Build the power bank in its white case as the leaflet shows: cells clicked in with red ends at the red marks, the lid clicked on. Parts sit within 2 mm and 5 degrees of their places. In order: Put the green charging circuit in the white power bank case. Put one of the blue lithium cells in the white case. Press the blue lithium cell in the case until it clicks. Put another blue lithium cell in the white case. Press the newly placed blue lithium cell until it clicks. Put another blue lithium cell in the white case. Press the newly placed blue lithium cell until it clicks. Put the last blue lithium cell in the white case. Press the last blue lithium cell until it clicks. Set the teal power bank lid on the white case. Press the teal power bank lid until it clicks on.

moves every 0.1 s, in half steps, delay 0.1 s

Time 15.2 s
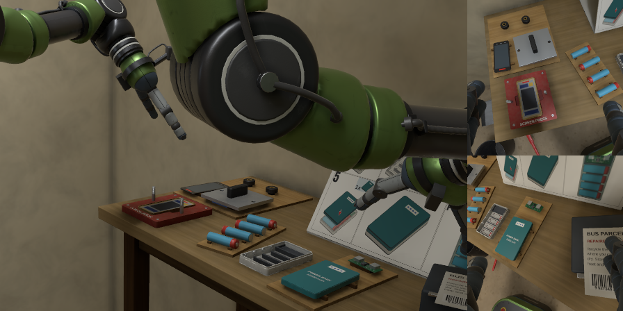C513 R567568451500575566594523474126t500425646i512574647m488574647e504514379 L471556552545583533541513410126t500575645i512426647m488426647e404510471

R498498499 L498498499
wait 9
B503502501
B509509502
B518518504
B528527507
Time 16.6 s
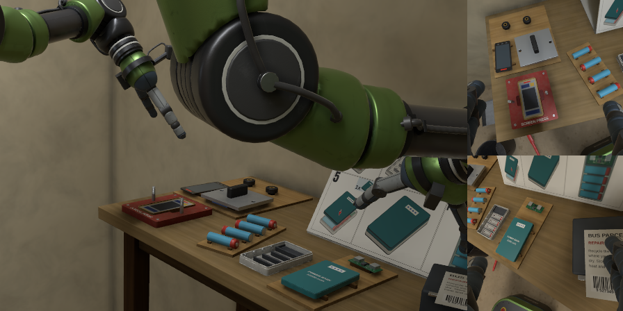C513 R567568453500575566594523474126t500425646i512574647m488574647e504514381 L471556554544583533541514410126t500575645i512426647m488426647e404510473

B535533509
B540539510
B543542511
B545543512
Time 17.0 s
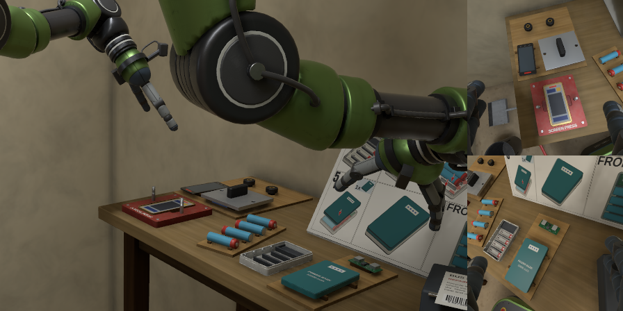C513 R563569477498575566594523476126t500425646i512574647m488574647e502514403 L463556576544583534544513411126t500575645i512426647m488426647e399510493

B544542511
B541540510
B536535509
B530529508
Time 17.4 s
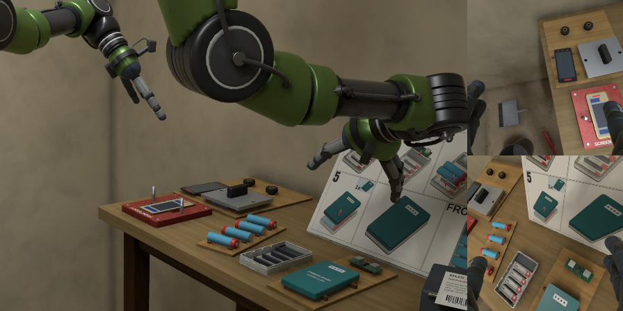C513 R556569509496575566595523479126t500425646i512574647m488574647e498514433 L454557604543583535546513412126t500575645i512426647m488426647e392510518

B523522506
B514514504
hold
hold
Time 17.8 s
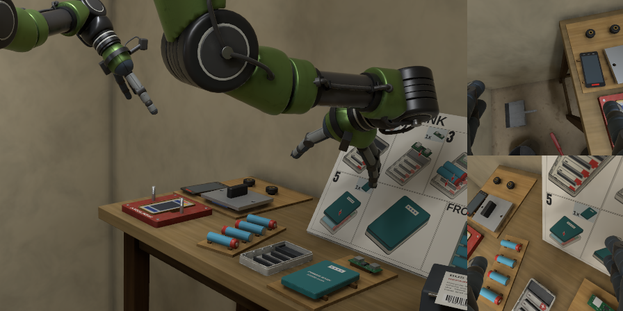C513 R551569527495575565596523481126t500425646i512574647m488574647e495514448 L447557620542583536548513413126t500575645i512426647m488426647e387510532

hold
hold
hold
hold
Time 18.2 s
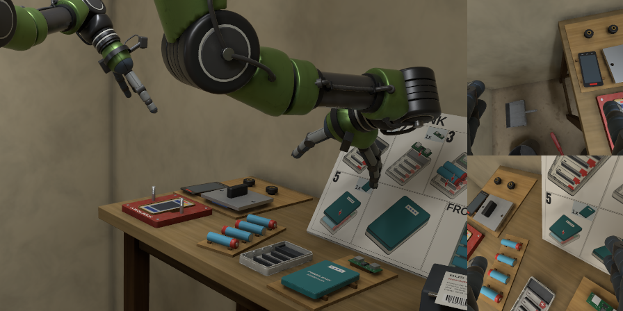C513 R552568524495575566596523481126t500425646i512574647m488574647e495514448 L448556618542583536548514413126t500575645i512426647m488426647e387510532

hold
hold
hold
hold
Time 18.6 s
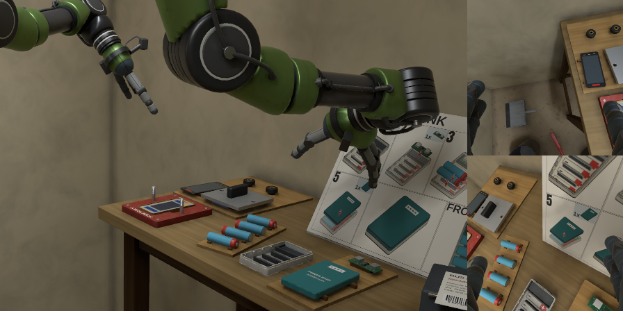C513 R552569526495575566596523481126t500425646i512574647m488574647e495514449 L447557619542583536548513413126t500575645i512426647m488426647e387510532

hold
hold
hold
R499502497498502499500t500505500i500495500m500495500
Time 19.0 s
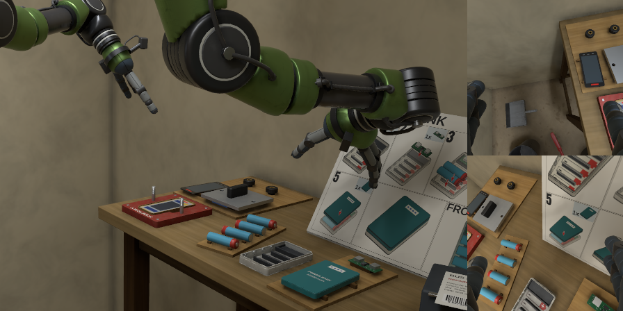C513 R552568525495575566596523481126t500425646i512574647m488574647e495514449 L447556619542583536548513413126t500575645i512426647m488426647e387510532

R500504493497506498500t500512500i500488500m500488500
R504510488496508499500
R504512483494512498500t500511499i500490499m500490499
R508518481492514497500t500511499i500489499m500489499
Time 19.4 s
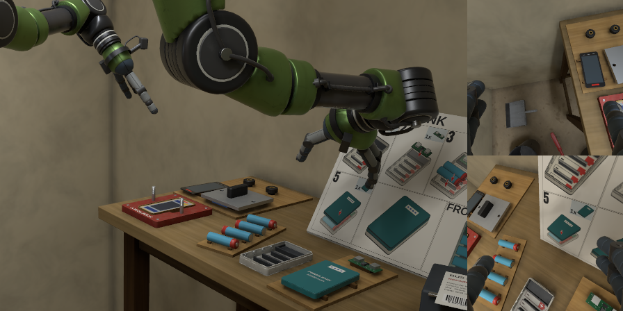C513 R552569525497576565595522479111t500435646i512563647m488563647e494514448 L447556619542583536548513413126t500575645i512426647m488426647e387510532

R509522480491518496500t500511500i500489500m500489500
R510526475488520496500t500512500i500488500m500488500
R511530471486524495500t500513497i500487497m500487497
R514532466485528494500t500512493i500488493m500488493
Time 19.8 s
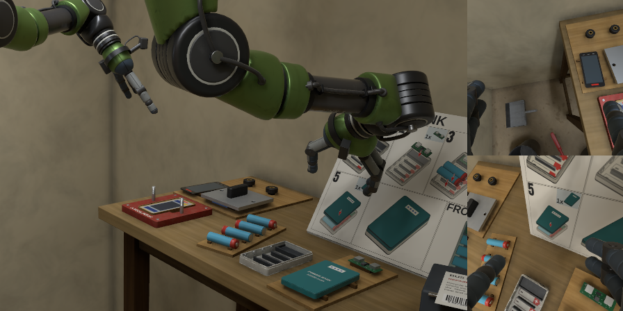C513 R554573522504580560593519468086t500448645i512551647m488551647e491515446 L447556619542583536548513413126t500575645i512426647m488426647e387510532

R515536461483532496500t500513487i500487487m500487487
R516538460483532496500t500508494i500496498m500496498
R516538460483534496500t500509498i500494499m500494499
R518538459483534496500t500503494i500497493m500497493
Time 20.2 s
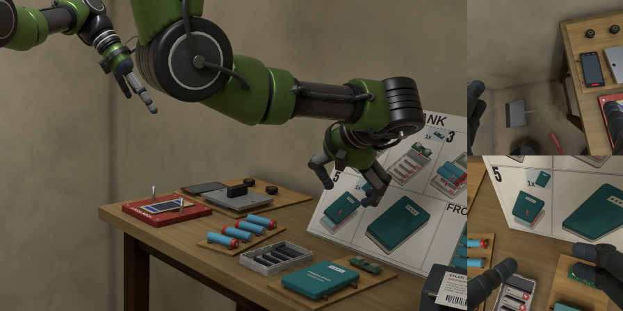C513 R557580515516585551586513451055t500464635i512535637m488535637e486516444 L447556619542583536548513413126t500575645i512426647m488426647e387510532

R516538460483534496500t500505498i500494497m500494497
R515536461486532495500t500498497i500501497m500501497
R513534463486528495500t500500499i500500499m500500499
R511530466488526496500t500507496i500495497m500495497
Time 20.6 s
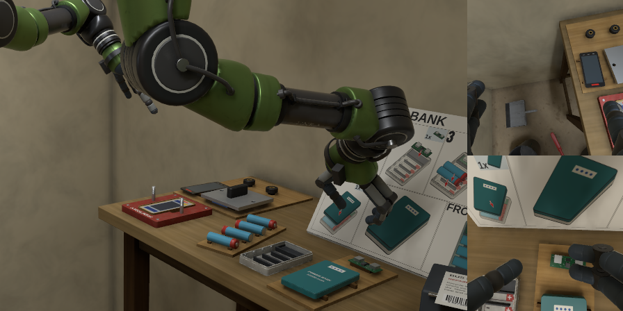C513 R560586509526588539575506434046t500468633i512532635m488532635e482517442 L447556619542583536548513413126t500575645i512426647m488426647e387510532

R511526471490522498500t500500499i500501500m500501500
R510520475492520497500t500506497i500496499m500496499
R508518479494516498500t500496499i500502498m500502498
R504514483496512499500
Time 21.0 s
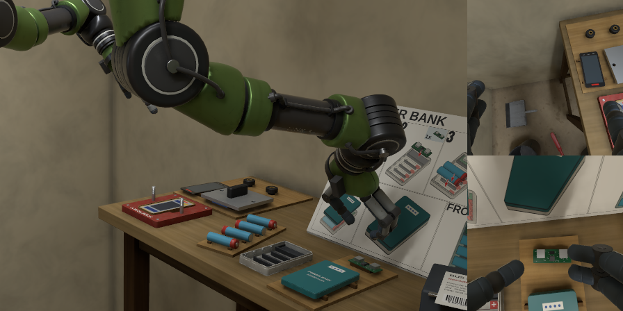C513 R563591503533590529565500424043t500470631i512531634m488531634e480518441 L447556619542583536548513413126t500575645i512426647m488426647e387510532

R502510487496510499500t500495500
R501506491
hold
hold
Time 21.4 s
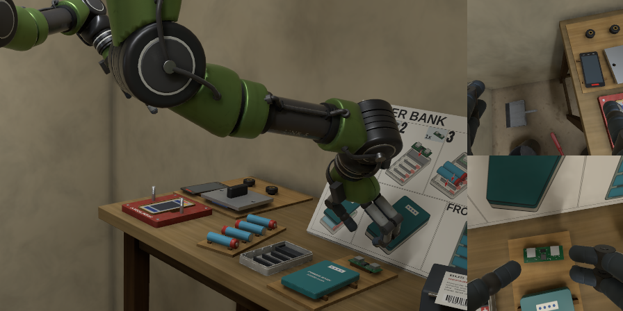C513 R564594501535591524560498420047t500467629i512532631m488532631e479518440 L447556619542583536548513413126t500575645i512426647m488426647e387510532

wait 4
R497496498
hold
hold
hold
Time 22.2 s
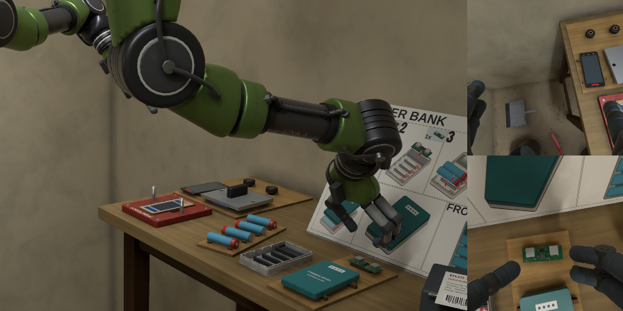C513 R563594501535591524560498420048t500467630i512532631m488532631e478518440 L447556619542583536548513413126t500575645i512426647m488426647e387510532

hold
R503512502493500510500
R508522506485500521500
R512526511478500531500
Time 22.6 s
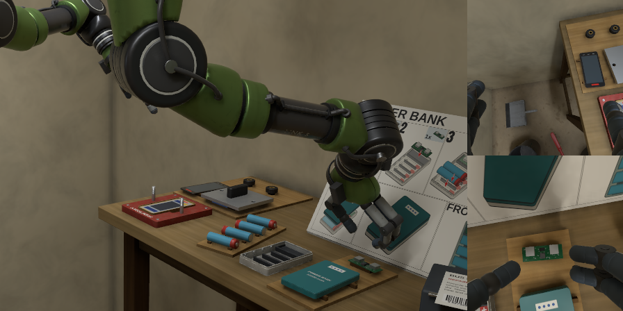C513 R564595501532592522560498420048t500467630i512532631m488532631e479518441 L447556619542583536548513413126t500575645i512426647m488426647e387510532

R512524511474500533500
R512524511473500535500
R510526510474500533500
R507528507479500527500
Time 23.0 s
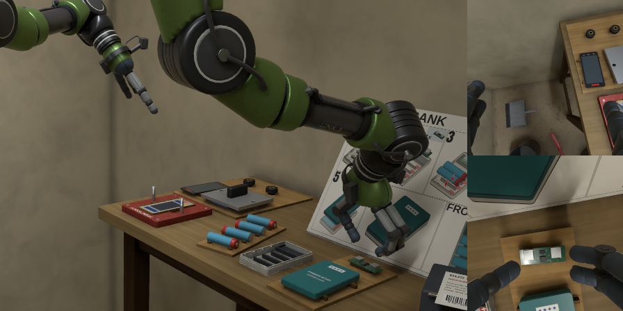C513 R565600503513599508561498421048t500467630i512532631m488532631e493514448 L448556619542583536548513413126t500575645i512426647m488426647e387510532

R505532503485500519500
R502530501
R500524500
R498514499
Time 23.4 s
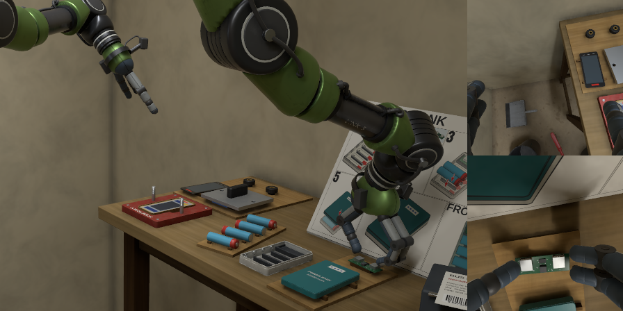C513 R566605503503600500561498421048t500467630i512532631m488532631e507508455 L448556619542583536548513413126t500575645i512426647m488426647e387510532

hold
hold
hold
Ri500496500m500496500
hold
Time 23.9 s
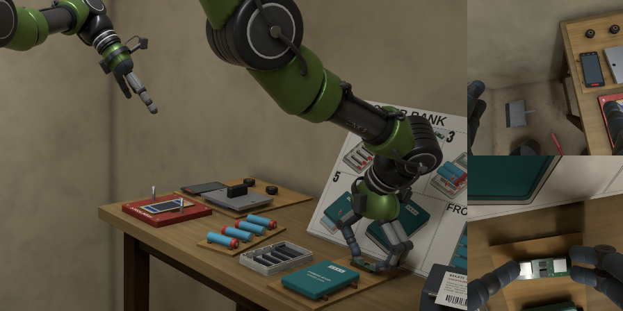C513 R566607503503600500561498421048t500467629i512532631m488532631e508507456 L447556619542583536548513413126t500575645i512426647m488426647e387510532

Ri500495500m500495500
Ri500495500m500495500
Rt500501500i500499500m500499500
Rt500503499i500499499m500499499
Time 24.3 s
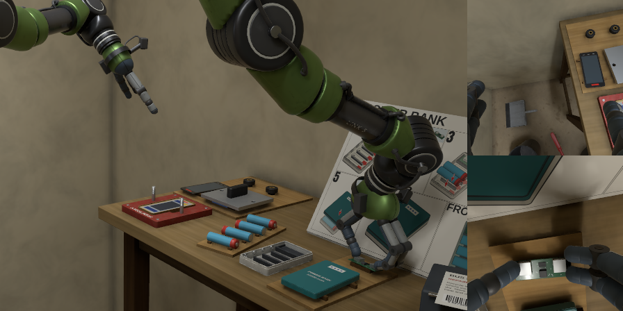C513 R566607503503600500561498421043t500467630i512526631m488527631e508507456 L448556619542583536548513413126t500575645i512426647m488426647e387510532

Rt500505499i500499499m500498499
hold
Rt500504499i500498499m500497499
Rm500496499
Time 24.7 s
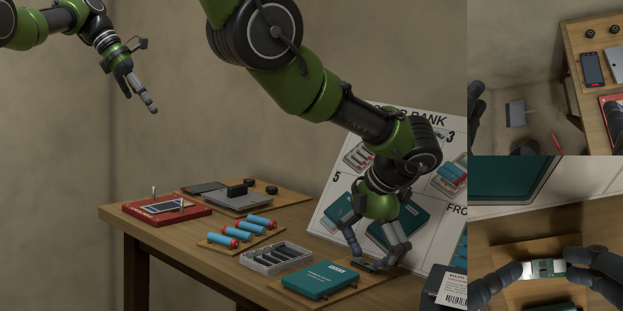C513 R566607503503600500561498421039t500470629i512525630m488527631e508507456 L447556619542583536548513413126t500575645i512426647m488426647e387510532

R497500498t500503500i500498500
Rt500502500i500498500m500496499
hold
R498494499t500503499
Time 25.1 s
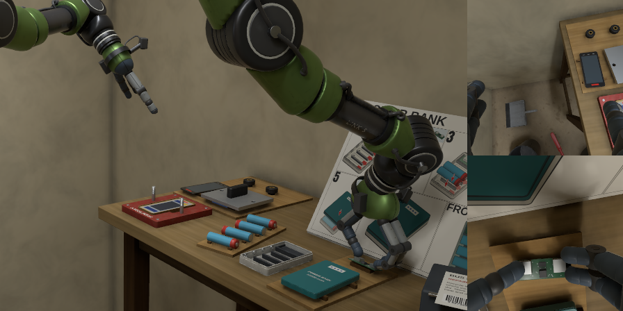C513 R566607503503600500561498421036t500471629i512523630m488526630e508507456 L447556619542583536548513413126t500575645i512426647m488426647e387510532

R497482501i500499500
R493468503503500499500m500496499
R486460510508500496500
R471456517515500493500t500504499i500498500m500495499
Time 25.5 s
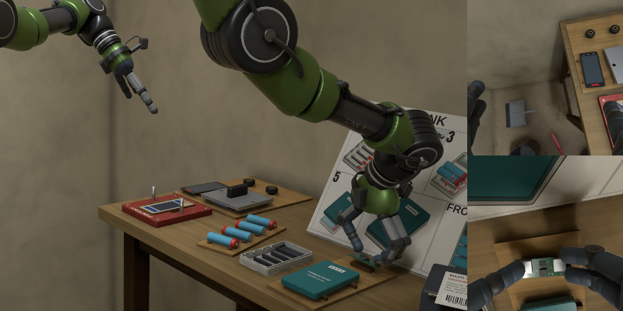C513 R566604504503600500561499421035t500472628i512522630m488526631e507508455 L448556619542583536548513413126t500575645i512426647m488426647e387510532

R455454527522498489500
R437454532530498484500m500494499
R420456535533496481500t500504499
R410466535532494478500i500499500m500493498
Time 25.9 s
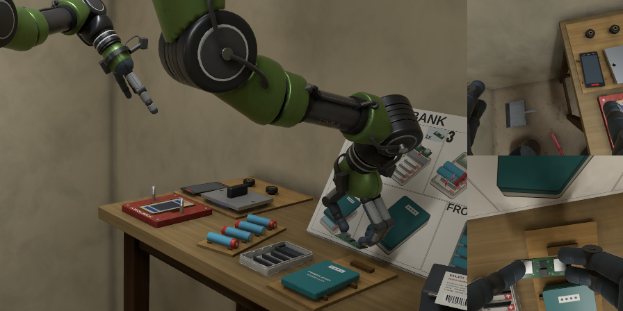C513 R558596509510599514562505421034t500472629i512521630m488526631e494514449 L448556619542583536548513413126t500575645i512426647m488426647e387510532

R402484532526494477500t500505499
R409500527522492476500
R421510519518492478500
R443510512513494485500
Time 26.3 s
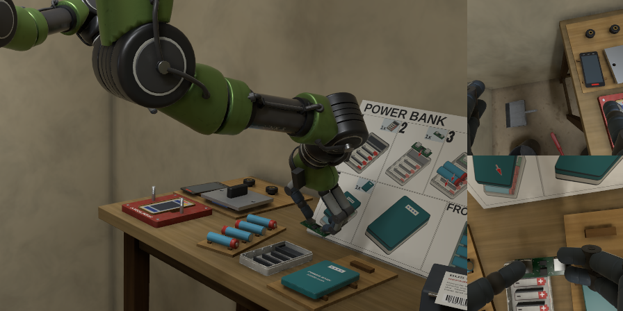C513 R543594515522593528566507425034t500472629i512520629m488526632e475518440 L447556619542583536548513413126t500575645i512426647m488426647e387510532

hold
R487502501
hold
R498500499
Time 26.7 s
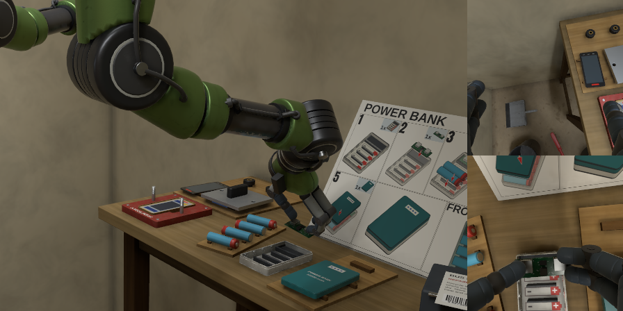C513 R538595516526591533567507426033t500472629i512520629m488526632e469518436 L447556619542583536548513413126t500575645i512426647m488426647e388510532

hold
R498500499
R496508502491498506500
R495518507479498512500
R494522508470498518500
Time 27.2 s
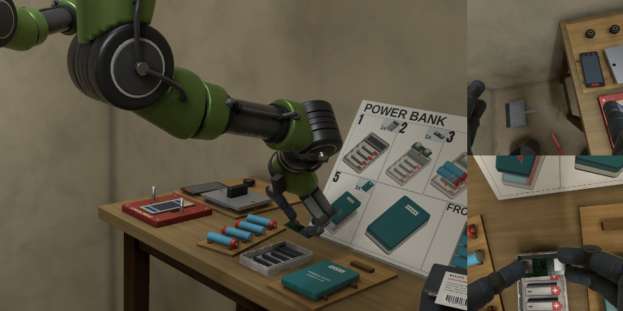C513 R538595516525591532568507427033t500472629i512520629m488526632e469518437 L447556619542583536548513413126t500575645i512426647m488426647e387510532

R494522508468498522500
R493520510468498522500
R493520510469498520500
R494524508474498516500
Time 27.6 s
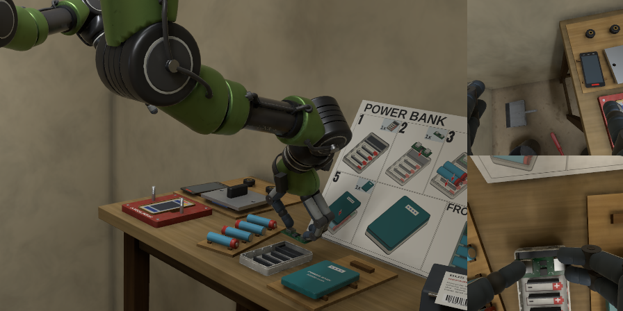C513 R536599517514598515568502427033t500472629i512520629m488526632e477518443 L447556619542583536548513413126t500575645i512426647m488426647e388510532

R496528502482500512500
R497526501
R498524499
R500516500
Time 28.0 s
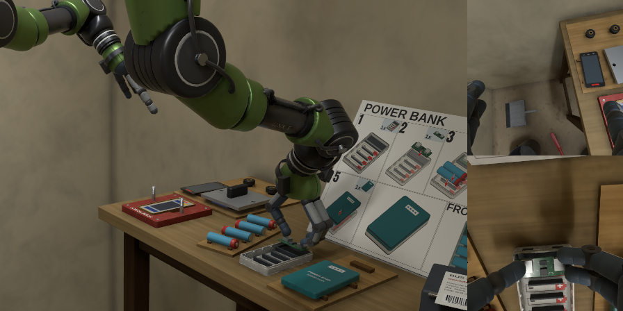C513 R536604518506600503568498427033t500472629i512520629m488526632e484516450 L447556619542583536548513413126t500575645i512426647m488426647e387510532

R503510502
R503504502
hold
hold
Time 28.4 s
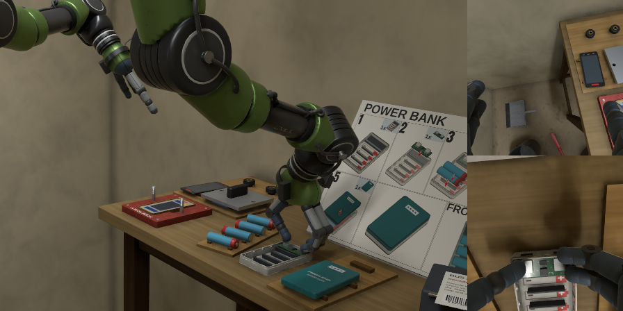C513 R536607519506600503568498427033t500472629i512520629m488526632e486515451 L447556619542583536548513413126t500575645i512426647m488426647e387510532

hold
Rt500502499m500496499
Rt500500499m500499500
Rt500498500i500502500m500502500
Rt500497500i500503500m500503500
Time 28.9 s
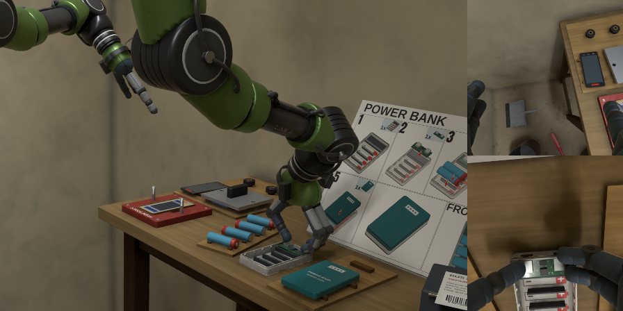C513 R536607519506600503568498427034t500472629i512520629m488526632e486515451 L447556619542583536548513413126t500575645i512426647m488426647e387510532

Rt500496500i500506500m500504499
Rt500499500i500508500
Ri500506501
Ri500504501
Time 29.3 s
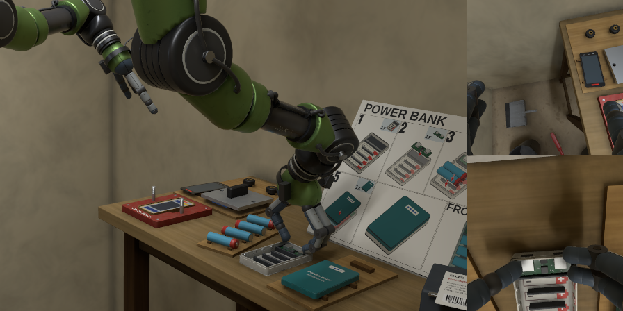C513 R536607519506600503568498427042t500469629i512526630m488530631e486515451 L447556619542583536548513413126t500575645i512426647m488426647e387510532

R498494499t500500501
R498482499
R499468497505500496500i500501500m500499500
R499452497510498492500
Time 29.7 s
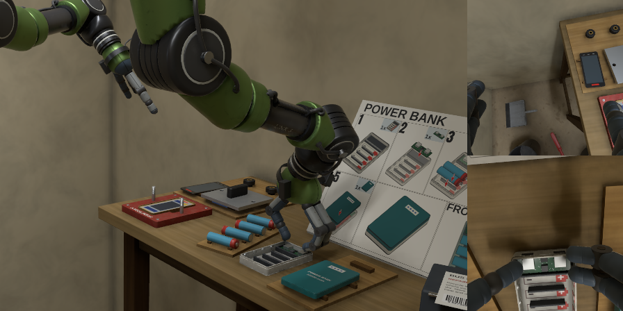C513 R536605519506600503568498427043t500469630i512529630m488530631e485516451 L447556619542583536548513413126t500575645i512426647m488426647e387510532

R498448496515498489500
R498452496516500487500
R495464497514500487500
hold
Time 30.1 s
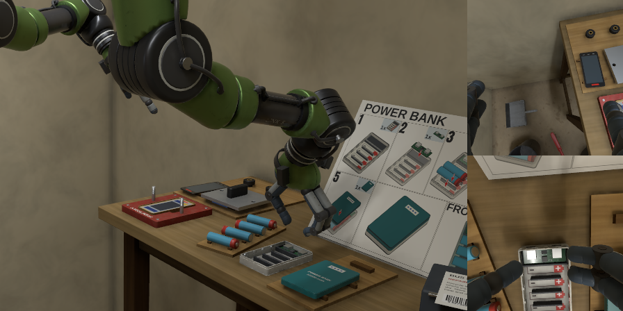C513 R536597519513599511569500427043t500469630i512529630m488529631e479517446 L447556619542583536548513413126t500575645i512426647m488426647e387510532

hold
hold
hold
hold
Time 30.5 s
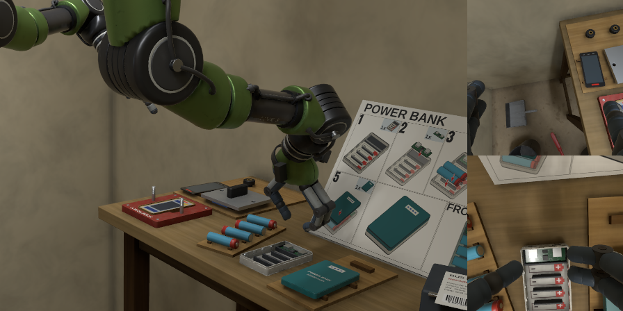C513 R536596519515598514569500427043t500469630i512529630m488529631e477518443 L447556619542583536548513413126t500575645i512426647m488426647e387510532

R499498497
Rt500494506i500506506m500505506
Rt500480514i500519514m500519514
Rt500465516i500534516m500534516
Rt500466510i500537509m500537509
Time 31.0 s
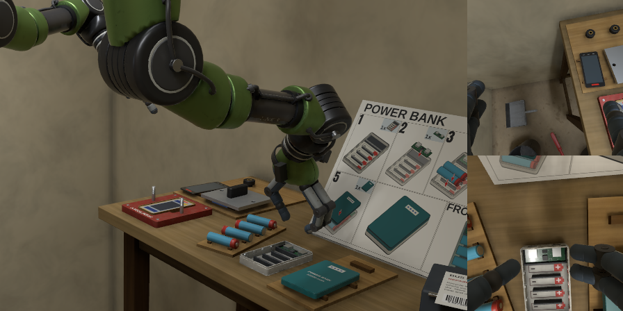C513 R536596519515598514569500427056t500462636i512536637m488536637e477518443 L447556619542583536548513413126t500575645i512426647m488426647e387510532

Ri500525503
Rt500490500i500512500m500512499
Rt500494499i500504500
hold
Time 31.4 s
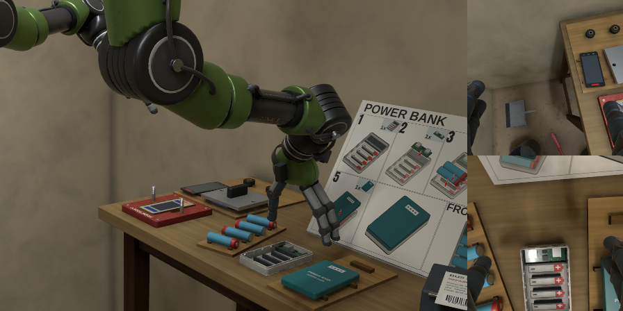C513 R536596519515598514569500427126t500429646i512573647m488572647e477518443 L447556619542583536548513413126t500575645i512426647m488426647e387510532

R498498499t500503499i500496500m500495500
R489496502503498499500t500512500i500488500m500487500
R476492503504494498500m500488500
R462486505508490496500t500511500i500490500m500489500
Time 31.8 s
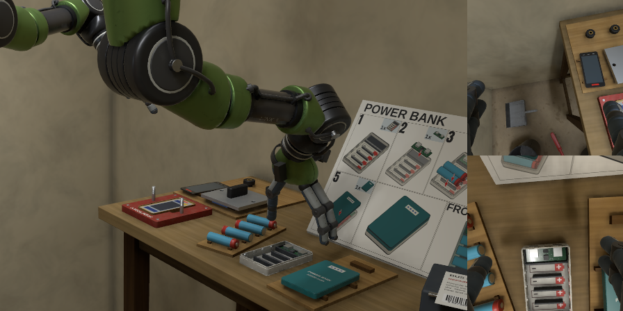C513 R535595519515598514569500428115t500433646i512566647m488565647e477518443 L447556619542583536548513413126t500575645i512426647m488426647e387510532

R449484506509486494500t500511500i500489500m500488500
R434482508515484493500t500511500i500489500m500488500
R420482510517482493500t500511500i500489500m500489500
R411486509520480492500t500504500i500491500m500495500
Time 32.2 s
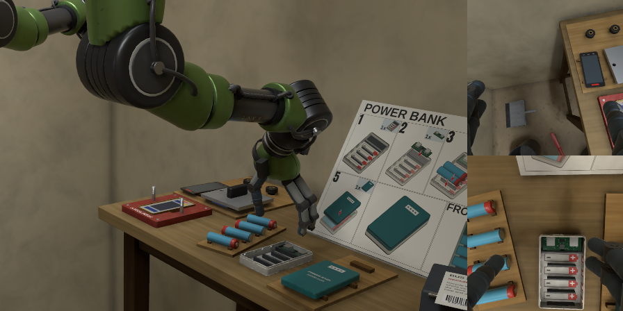C513 R526593521517596521575502434088t500447646i512553647m488551647e471518439 L447556619542583536548513413126t500575645i512426647m488426647e387510532

R409492508522480493500t500504500i500496500m500496500
R417500508519484496500t500500499i500501500m500499500
R429504507517488500500t500504500i500499500m500497500
R443506505512492504500t500502500i500498500m500499500
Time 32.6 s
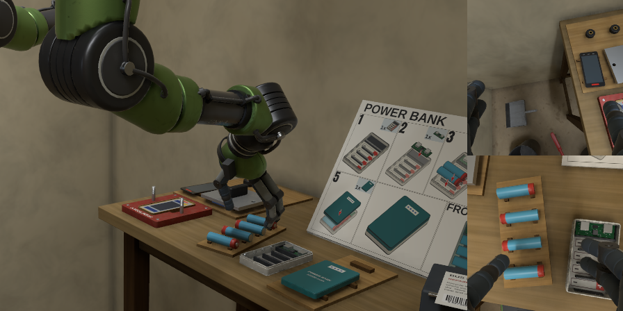C513 R512592523518592534581506442080t500451646i512548647m488547647e463518430 L447556619542583536548513413126t500575645i512426647m488426647e387510532

R456506504509494504500t500503500m500497500
R472504502t500501500m500501500
R486502500503498502500m500501500
Rm500501500
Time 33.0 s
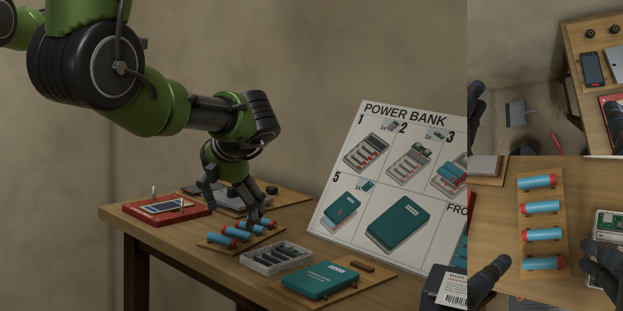C513 R505593524515591539583510445075t500453646i512546647m488545647e461518427 L447556619542583536548513413126t500575645i512426647m488426647e388510532

hold
hold
R497510498491500503500
R491520499479500505500
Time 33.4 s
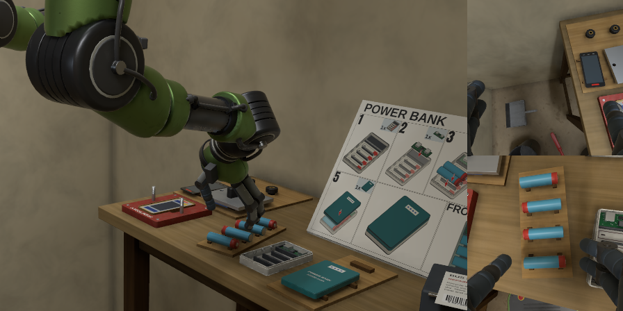C513 R504593524514591539583511445076t500453646i512546647m488546647e461518426 L447556619542583536548513413126t500575645i512426647m488426647e388510532

R488524499470500508500
R488522499466500510500
R488522499465502512500
R488526499468502512500t500503500i500497500m500497500
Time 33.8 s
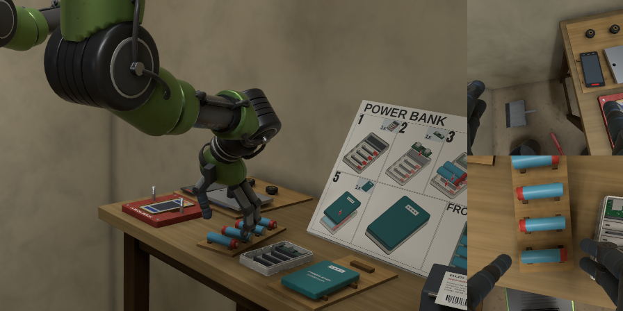C513 R502597523510597523583505444076t500453646i512546647m488546647e465518431 L447556619542583536548513413126t500575645i512426647m488426647e388510532

R490528498475500507500i500498500m500498500
R492530497485500504500t500502500i500498500m500497500
R495526497t500503500i500498500m500498500
R498522499t500506500i500495500m500495500
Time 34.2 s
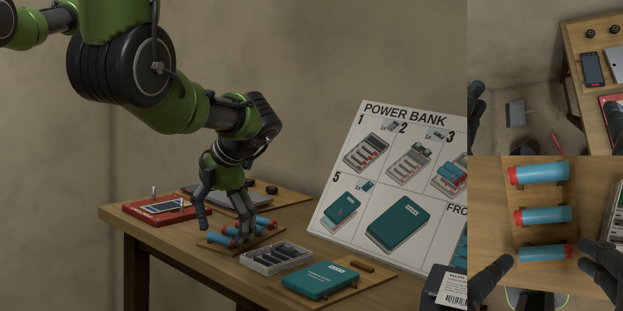C513 R501602523505599510582501443071t500456646i512544647m488544647e469518437 L447556619542583536548513413126t500575645i512426647m488426647e387510532

Rt500499500i500499500m500499500
Rt500498500m500501500
Rm500502500
Rt500505500i500496500m500496500
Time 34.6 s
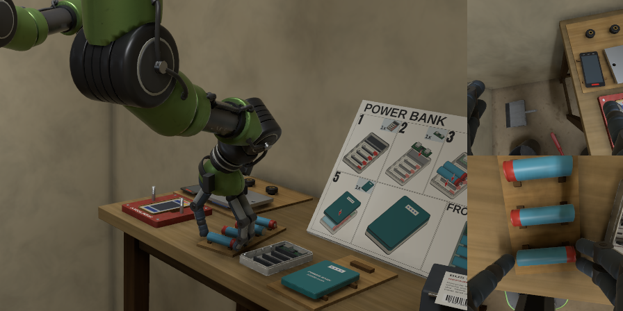C513 R501604523505599509582501443069t500457646i512542647m488542647e470518439 L447556619542583536548513413126t500575645i512426647m488426647e387510532

Rt500505500
Rt500505500i500495500m500495500
R499500497t500505500i500495500m500495500
Rt500501500i500499500m500499500
Rt500505499i500497499m500497499
Rt500508499i500494499m500494499
Rt500510498i500493499m500493499
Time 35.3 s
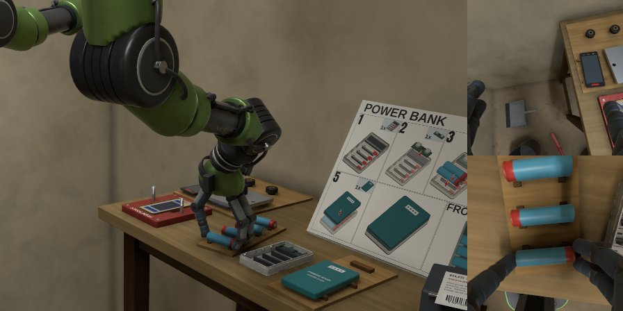C513 R501604523505599510582501443061t500461646i512539647m488539647e470518439 L447556619542583536548513413126t500575645i512426647m488426647e387510532

Ri500492499m500492499
hold
Rt500509499
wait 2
R501480498
R503464495503500499500
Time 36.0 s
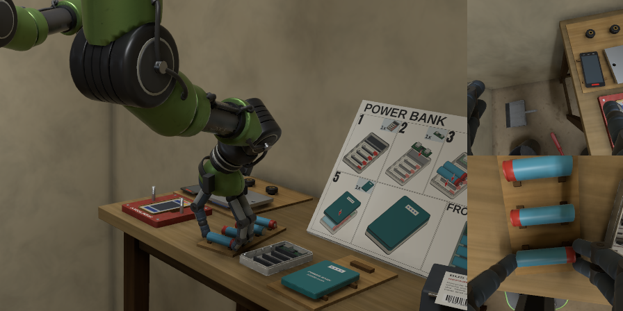C513 R501604523505599510582501443059t500462645i512539647m488538646e470518439 L447556619542583536548513413126t500575645i512426647m488426647e387510532

R515454489508502498500
R529454476515506496500
R548458463523512492500
R564464447529518486500
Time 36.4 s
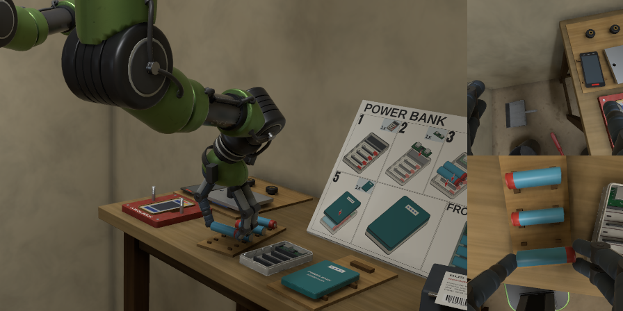C513 R503598522506599514582503442059t500462645i512539647m488538646e468518435 L447556619542583536548513413126t500575645i512426647m488426647e387510532

R571476440530524484500
R571486440529526483500
R559498446523524484500
R547506457518520488500
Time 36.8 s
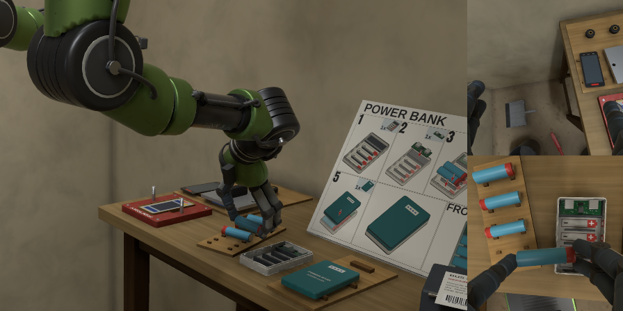C513 R515593513516594529574507434059t500462645i512539647m488538646e459518427 L447556619542583536548513413126t500575645i512426647m488426647e387510532

R528508473510514492500
hold
hold
hold
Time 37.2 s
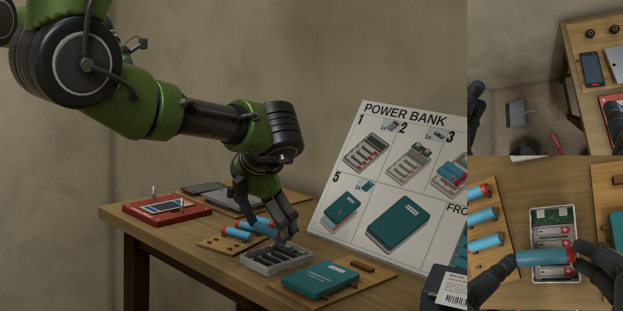C513 R521594508524591534568509427059t500462645i512539647m488538646e455517426 L447556619542583536548513413126t500575645i512426647m488426647e388510532

hold
R496504492489502505500
R491512489480502511500
R489514485473502515500
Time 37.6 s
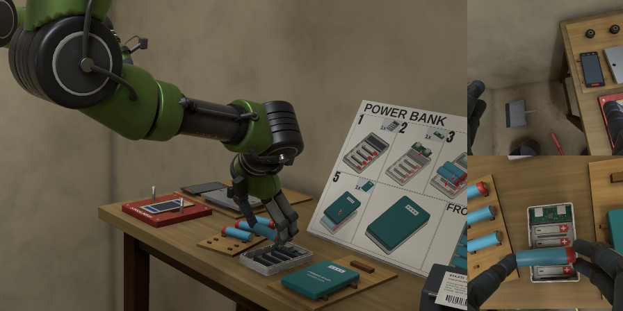C513 R521595507523592531568508427059t500462645i512539647m488538646e455517426 L447556619542583536548513413126t500575645i512426647m488426647e388510532

R487514484469502517500
R485512483466502518500
R487514484467502516500
R489518485474502513500
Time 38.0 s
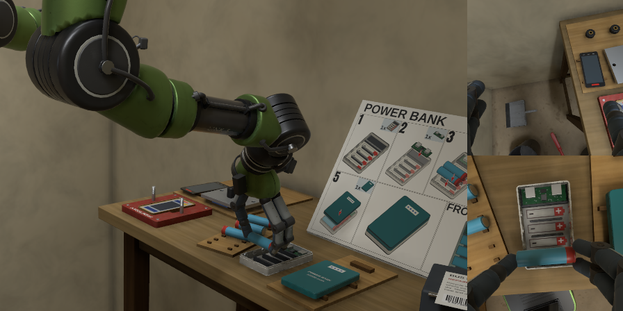C513 R518598505514598513566501425059t500462645i512539647m488538646e460518428 L447556619542583536548513413126t500575645i512426647m488426647e388510532

R491524489480502511500
R494524491
R498520496495500504500t500507499i500494499m500494499
R499512497t500502500i500498500m500498500
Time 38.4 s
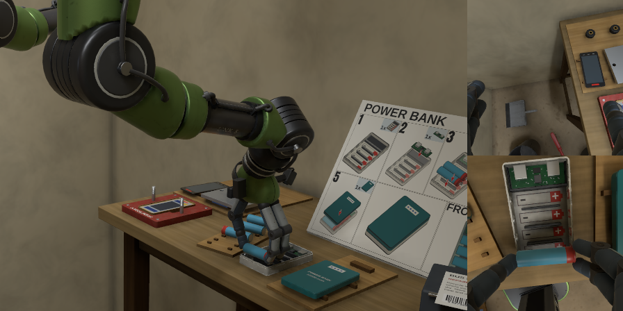C513 R517602503508600503566496425059t500462645i512539647m488538646e464518431 L447556619542583536548513413126t500575645i512426647m488426647e387510532

R498506499t500499500i500501500m500501500
R498502499t500498500i500502500m500502500
Rt500497500i500503500m500503500
Ri500503500m500503500
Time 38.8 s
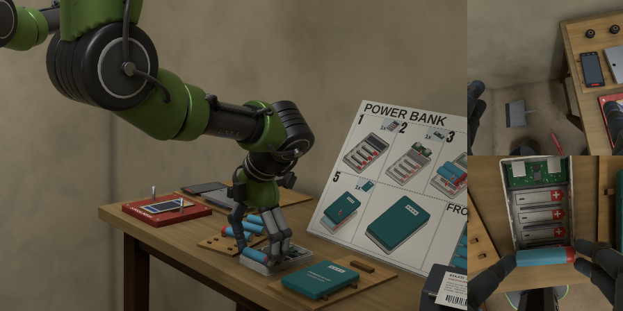C513 R517603503508600502566496425063t500460645i512540647m488540646e464518432 L447556619542583536548513413126t500575645i512426647m488426647e387510532

Rt500497500i500501500m500502500
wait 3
R499488497
R499476497t500504500i500496500m500496500
R502466494499500497500t500505500i500495500m500495500
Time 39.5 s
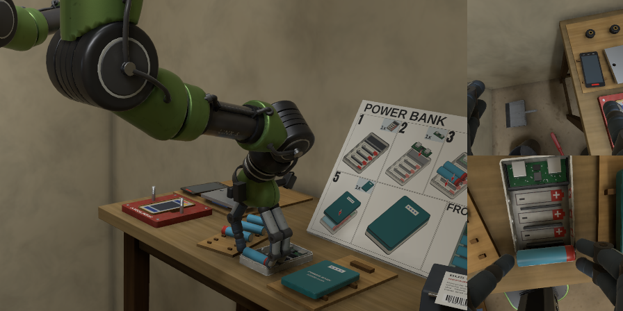C513 R517603503508600502566496425068t500457645i512542647m488542646e464518432 L447556619542583536548513413126t500575645i512426647m488426647e388510532

R507464490497500493500t500505500i500495500m500495500
R514474480494500488500t500505500i500495500m500495500
R519484472490502483500t500501500i500499500m500499500
R523496467488502482500t500504500i500497500m500497500
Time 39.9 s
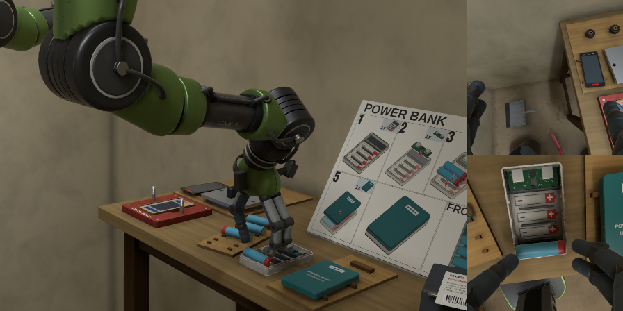C513 R518597501511599501566493425058t500462645i512537647m488537646e462518430 L447556619542583536548513413126t500575645i512426647m488426647e388510532

R522502469490502483500i500497500m500497500
R516510477494500488500m500498500
R509516487496500492500m500498500
R503518495t500503500i500497500m500498500
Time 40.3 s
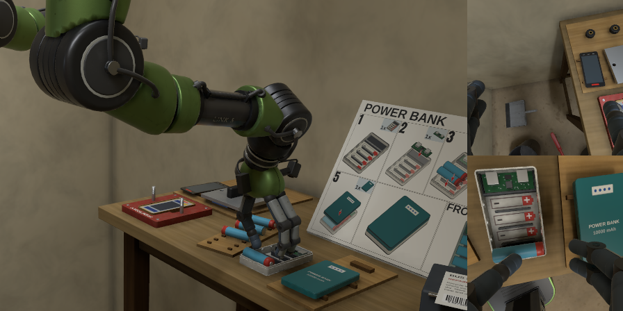C513 R522598496520598495564483425051t500465645i512534647m488534646e461518429 L447556619542583536548513413126t500575645i512426647m488426647e388510532

R501518498t500500501i500499500m500499500
R499520497t500500501
R501524496
hold
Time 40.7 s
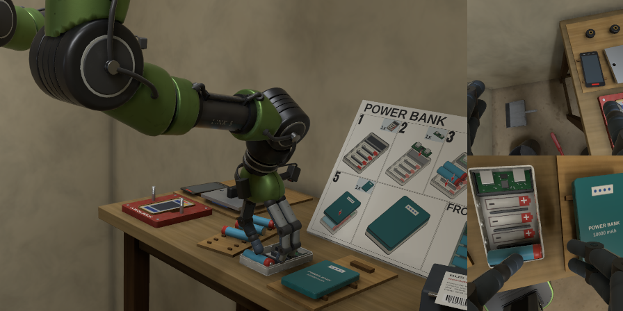C513 R522600496522597495564482425049t500467645i512532647m488533646e461518429 L447556619542583536548513413126t500575645i512426647m488426647e387510532

Rt500498501
hold
Rt500497501
Rt500496501
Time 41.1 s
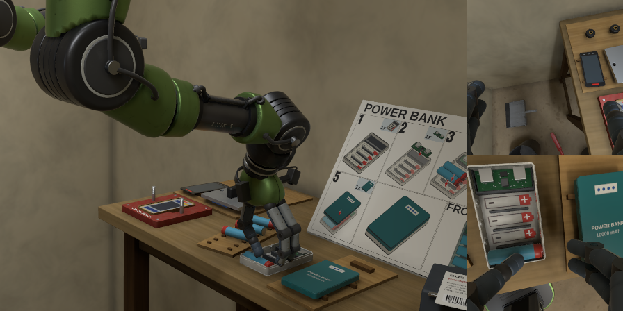C513 R522601496521598495564483425048t500468645i512532647m488533646e461518429 L447556619542583536548513413126t500575645i512426647m488426647e388510532

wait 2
R502496497t500495502
R500480500498500499500
R495468511504496498500
R488460528511492498500t500499500
R477464547523486499500t500502499
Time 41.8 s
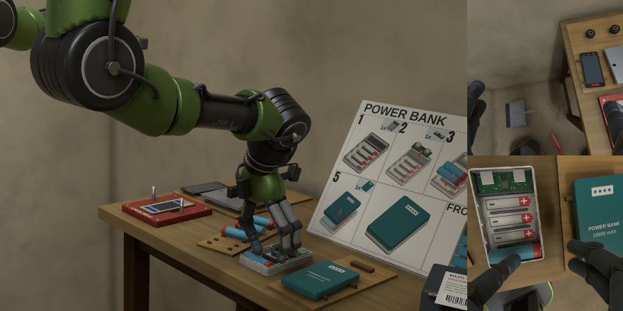C513 R522598497521598495564482425052t500463647i512532647m488533646e461518429 L448556619542583536548513413126t500575645i512426647m488426647e388510532

R468470568531482497500t500498499i500505500m500505500
R460480589538476497500t500489499i500514500m500513500
R455490603540472499500i500513500
R457500601536472501500
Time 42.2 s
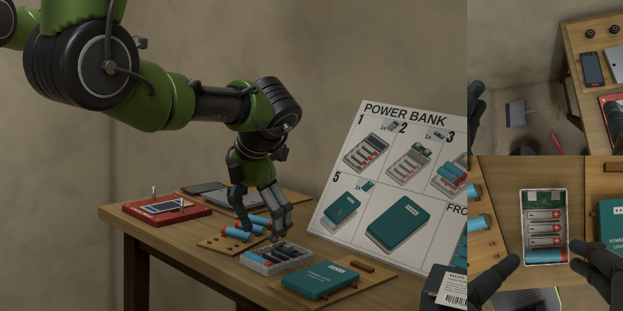C513 R517593508522597513571493430059t500461646i512537647m488537647e460518427 L447556619542583536548513413126t500575645i512426647m488426647e388510532

R458506592530474502500
R465510575525480503500
R472508558519486504500
R482506534513492502500
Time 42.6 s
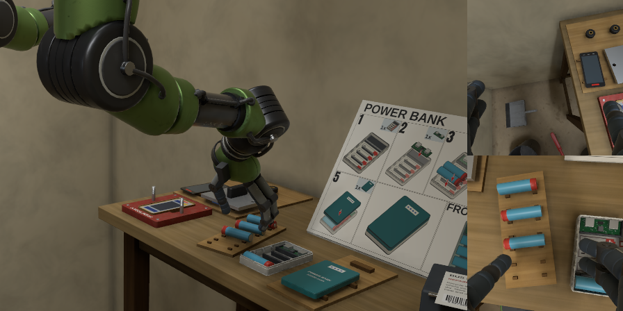C513 R510594525519592533581505442075t500453645i512546647m488545647e463518430 L447556619542583536548513413126t500575645i512426647m488426647e388510532

hold
hold
hold
hold
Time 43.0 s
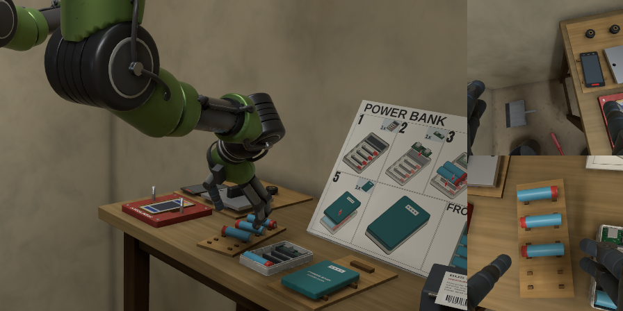C513 R508594529517590539583509445075t500453645i512546647m488546646e465518431 L447556619542583536548513413126t500575645i512426647m488426647e387510532

hold
R499510504487500505500
R498518510473500511500
R499522516463500515500
R500522517460500516500t500503500i500497500m500497500
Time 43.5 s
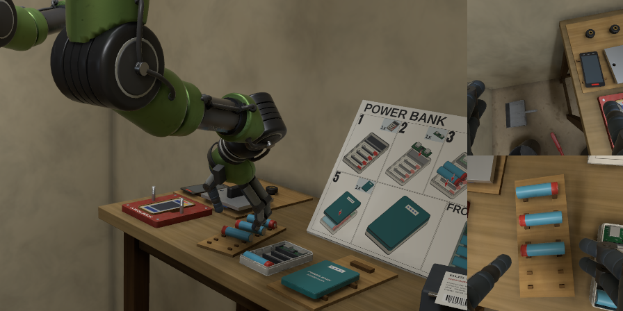C513 R508596530514593534583507444075t500453645i512546647m488546646e467518434 L447556619542583536548513413126t500575645i512426647m488426647e388510532

R499526516464500514500t500504500i500498500
R498528510470500511500t500502500i500497500
R498528506t500504500i500498500m500497500
R499526502491500503500t500500501i500499500m500499500
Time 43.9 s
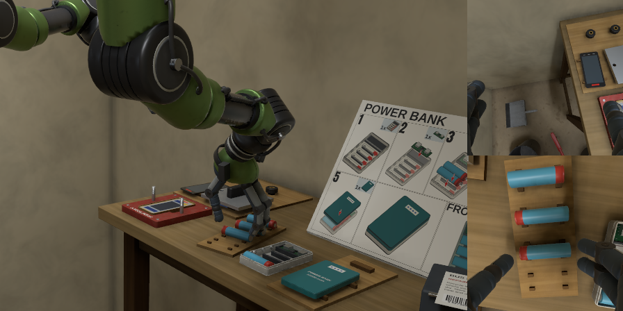C513 R508601532506599513582502443070t500456645i512544647m488543646e475518446 L447556619542583536548513413126t500575645i512426647m488426647e387510532

hold
R499508497t500499500m500501500
hold
Rt500504500i500496500m500496500
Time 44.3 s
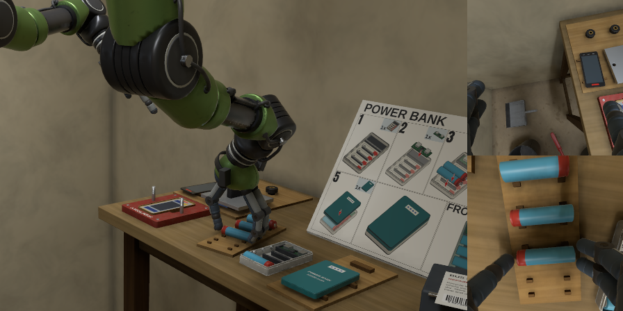C513 R507604533505600509582501443069t500456646i512543647m488542646e477517449 L447556619542583536548513413126t500575645i512426647m488426647e387510532

Rt500505500i500490500m500495500
Rt500505500i500495500m500495500
Rt500505500i500495500m500495500
Rt500500499i500501500m500495500
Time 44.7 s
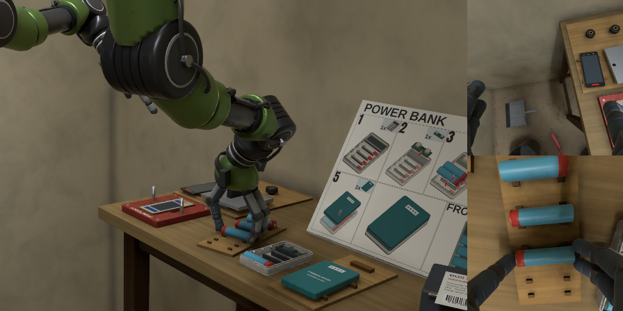C513 R507604533505600509582501443062t500459646i512538647m488539647e477517449 L447556619542583536548513413126t500575645i512426647m488426647e387510532

Rt500501500i500499500m500499500
Rt500505499i500496499m500497500
Rt500510499i500493499m500496499
Rt500510499i500492499m500494499
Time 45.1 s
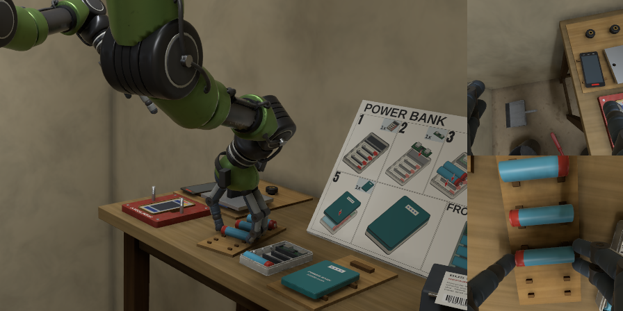C513 R507604533505600509582501443061t500459646i512538647m488538647e477517449 L447556619542583536548513413126t500575645i512426647m488426647e387510532

Rt500510499i500492499m500493499
hold
hold
R501480496501496498500
R503462492503488495500
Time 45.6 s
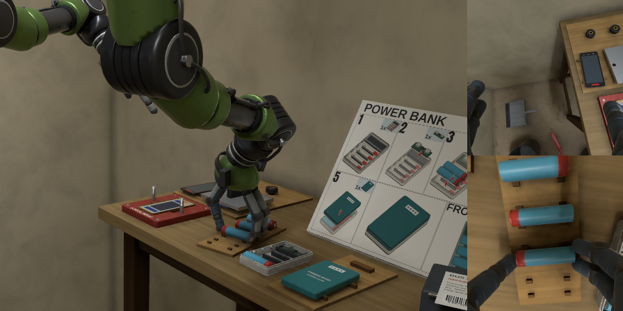C513 R507604533505600509582501443059t500461645i512538647m488537646e477517449 L447556619542583536548513413126t500575645i512426647m488426647e387510532

R507452483508472488500
R511454474511456481500
R513458467514440473500
R515462461514426466500
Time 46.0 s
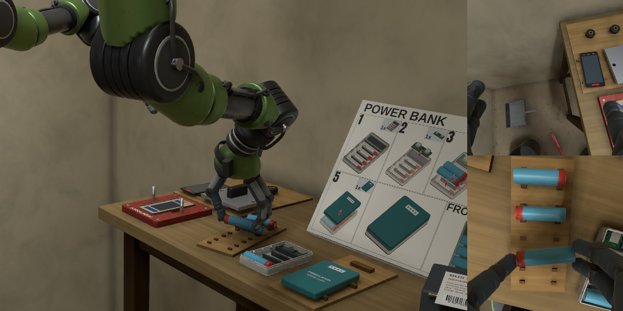C513 R509597530510598515591497459059t500461645i512538647m488537646e474518445 L447556619542583536548513413126t500575645i512426647m488426647e387510532

R512466462513418463500
R509468462509414462500
R508474464505412462500
R507478466500410461500
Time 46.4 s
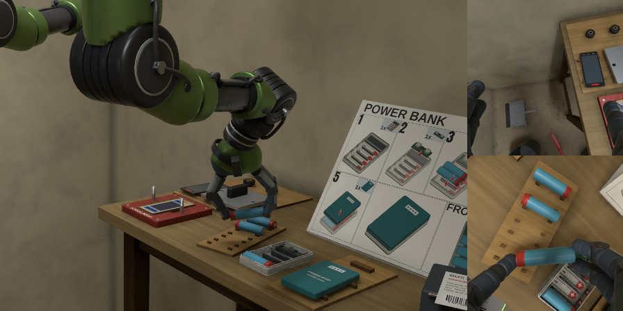C513 R511591524521593530597477504059t500461645i512538647m488537646e470518438 L447556619542583536548513413126t500575645i512426647m488426647e387510532

R504484469494410459500
R506488470489410460500
R508492471483410461500
R510496475480410462500
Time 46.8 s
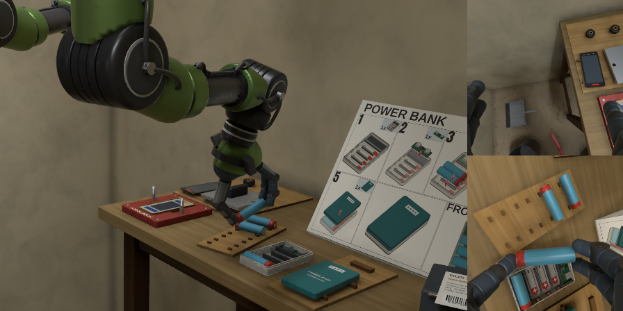C513 R513588519524589539574458552059t500461645i512538647m488537646e467518434 L447556619542583536548513413126t500575645i512426647m488426647e387510532

R510502475477412462500
R512504476475412463500
R512508476475412463500
R512510476473412465500
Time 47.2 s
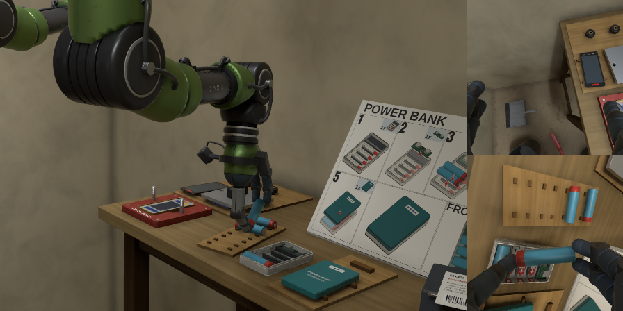C513 R515589515522589539527456585059t500461645i512538647m488537646e467518433 L447556619542583536548513413126t500575645i512426647m488426647e387510532

R512514476470412467500
R513516477468412468500
R512520476467414470500
R510522475469420474500
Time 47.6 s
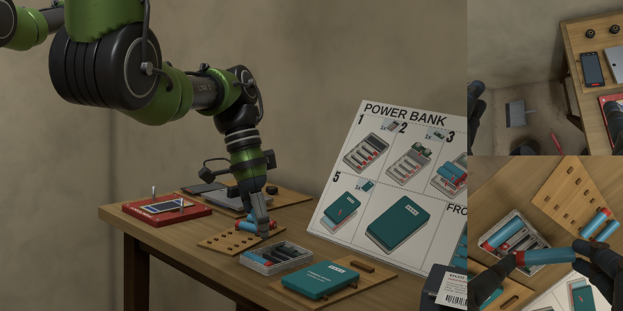C513 R517592512520591535472471591059t500461645i512538647m488537646e466518431 L447556619542583536548513413126t500575645i512426647m488426647e387510532

R508520479473432479500
R505516482477446484500
R502508490485466490500
hold
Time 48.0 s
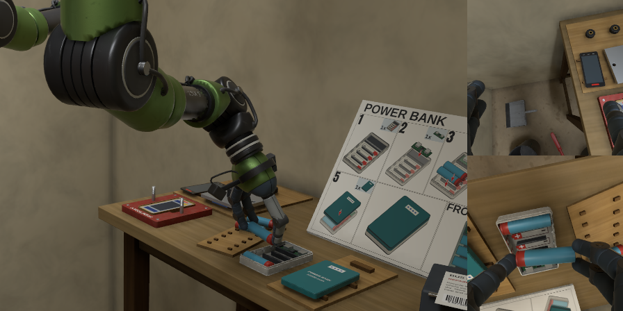C513 R518595508519594528436490576059t500461645i512538647m488537646e465518429 L447556619542583536548513413126t500575645i512426647m488426647e387510532

R499500497
hold
hold
R503506495493500507500
R510512492483500515500
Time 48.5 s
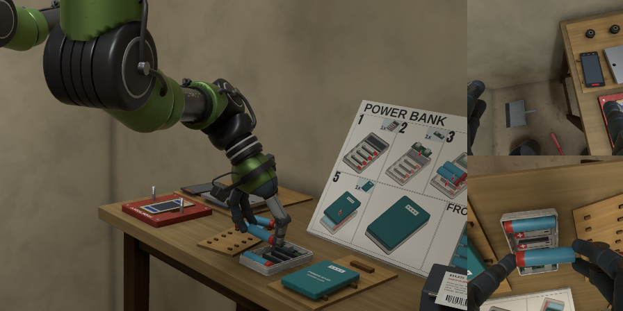C513 R519595508519594527433493574059t500461645i512538647m488537646e465518428 L447556619542583536548513413126t500575645i512426647m488426647e388510532

R513516492475500522500
R516518491472502522500
R512520494477502518500
R509522494484500513500
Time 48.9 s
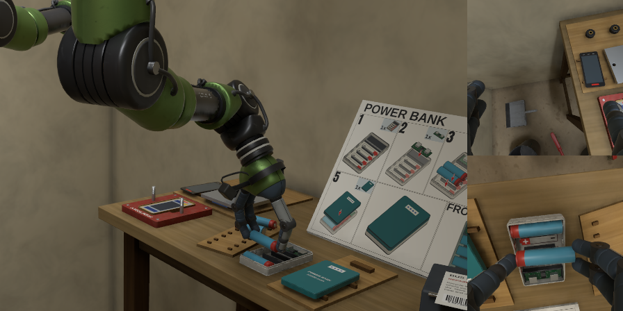C513 R520598507509598515434495575059t500461645i512538647m488537646e468518436 L447556619542583536548513413126t500575645i512426647m488426647e387510532

R505522496490500508500
R502520497t500507499i500494499m500494499
R499512497t500502500i500498500m500498500
R499506497t500499500i500501500m500501500
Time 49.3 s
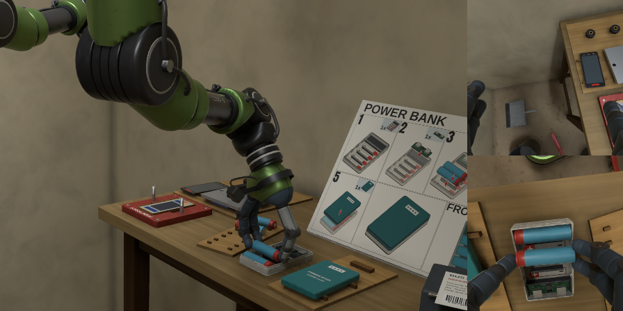C513 R521602506503600508434496575059t500461645i512538647m488537646e471518441 L447556619542583536548513413126t500575645i512426647m488426647e387510532

Rt500498500i500502500m500502500
Rt500497500i500503500m500504500
Ri500503500m500503500
hold
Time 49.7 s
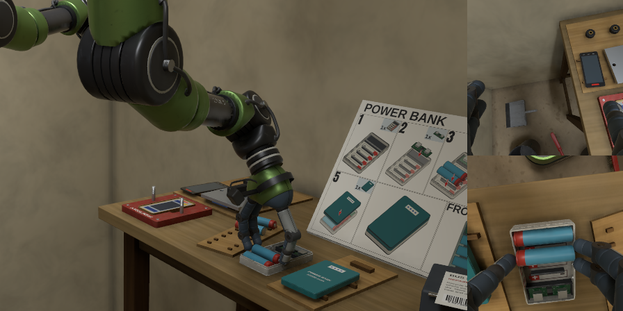C513 R521603506503600507434496575064t500459645i512540647m488539646e471518442 L447556619542583536548513413126t500575645i512426647m488426647e387510532

hold
Rm500501500
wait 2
R498488499
R498476499502498501500t500504500i500496500m500496500
R496466502503498502500t500505500i500495500m500495500
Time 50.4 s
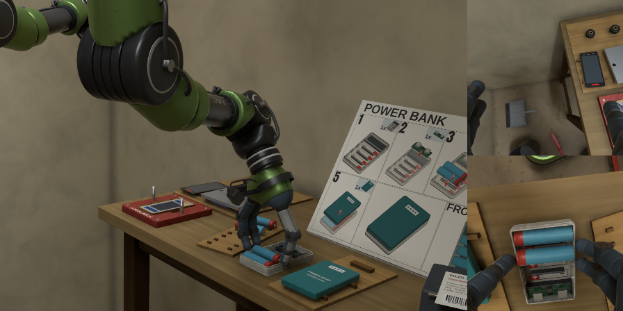C513 R521603506503600507434497575067t500457645i512542647m488542646e471518442 L447556619542583536548513413126t500575645i512426647m488426647e387510532

R492464504507498505500t500505500i500495500m500495500
R484472513513498506500t500505500i500495500m500495500
R475484522517498507500t500504500i500495500m500495500
R470496526519498508500i500497500m500497500
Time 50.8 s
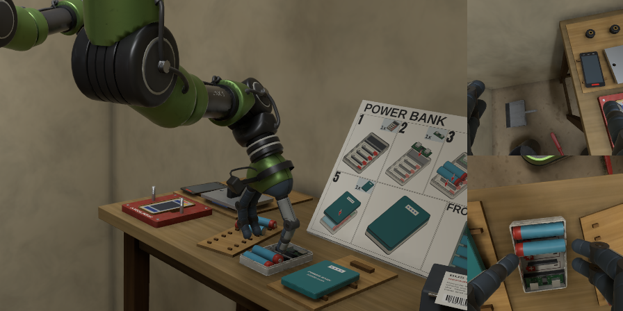C513 R520597507501599511433492574057t500463645i512537647m488537647e470518439 L447556619542583536548513413126t500575645i512426647m488426647e387510532

R472502522517498507500t500502500i500498500m500498500
R481510516514498505500t500503500i500498500m500498500
R490516508t500501500i500499500m500499500
R496518502
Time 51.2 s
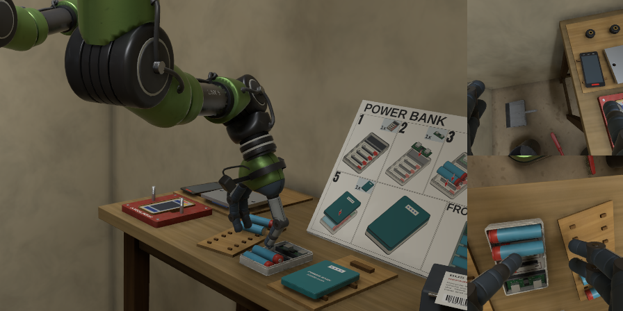C513 R516597511497598521433483572051t500466645i512534647m488534647e469518437 L447556619542583536548513413126t500575645i512426647m488426647e387510532

R498518499502500501500
R498518499
R498522499
Rt500499501
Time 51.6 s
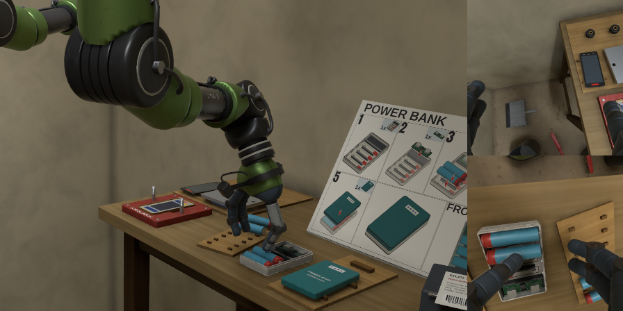C513 R515600512497598522433482572049t500467645i512533647m488533647e469518437 L447556619542583536548513413126t500575645i512426647m488426647e388510532

hold
Rt500498501
hold
hold
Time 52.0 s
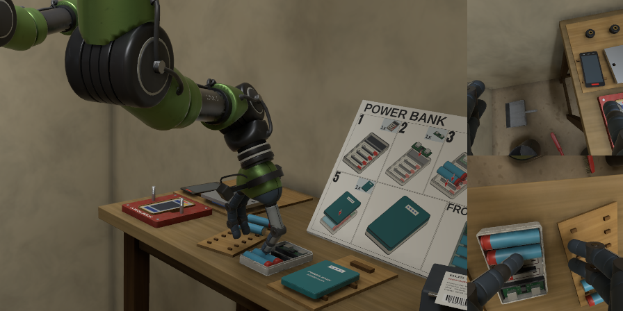C513 R515600512497598521433482572049t500467645i512533647m488533647e469518438 L447556619542583536548513413126t500575645i512426647m488426647e388510532

Rt500497502
R497500501
R499482502
R500470507503496499500t500497501
R502464518503496492500t500499500
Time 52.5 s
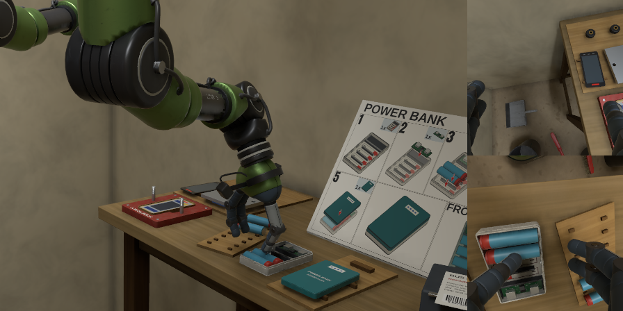C513 R515599512497598522433482572051t500465647i512533647m488533647e469518438 L447556619542583536548513413126t500575645i512426647m488426647e388510532

R499468536505492482500t500501499
R498476559508486471500
R497486581513480467500t500493499i500508500m500509500
R496496597517478468500t500488500i500513500m500513500
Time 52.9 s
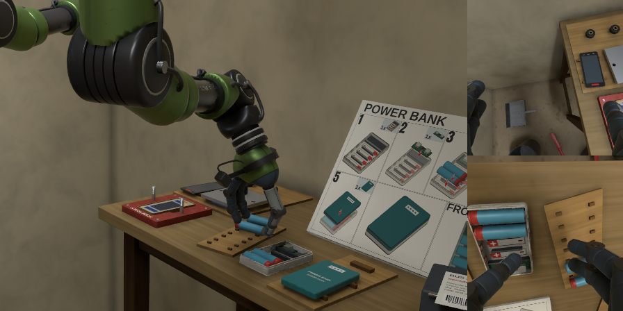C513 R515594519507597525427488567051t500465646i512533647m488533647e469518438 L447556619542583536548513413126t500575645i512426647m488426647e387510532

R496504597520478475500t500489500
R494510586520482482500
R495512560514486490500
hold
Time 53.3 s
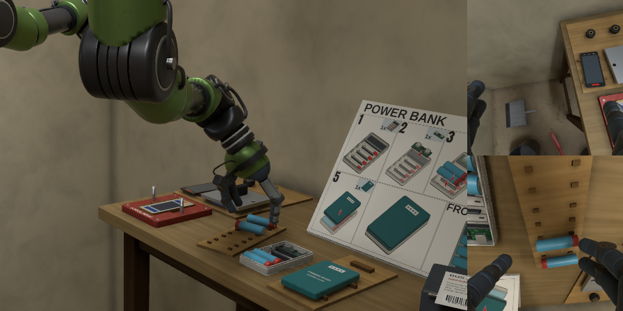C513 R515595536517592536418492557075t500454646i512545647m488545647e470518444 L447556619542583536548513413126t500575645i512426647m488426647e387510532

R498502510506496499500
hold
hold
hold
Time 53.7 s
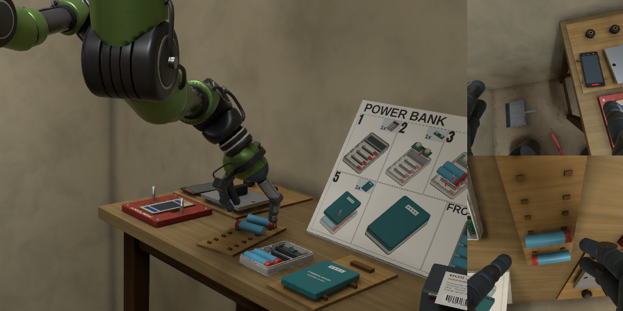C513 R515596538516591539417492555075t500453646i512546647m488546647e471518446 L447556619542583536548513413126t500575645i512426647m488426647e387510532

hold
hold
R501500498
R502500497
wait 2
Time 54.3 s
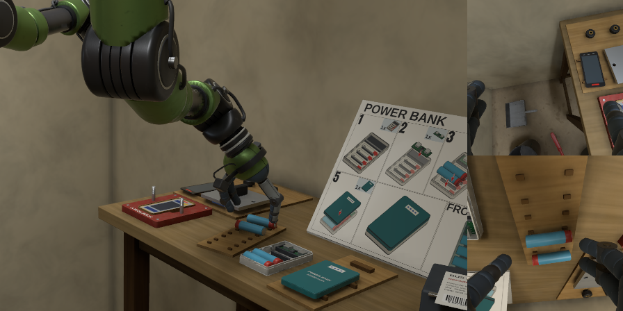C513 R515596538516591539417491555075t500453646i512546647m488546647e471518446 L447556619542583536548513413126t500575645i512426647m488426647e387510532

hold
R499506504486502503500
R499514512473502508500
R497516518463502511500
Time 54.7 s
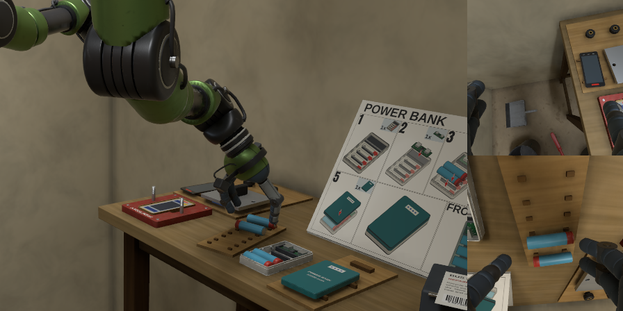C513 R515597539516592536417493556075t500453646i512546647m488546647e471518447 L447556619542583536548513413126t500575645i512426647m488426647e387510532

R497518518459502513500t500503500i500497500m500497500
R497520515462502513500i500498500
R498522513469500510500i500497500
R498524506481500506500t500503500i500498500m500498500
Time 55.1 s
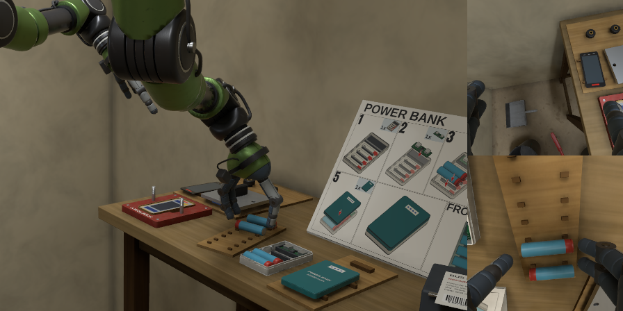C513 R515601541509599514418500557071t500455646i512544647m488544647e475514463 L447556619542583536548513413126t500575645i512426647m488426647e387510532

R499520502491500503500t500501500i500499500m500499500
R499514497t500499500
Rt500499500
hold
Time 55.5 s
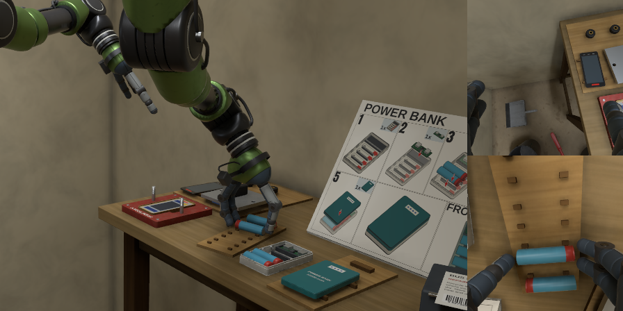C513 R514604542507599508418502557070t500456646i512543647m488543647e477511472 L447556619542583536548513413126t500575645i512426647m488426647e387510532

Rt500504500i500496500m500496500
Rt500510500i500490500m500495500
Rt500505500i500495500m500495500
Rt500501500i500500499m500495500
Rt500501500i500499500m500499500
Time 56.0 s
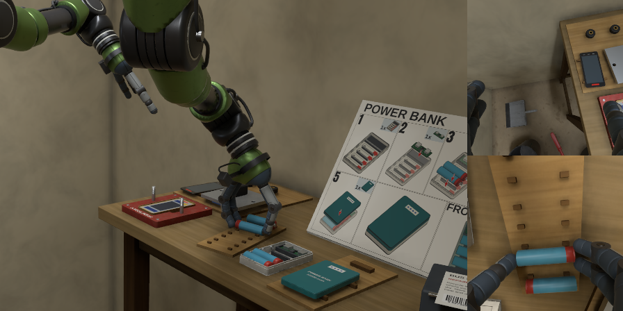C513 R514604542507599508418502557062t500460646i512540647m488539647e477511472 L447556619542583536548513413126t500575645i512426647m488426647e387510532

Rt500506499i500496500m500498500
Rt500510498i500493499m500496499
Rt500511498i500492499m500494499
Rt500509499i500492499m500493499
Ri500491499
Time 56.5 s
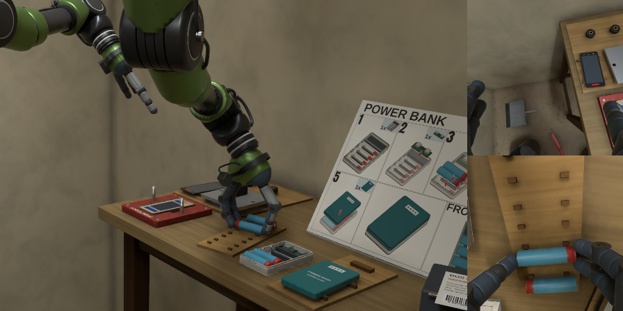C513 R514604542507599508418502557059t500462645i512539647m488539646e477511472 L447556619542583536548513413126t500575645i512426647m488426647e387510532

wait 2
R501482496502504501500
R501468496504510501500
R503460492512524504500
R505460489519538504500
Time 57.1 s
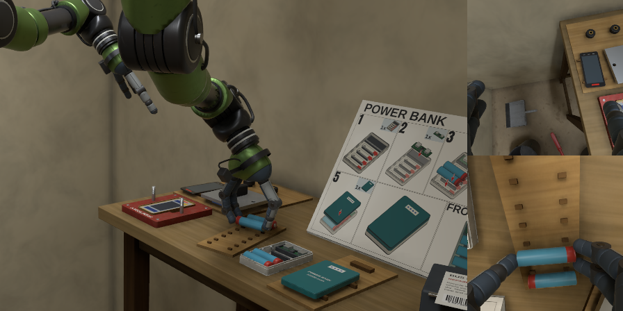C513 R515601542507599509420501560059t500462645i512539647m488538646e477511471 L447556619542583536548513413126t500575645i512426647m488426647e387510532

R510462482525554505500
R510464478530566506500
R513466470533576508500
R515468464534582511500
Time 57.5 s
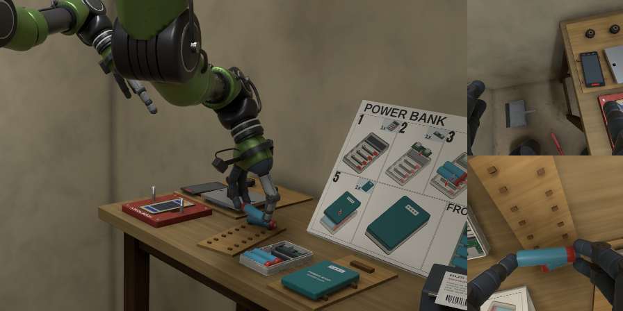C513 R516595539509597521443487581059t500462645i512539647m488538646e476514464 L447556619542583536548513413126t500575645i512426647m488426647e387510532

R516470460533586513500 L499498497
R515472457532588517500
R514478456531588519500
R512482455530588521500
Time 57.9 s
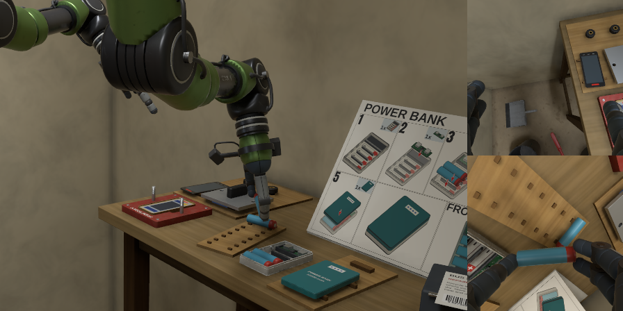C513 R519590533516593534491467594059t500462645i512539647m488538646e475516454 L447556619542583536548513413126t500575645i512426647m488426647e387510532

R510488454527588524500
R509492455528588527500
R510498458527586531500
R507502461527586531500
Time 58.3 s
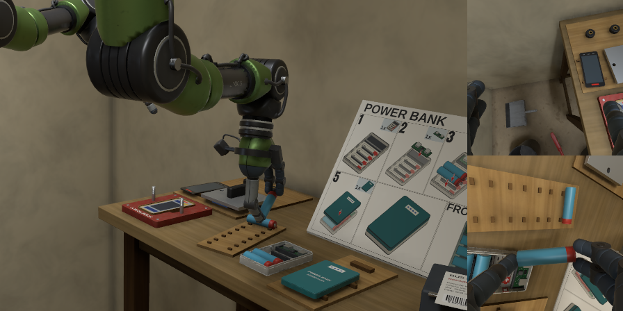C513 R521588526522589539543455578059t500462645i512539647m488538646e473518445 L447556619542583536548513413126t500575645i512426647m488426647e387510532

R508504464526586533500
R506506467525586534500
R506506470525588537500
R504508469525588537500
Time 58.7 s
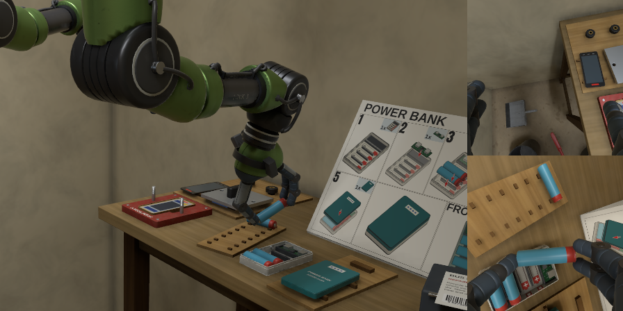C513 R522589521525588541582458539059t500462645i512539647m488538646e470518438 L447556619542583536548513413126t500575645i512426647m488426647e387510532

R506508470524588536500
R505510472523586538500
R507510473521588536500
R507512473520586538500
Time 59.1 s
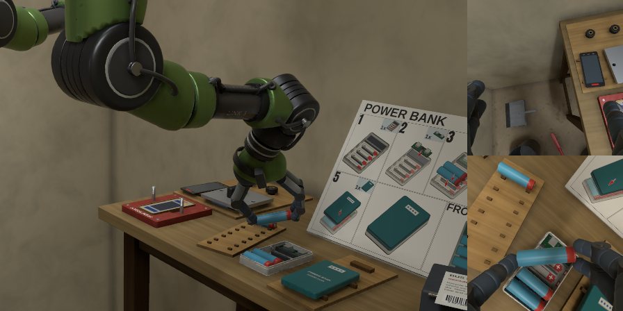C513 R523591516527588539596477486059t500462645i512539647m488538646e466518433 L447556619542583536548513413126t500575645i512426647m488426647e387510532

R507512473519584535500
R504512473516578533500
R503510475512566528500
R502508480511552522500
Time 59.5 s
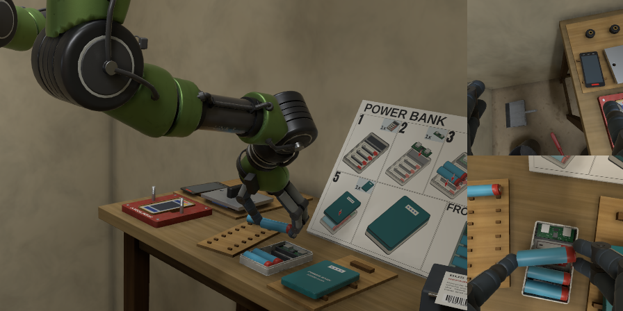C513 R525593512526590535580500441059t500462645i512539647m488538646e461518430 L447556619542583536548513413126t500575645i512426647m488426647e387510532

R502506487508532513500
R500504493504516505500
hold
hold
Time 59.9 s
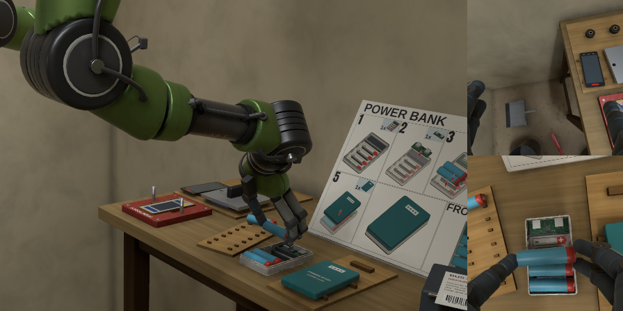C513 R525594510525591534568508427059t500462645i512539647m488538646e458518428 L447556619542583536548513413126t500575645i512426647m488426647e387510532

hold
R500504500491500506500
R502510501479500512500
R503514502471500517500
R503514502469502520500
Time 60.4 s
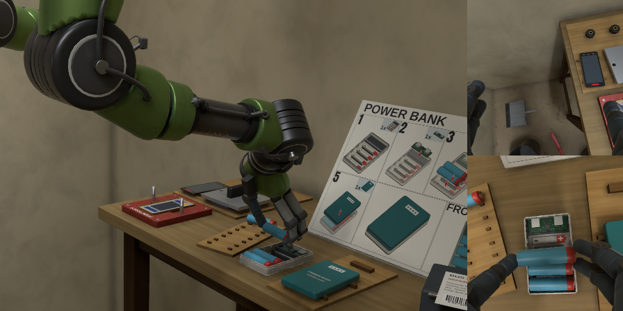C513 R525595510523593529567507426059t500462645i512539647m488538646e460518429 L447556619542583536548513413126t500575645i512426647m488426647e387510532

R502512504469502520500
R501514503469502520500
R500520500474500516500
R500524500480500511500
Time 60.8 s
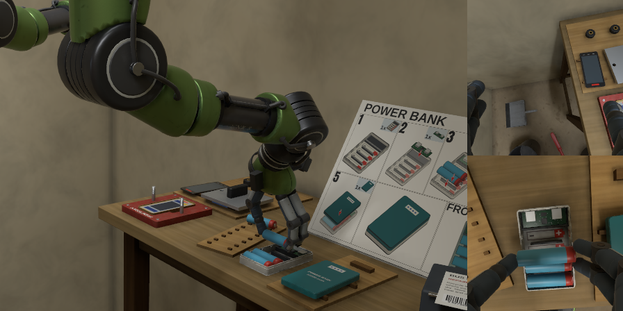C513 R525598510512599512566501425059t500462645i512539647m488538646e468518435 L447556619542583536548513413126t500575645i512426647m488426647e388510532

R498524499
R498520499t500507499i500494499m500495499
R498512499499500502500t500502500i500498500m500498500
Rt500499500i500501500m500501500
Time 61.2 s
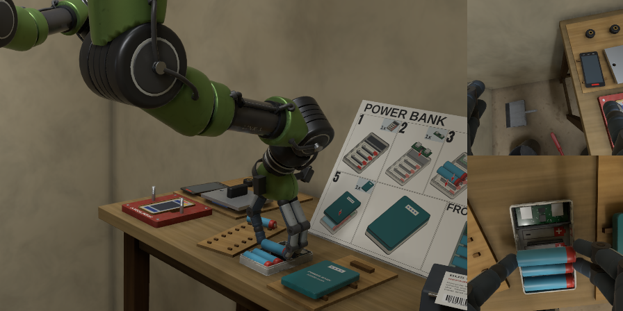C513 R525602510507600503566497425059t500462645i512539647m488538646e472518439 L447556619542583536548513413126t500575645i512426647m488426647e387510532

Rt500498500i500502500m500502500
Rt500497500i500503500m500504500
Ri500503500m500503500
Rt500497500i500501500m500501500
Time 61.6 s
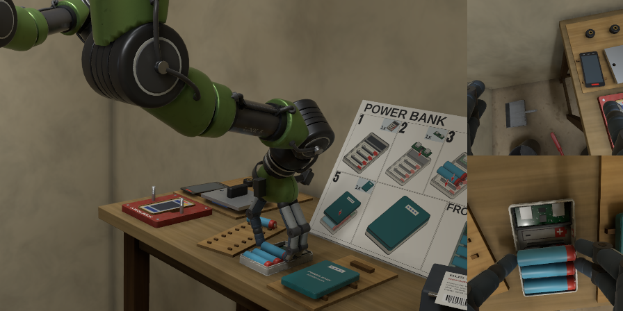C513 R525603510507600503566498425064t500460645i512541647m488540646e473518440 L447556619542583536548513413126t500575645i512426647m488426647e387510532

hold
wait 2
R499488497
R499476497t500504500i500496500m500496500
R503466495498502496500t500505500i500495500m500495500
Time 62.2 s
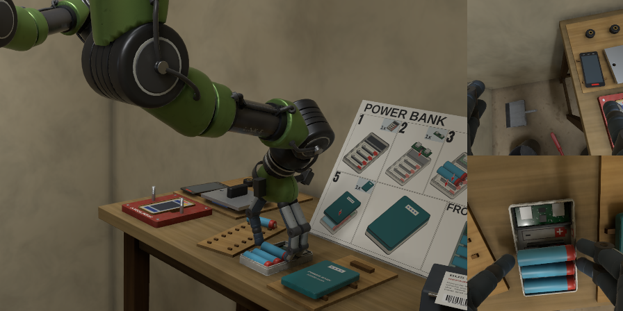C513 R525603510507600503566498425068t500457645i512542647m488542646e473518440 L447556619542583536548513413126t500575645i512426647m488426647e387510532

R507466490496502492500t500505500i500495500m500495500
R514474480492502487500t500505500i500495500m500495500
R521486470490502483500t500504500i500495500m500495500
R523496467488500482500i500498500m500498500
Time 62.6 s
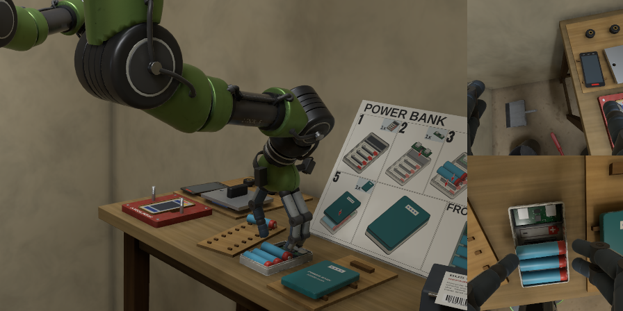C513 R526597509511599501565494425057t500463645i512537647m488537646e471518438 L447556619542583536548513413126t500575645i512426647m488426647e387510532

R522502469490500483500t500506499i500496499m500496499
R515508479492500487500t500502500i500499500m500499500
R506516487t500504500i500496500m500496500
R502518494498500496500t500498501i500500501m500500501
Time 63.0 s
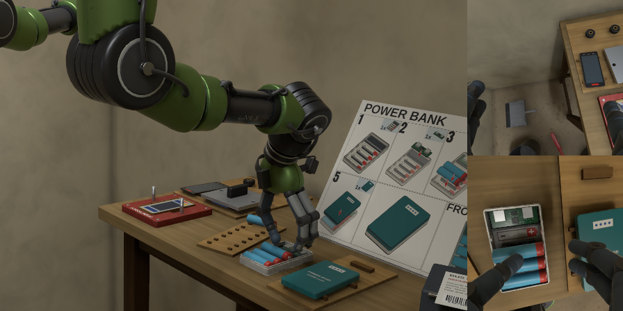C513 R530597504520598495564483425048t500468645i512533646m488533646e469518436 L447556619542583536548513413126t500575645i512426647m488426647e387510532

R501518498
R499520497i500501500
R499522497t500496501
hold
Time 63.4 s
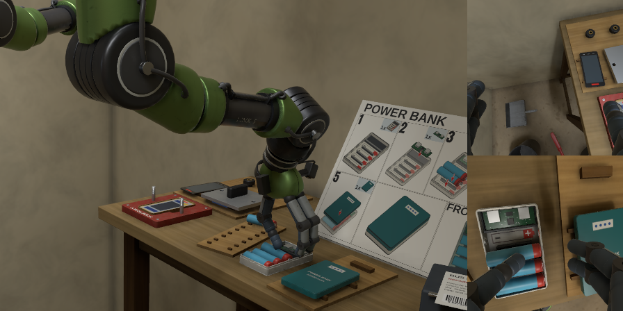C513 R530600503521598494564482425047t500469645i512533647m488533647e469518437 L447556619542583536548513413126t500575645i512426647m488426647e387510532

R502516497t500495501
Rt500494501
Rt500493502
Rt500493502
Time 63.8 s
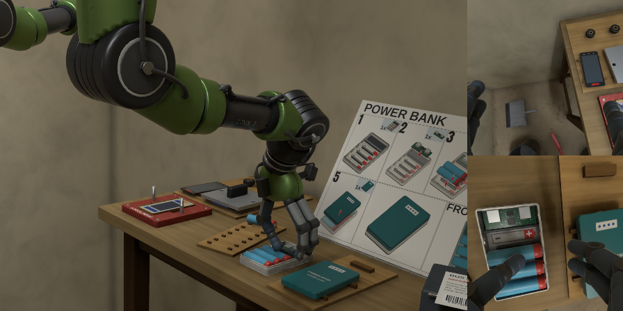C513 R530601504521598495564482425047t500469644i512533647m488533647e469518437 L447556619542583536548513413126t500575645i512426647m488426647e388510532

Rt500492502
R501502498
R500484500t500491502
R498468513504498498500
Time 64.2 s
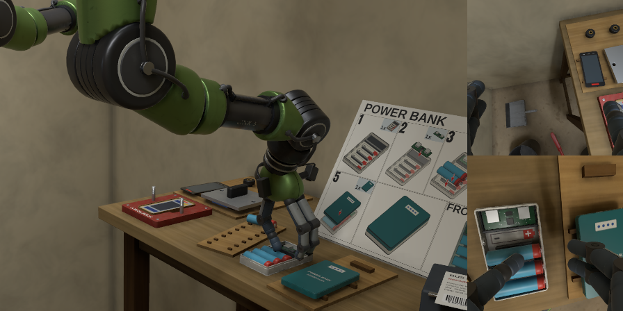C513 R530600503521598495564482425049t500467645i512533647m488533647e469518437 L447556619542583536548513413126t500575645i512426647m488426647e388510532

R493458534514494497500
R487460561524488497500t500503500
R480466588533482498500t500505499
R476476612537476496500t500494499i500511500m500511500
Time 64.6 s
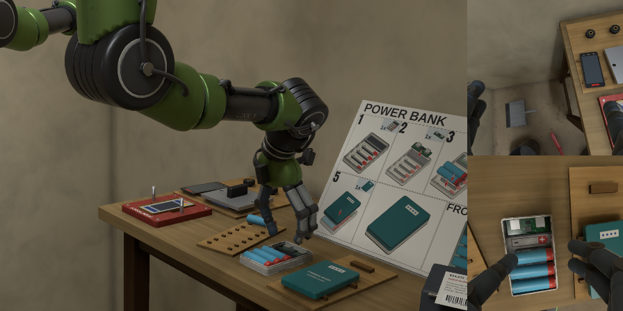C513 R529594511522597504567488427054t500462647i512533647m488533647e468518436 L447556619542583536548513413126t500575645i512426647m488426647e388510532

R472484629538474495500t500490499i500513500m500513500
R469494632535472495500
R466504627530474499500
R470508610523478502500
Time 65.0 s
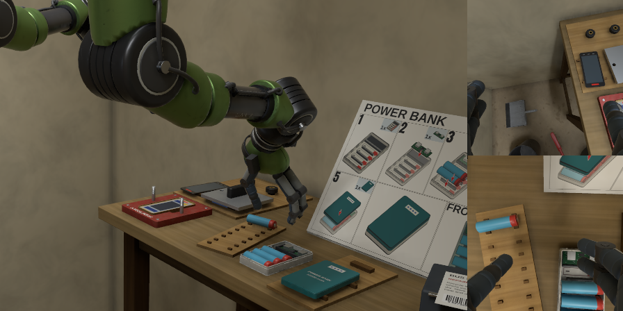C513 R525592533522594527577500437073t500454645i512545647m488544647e472518440 L447556619542583536548513413126t500575645i512426647m488426647e387510532

R473510588518484503500
R481508560512490504500
R488504531
hold
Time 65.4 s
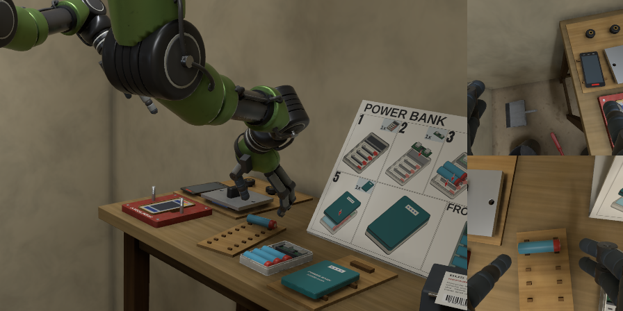C513 R520594547518591538583507444075t500453645i512546647m488545647e477517449 L447556619542583536548513413126t500575645i512426647m488426647e387510532

hold
hold
R499510504488500506500
R499520512475500512500
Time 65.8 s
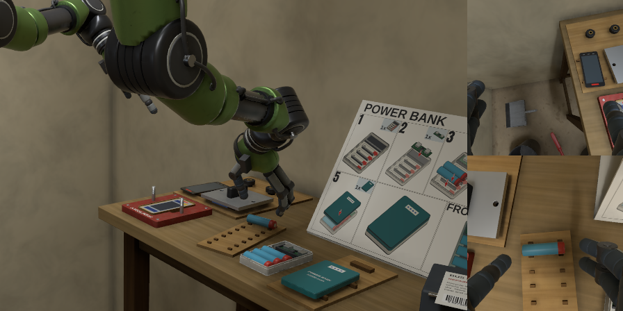C513 R520594548517591538583508444075t500453645i512546647m488545647e478517450 L447556619542583536548513413126t500575645i512426647m488426647e387510532

R500524517465500515500
R502524518460498516500t500503500i500497500m500498500
R501526516464500514500t500504500
R499530512472500512500t500502500
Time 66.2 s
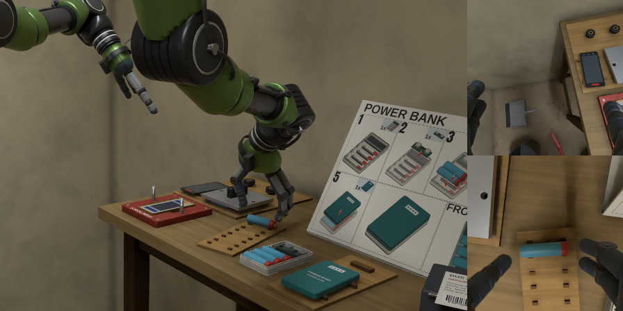C513 R520599551509598520583504444074t500454645i512545647m488545647e484514460 L447556619542583536548513413126t500575645i512426647m488426647e387510532

R498530503483500507500t500503500i500498500m500498500
R498524499t500500501i500499500m500499500
R499514497t500499500
Rt500499500
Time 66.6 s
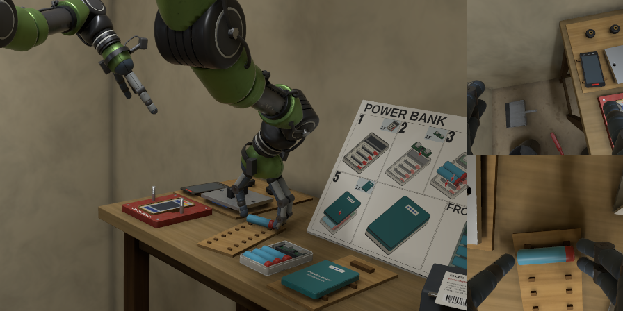C513 R520604552505599509582501443069t500456646i512543647m488543647e490509471 L447556619542583536548513413126t500575645i512426647m488426647e387510532

hold
Rt500504500i500496500m500496500
Rt500510500i500495500m500490500
Rt500505500i500495500m500495500
Rt500505500i500495500m500495500
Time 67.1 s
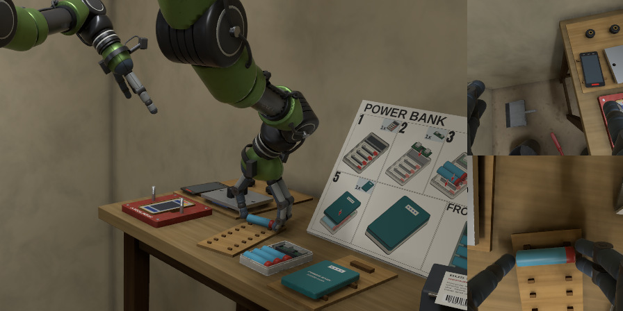C513 R520604552505599509582501443064t500459646i512540647m488540647e491508472 L447556619542583536548513413126t500575645i512426647m488426647e387510532

Rt500501500i500499500m500499500
Rt500505499i500497499m500496499
Rt500509499i500495500m500493499
Rt500510498i500493499m500492499
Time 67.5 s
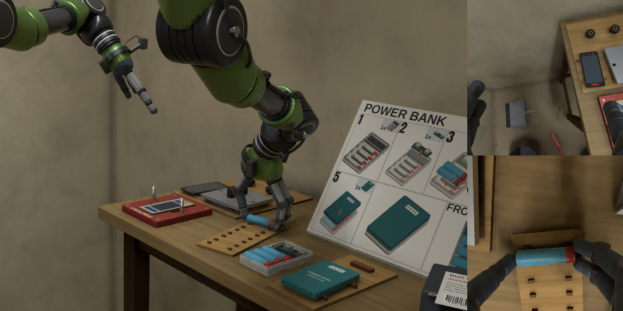C513 R520604552505599509582501443061t500461646i512539647m488539647e491508472 L447556619542583536548513413126t500575645i512426647m488426647e387510532

Rm500492499
Rt500509499i500493499
Rm500491499
hold
hold
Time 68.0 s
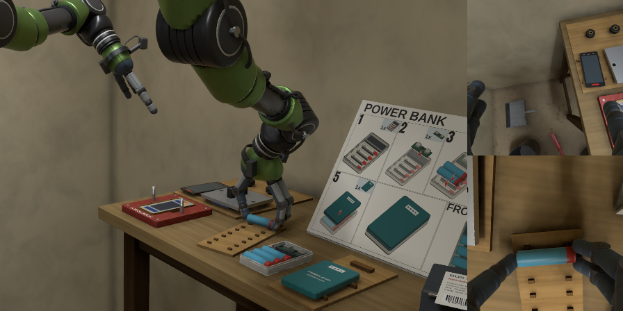C513 R520604552505599509582501443059t500462645i512538646m488538647e491508472 L447556619542583536548513413126t500575645i512426647m488426647e387510532

hold
R498498499
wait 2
R499482497
R503466492501500498500
R513456475506500495500
R524456455510500492500
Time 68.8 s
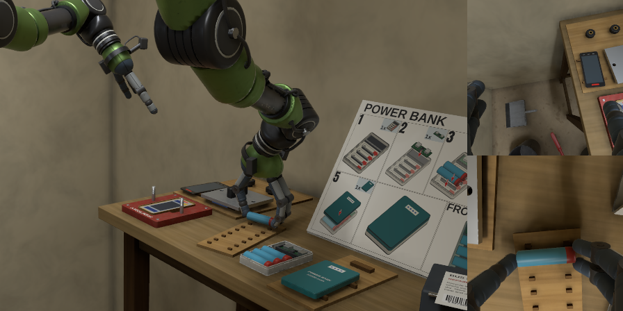C513 R520602552505599510583501443059t500462645i512538646m488538647e490509470 L447556619542583536548513413126t500575645i512426647m488426647e387510532

R533456431515500489500
R537456411520502485500
R534460395523506484500
R525470386523512484500
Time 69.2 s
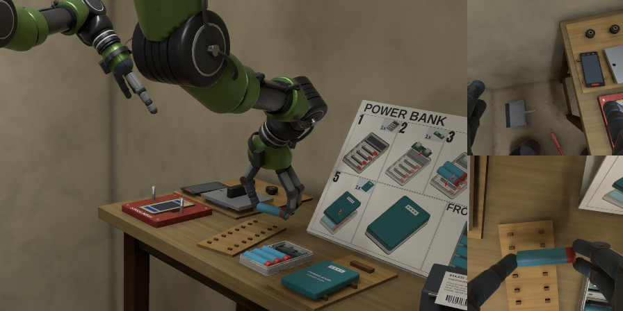C513 R525595542511598517582501443059t500462645i512538646m488538647e484515456 L447556619542583536548513413126t500575645i512426647m488426647e387510532

R514490385524520490500
R503510390525528493500
R498518404521530495500
R499518421516528494500
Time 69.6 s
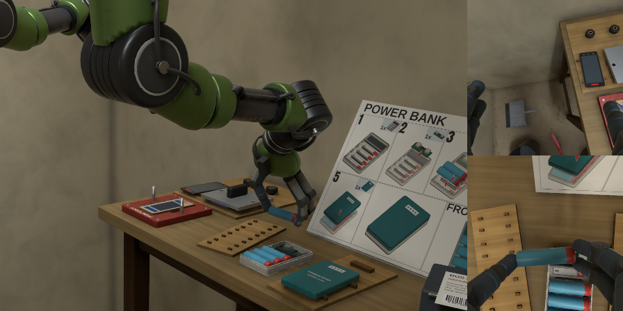C513 R529592524520593530577504436059t500462645i512538646m488538647e471518438 L447556619542583536548513413126t500575645i512426647m488426647e387510532

R498510450
R498506474504510498500
hold
hold
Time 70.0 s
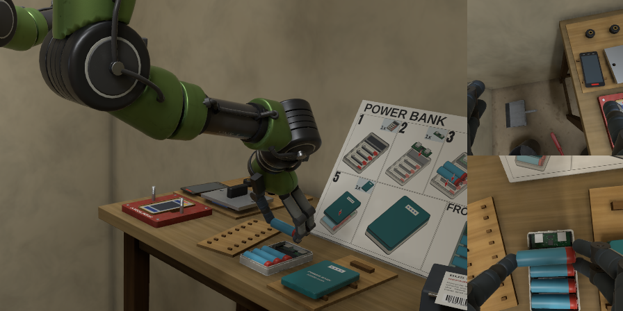C513 R529594514526591534568507427059t500462645i512538646m488538647e462518431 L447556619542583536548513413126t500575645i512426647m488426647e387510532

hold
R499498497
R499502497493500503500
R501508498484500509500
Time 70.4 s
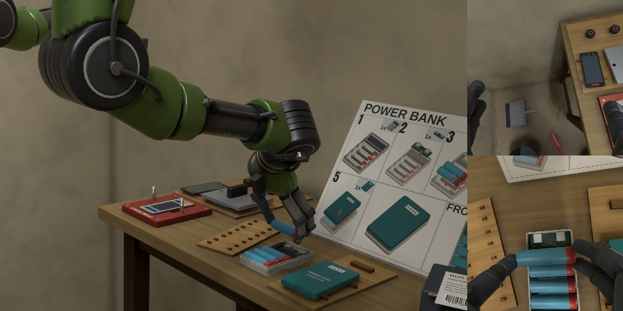C513 R529594514526591533568507427059t500462645i512538646m488538647e462518431 L447556619542583536548513413126t500575645i512426647m488426647e387510532

R502512501475500515500
R503512502472502519500
R503514502469502520500
R503512502469502520500
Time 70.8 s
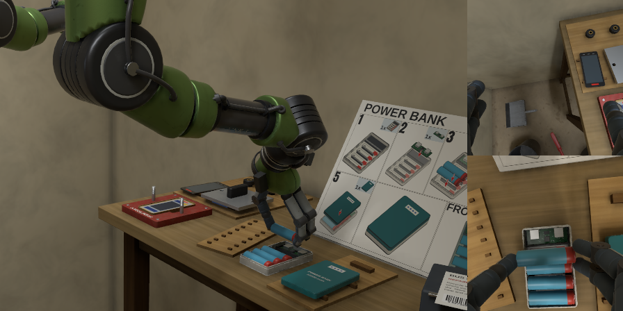C513 R529596514520595522567504426059t500462645i512538646m488538647e467518435 L447556619542583536548513413126t500575645i512426647m488426647e387510532

R502516501471500517500
R500520500478500514500
R500522500485500511500
R500522500
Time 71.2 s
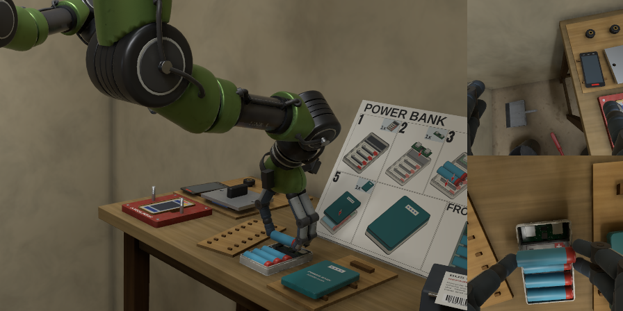C513 R529600514510599506567498425059t500462645i512538646m488538647e474518441 L447556619542583536548513413126t500575645i512426647m488426647e387510532

R498518499t500505500i500497500m500496500
Rt500499500i500499500m500499500
Rt500499500i500502500m500502500
Rt500497500i500503500m500503500
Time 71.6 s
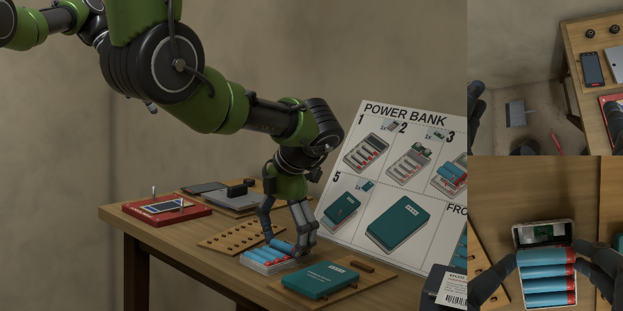C513 R529603514507600502567497425060t500461646i512539647m488539647e477518444 L447556619542583536548513413126t500575645i512426647m488426647e387510532

Ri500504500m500504500
Rt500498500i500502500m500502500
Rt500498500
hold
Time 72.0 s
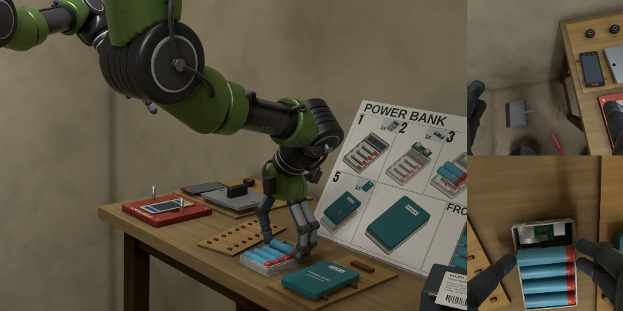C513 R529603514507600503567497425067t500458645i512542647m488542647e477518444 L447556619542583536548513413126t500575645i512426647m488426647e387510532

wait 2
R499486497
R499474497499500497500t500504500i500496500m500496500
R502466494499500494500t500505500i500495500m500495500
R504466491496500492500t500505500i500495500
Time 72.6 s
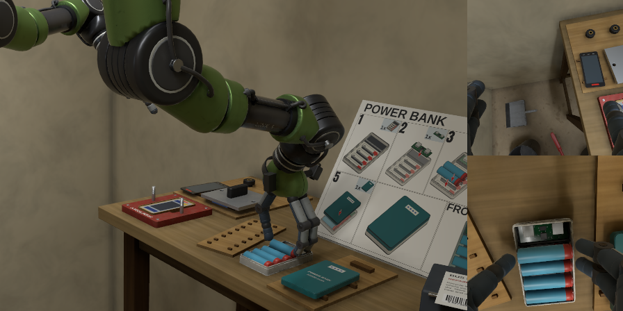C513 R529601514507600502567497425065t500459646i512541647m488541647e477518443 L447556619542583536548513413126t500575645i512426647m488426647e387510532

R514474480492502487500t500505500i500495500m500495500
R519484472490502483500t500504500i500495500m500495500
R523494467489502480500t500504500i500497500m500497500
R522502469490502483500t500502500i500498500m500497500
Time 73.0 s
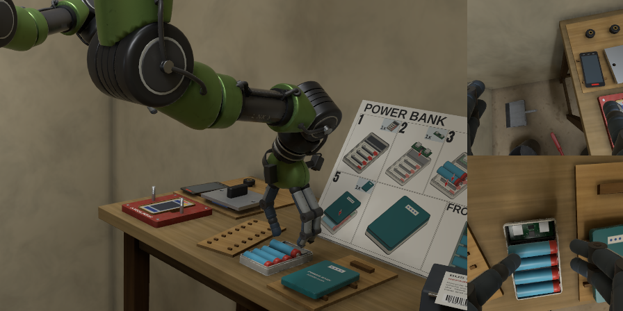C513 R532597510515599498565489425053t500464646i512535647m488535647e474518441 L447556619542583536548513413126t500575645i512426647m488426647e387510532

R515510479492502487500t500503499i500498499m500497499
R507516486t500501500i500499500m500499500
R502518494t500499500
R501518498t500499500
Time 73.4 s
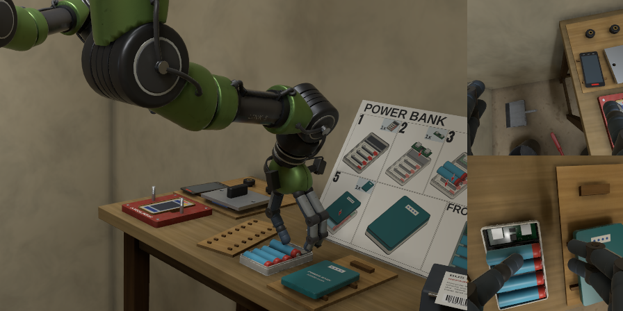C513 R535599507521597494564481425049t500467645i512533646m488533647e473518440 L447556619542583536548513413126t500575645i512426647m488426647e387510532

R499520497
R501522496t500498501
R499520494498500499500
R501514496
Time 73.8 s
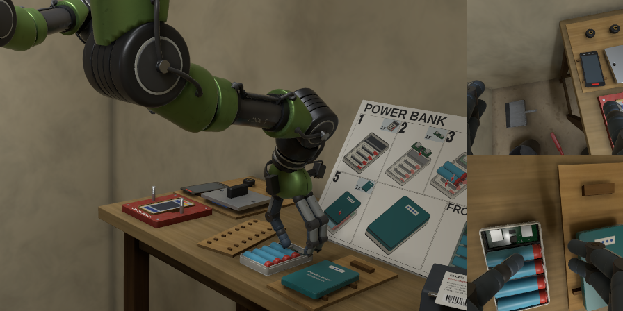C513 R535600507522597494564482425048t500468644i512533647m488533647e473518441 L447556619542583536548513413126t500575645i512426647m488426647e387510532

Rt500497502
Rt500496502
hold
Rt500495502
hold
R501502496t500494502
R500484493
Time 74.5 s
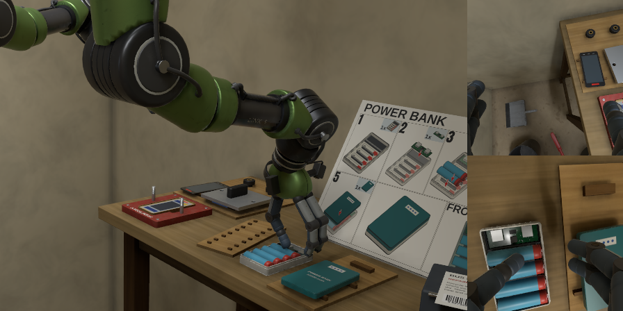C513 R535600507522598495564482425048t500468645i512533647m488533647e473518441 L447556619542583536548513413126t500575645i512426647m488426647e388510532

R501472488499500497500t500494501
R505466479506496499500t500497500
R509470462515494496500t500502499
R514478444523492492500t500503499
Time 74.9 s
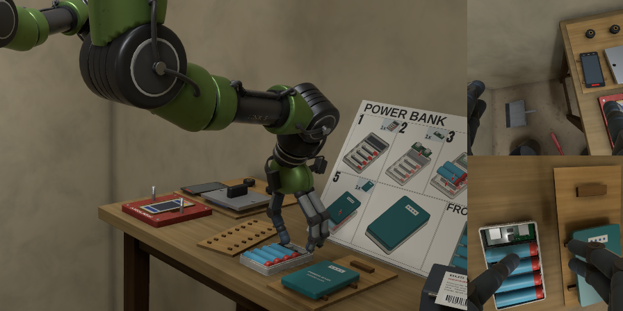C513 R535597506522597495564482425054t500462647i512533647m488533647e471518439 L448556619542583536548513413126t500575645i512426647m488426647e388510532

R519486430528490488500t500493499i500509500m500509500
R522488426531490483500t500484500i500518500m500518500
R521492427528492481500t500483500i500518500m500518500
R517498437523494482500
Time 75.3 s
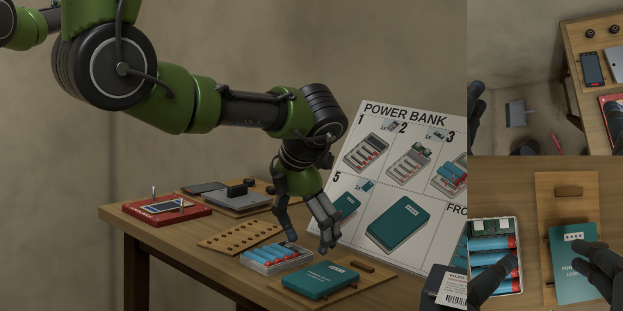C513 R538594496528595512567490427066t500457646i512540647m488540647e463518433 L447556619542583536548513413126t500575645i512426647m488426647e387510532

R512500455515496486500
R507502476508498491500
hold
Ri500501500
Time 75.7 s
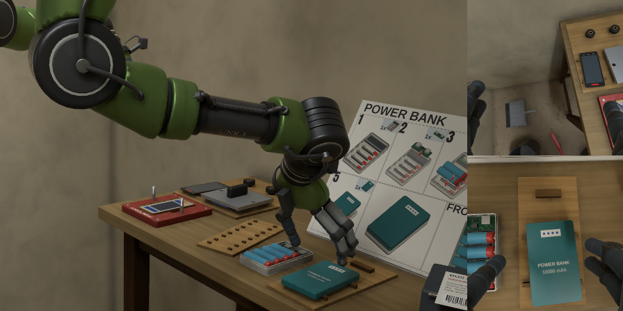C513 R541594488535591523569492428088t500447646i512552647m488552647e457518431 L447556619542583536548513413126t500575645i512426647m488426647e387510532

hold
hold
hold
R500508493494500513500
R504518488486500524500
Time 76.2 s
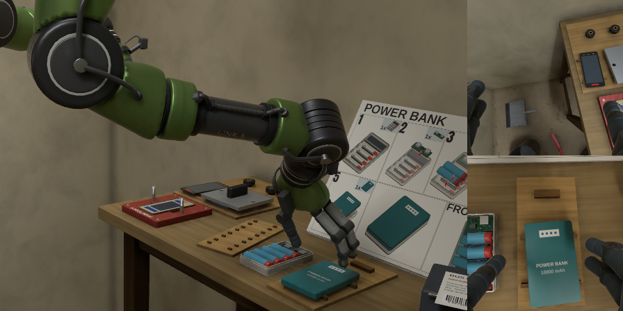C513 R541594487535591523569492428089t500446646i512553647m488552647e456518431 L447556619542583536548513413126t500575645i512426647m488426647e387510532

R506524485482500534500
R506526485481502535500t500503500i500497500m500498500
R505528486484502530500i500498500
R504532488488500524500t500502500i500498500
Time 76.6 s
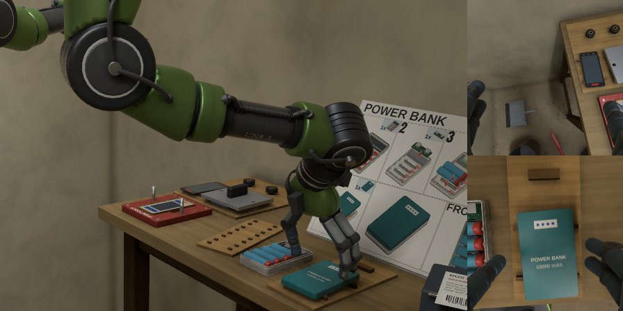C513 R542598485518597514569497428087t500448646i512552647m488552647e465518435 L447556619542583536548513413126t500575645i512426647m488426647e387510532

R500532493t500503500i500497500m500498500
R499526494t500499500i500500499m500501500
R498516499499500502500t500504500i500497500m500497500
R498508499t500499500i500501500m500500499
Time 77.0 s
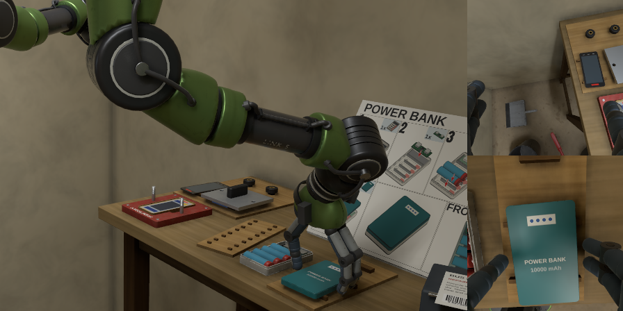C513 R542604484510599510570500428084t500449646i512550646m488550647e472518437 L447556619542583536548513413126t500575645i512426647m488426647e387510532

hold
Rt500503500i500495500m500497500
Rt500511500i500488500m500488500
hold
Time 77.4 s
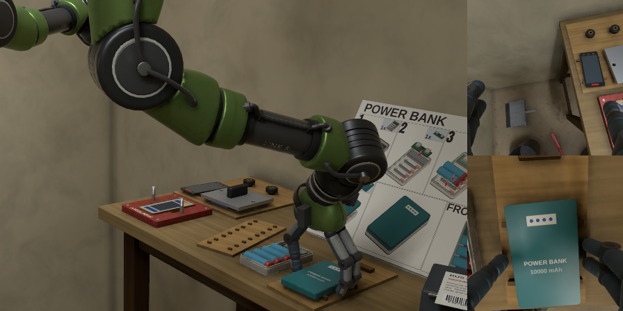C513 R542604484510599510570500428080t500451646i512548647m488548646e473518437 L447556619542583536548513413126t500575645i512426647m488426647e387510532

Rt500502500i500498500m500497500
Rt500504499i500497500m500497500
Rt500509499i500494500m500494500
Rt500511499i500492500m500493500
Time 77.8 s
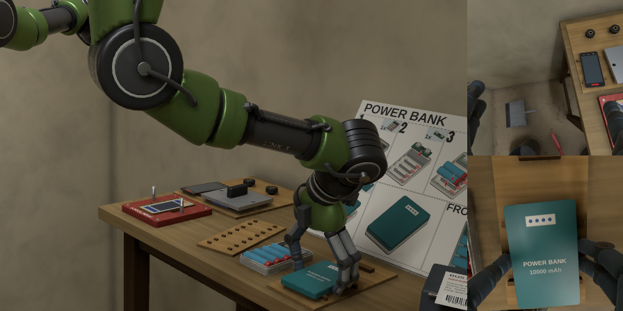C513 R542604484510599510570500428070t500456646i512543647m488543647e473518437 L447556619542583536548513413126t500575645i512426647m488426647e387510532

Rt500512499i500490499m500490499
Ri500489499
hold
Ri500490499
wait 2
R500482500
R501466503501500498500
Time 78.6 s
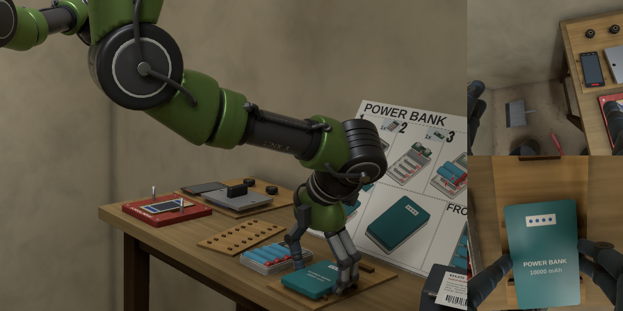C513 R542604484510599510570500428068t500457645i512542647m488542646e473518437 L447556619542583536548513413126t500575645i512426647m488426647e387510532

R499456516505500496500
R496454531509500494500
R492450553515500489500
R493448573521502483500
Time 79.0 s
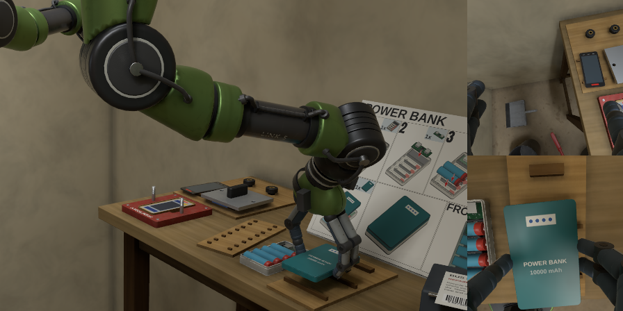C513 R542597488513598513570500428068t500457645i512542647m488542646e470518437 L447556619542583536548513413126t500575645i512426647m488426647e387510532

R492450582524504483500
R492456582527504485500
R493468570526504487500
R495480557524504490500
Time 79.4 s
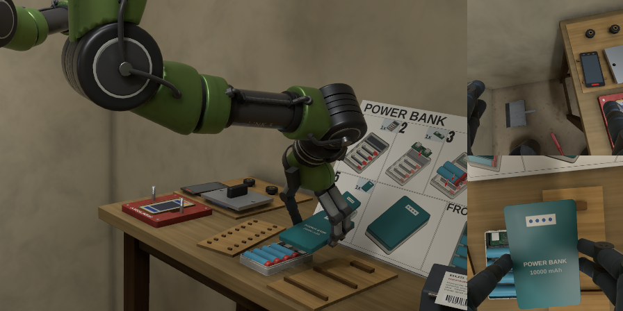C513 R541589502522594526568504427068t500457645i512542647m488542646e466518435 L447556619542583536548513413126t500575645i512426647m488426647e387510532

R495490535
hold
hold
R498498499503500499500
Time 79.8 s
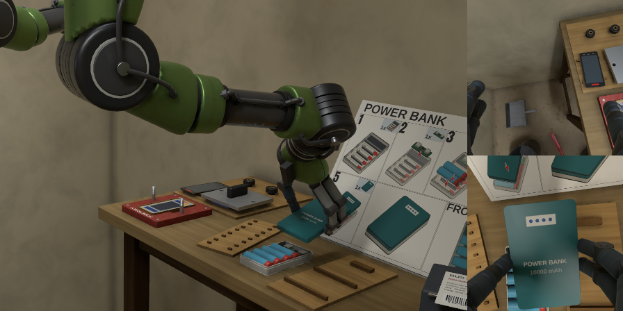C513 R540587508526591533567507426068t500457645i512542647m488542646e465518434 L447556619542583536548513413126t500575645i512426647m488426647e387510532

hold
hold
hold
R479516502489500505500
R459532506479500512500
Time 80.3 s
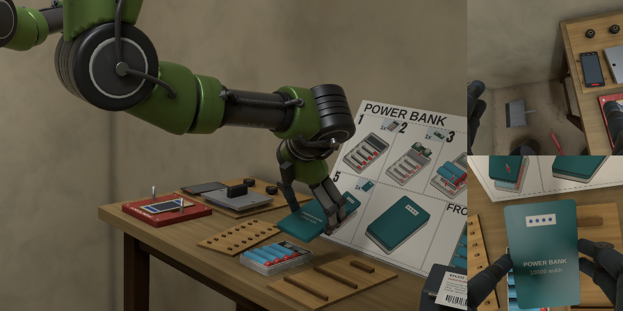C513 R540587508526591533567508427068t500457645i512542647m488542646e465518434 L447556619542583536548513413126t500575645i512426647m488426647e387510532

R443542509471500517500
R437540510469502517500
R440540509470502516500
R449540506475502515500
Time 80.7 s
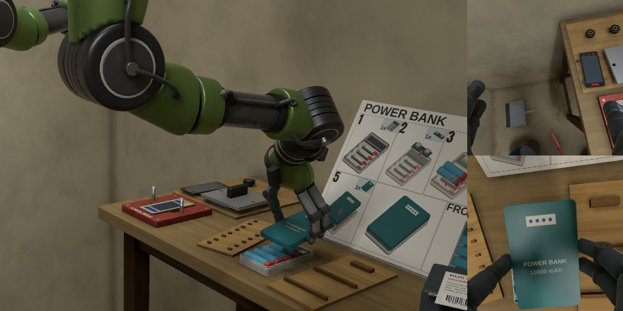C513 R532594509519596520567503426068t500457645i512542647m488542646e467518435 L447556619542583536548513413126t500575645i512426647m488426647e387510532

R466540503483500510500
R483538500
R493532500
R498524499t500509499i500492499m500493499
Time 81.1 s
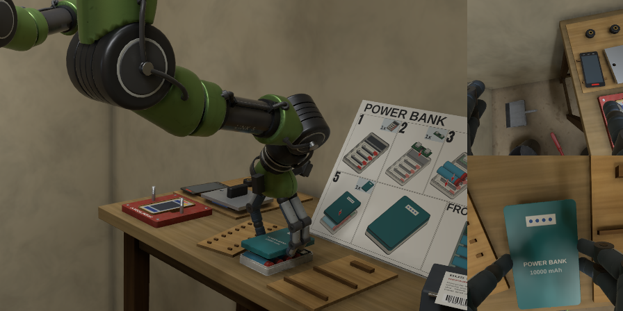C513 R525601510512599508566498425068t500457645i512542647m488542646e469518437 L447556619542583536548513413126t500575645i512426647m488426647e387510532

R498514499t500503500i500497500m500498500
R499506497t500499500i500501500m500501500
Rt500498500i500502500m500502500
Rt500497500i500503500m500503500
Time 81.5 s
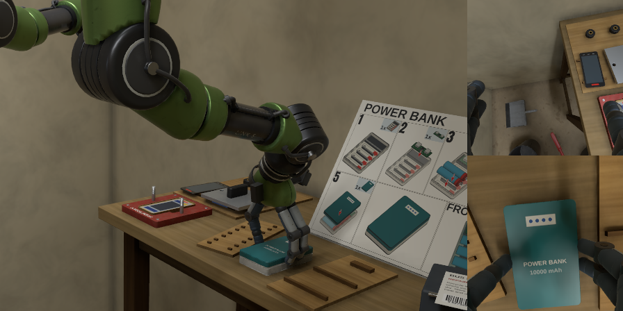C513 R525604510512599508566498425070t500456645i512543647m488543646e470518438 L447556619542583536548513413126t500575645i512426647m488426647e387510532

hold
hold
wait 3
R498488499
R498478499t500504500i500496500m500496500
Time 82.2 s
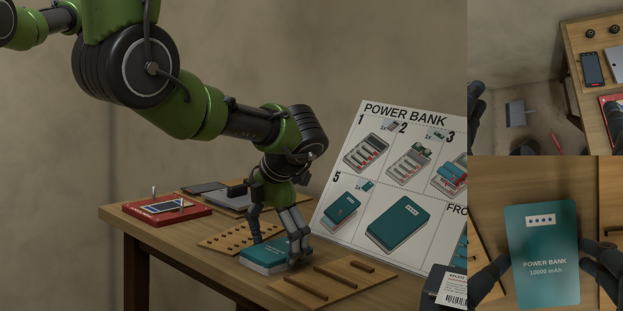C513 R525604510512599508566498425075t500453645i512545647m488546646e470518438 L447556619542583536548513413126t500575645i512426647m488426647e387510532

R501464496497502498500t500505500i500495500m500495500
R507458490493502495500t500505500i500495500m500495500
R516466480488502492500t500502500i500499500m500499500
R524480468484502489500t500505500i500496500m500496500
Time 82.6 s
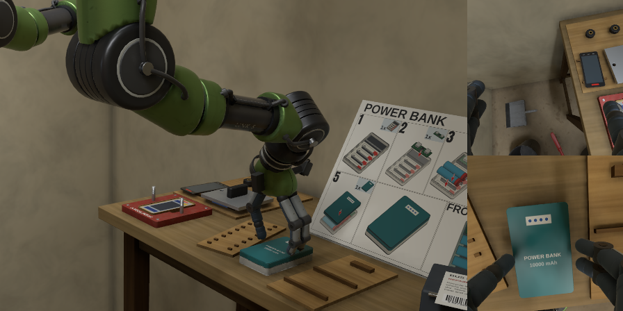C513 R526598509514599506566495425066t500458645i512541647m488541646e469518436 L447556619542583536548513413126t500575645i512426647m488426647e387510532

R528494463482504487500t500502500i500498500m500498500
R526502467484504489500t500506500i500495500m500495500
R517512475488502492500t500499500i500499500m500499500
R509518487t500499500
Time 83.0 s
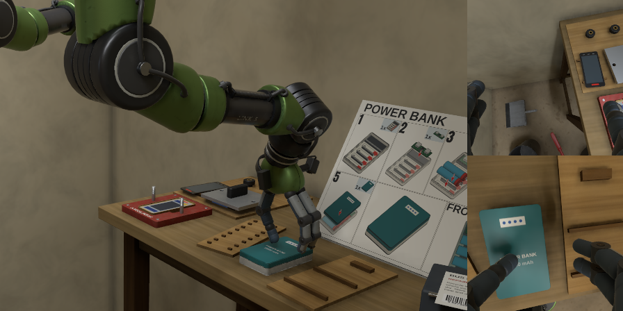C513 R531597504520598496564484425059t500462645i512538647m488538646e468518436 L447556619542583536548513413126t500575645i512426647m488426647e387510532

R505520493497500498500i500501500m500501500
R501518498
R499524497i500501500
R501528496
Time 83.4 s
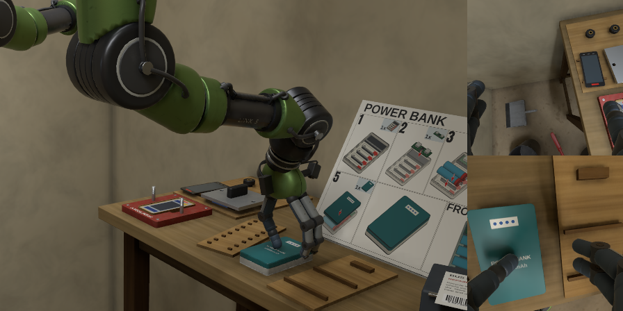C513 R531599503521598495564482425060t500461645i512538647m488538646e469518437 L447556619542583536548513413126t500575645i512426647m488426647e387510532

R501526496
Rt500496502
hold
Rt500494503
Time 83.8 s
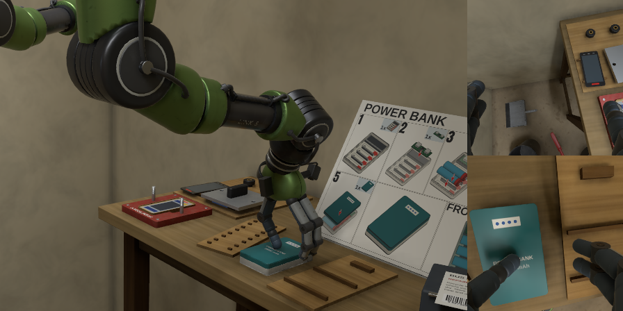C513 R531600503520598496564484425058t500464644i512539647m488539646e470518437 L447556619542583536548513413126t500575645i512426647m488426647e388510532

Rt500493503
Rt500492503
R503514492
R502500494t500491502
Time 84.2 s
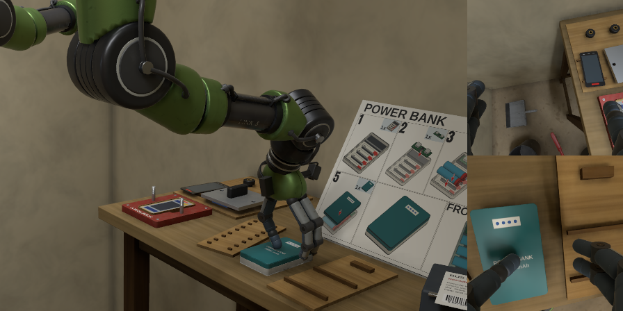C513 R531600503520598497564485425058t500463645i512539647m488539646e470518437 L447556619542583536548513413126t500575645i512426647m488426647e388510532

R496480495498500496500t500491502
R490460498505500496500
R480438501519498494500
R466424500533496494500t500503499
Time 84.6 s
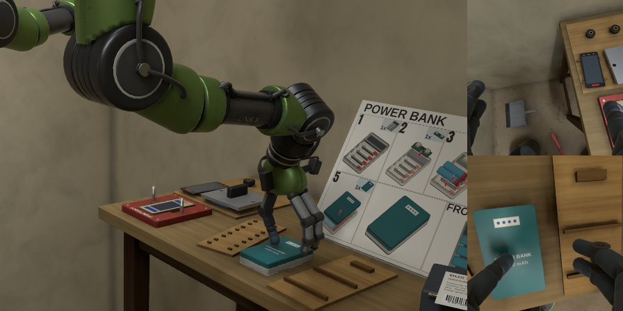C513 R531596503521598498564485425067t500455647i512539647m488539646e468519436 L448557619542583536548513413126t500575645i512426647m488426647e388510532

R457420502543496494500t500493498i500513500m500513500
R457420502543496494500t500491498i500514500m500514500
R464428502539496493500t500491499m500512500
R472440502532496493500
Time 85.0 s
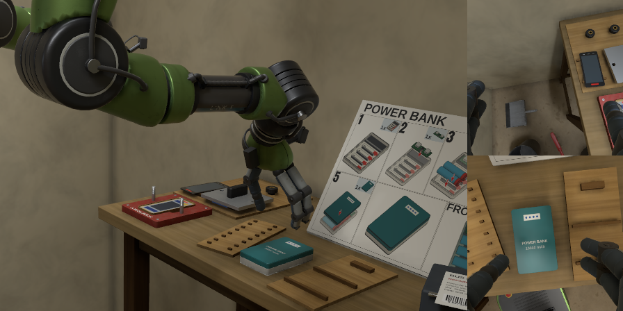C513 R524583504524595521565500424084t500449645i512549647m488549647e457517427 L447556619542583536548513413126t500575645i512426647m488426647e387510532

R480456501523498494500
R488476499514498497500
Ri500501500
hold
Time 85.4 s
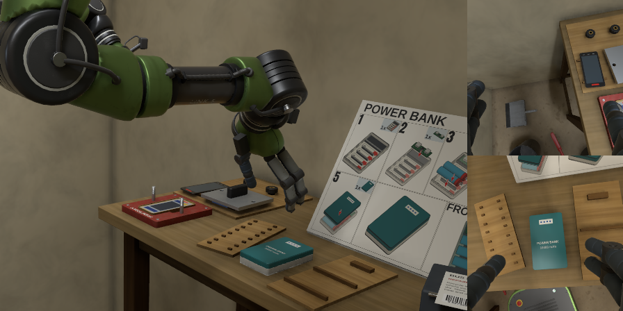C513 R521576505526591533567508426089t500446645i512552647m488552647e450516422 L447556619542583536548513413126t500575645i512426647m488426647e388510532

R498498499
hold
hold
hold
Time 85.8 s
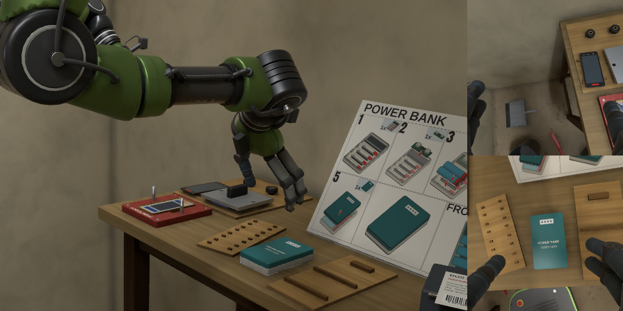C513 R521576505526591533567508426089t500446645i512553647m488552647e449515422 L447556619542583536548513413126t500575645i512426647m488426647e388510532

hold
hold
R499500497
hold
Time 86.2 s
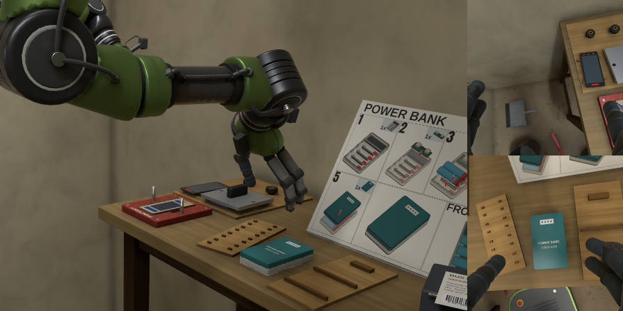C513 R521576505526591533567508426089t500446645i512553647m488552647e449515422 L447556619542583536548513413126t500575645i512426647m488426647e388510532

done
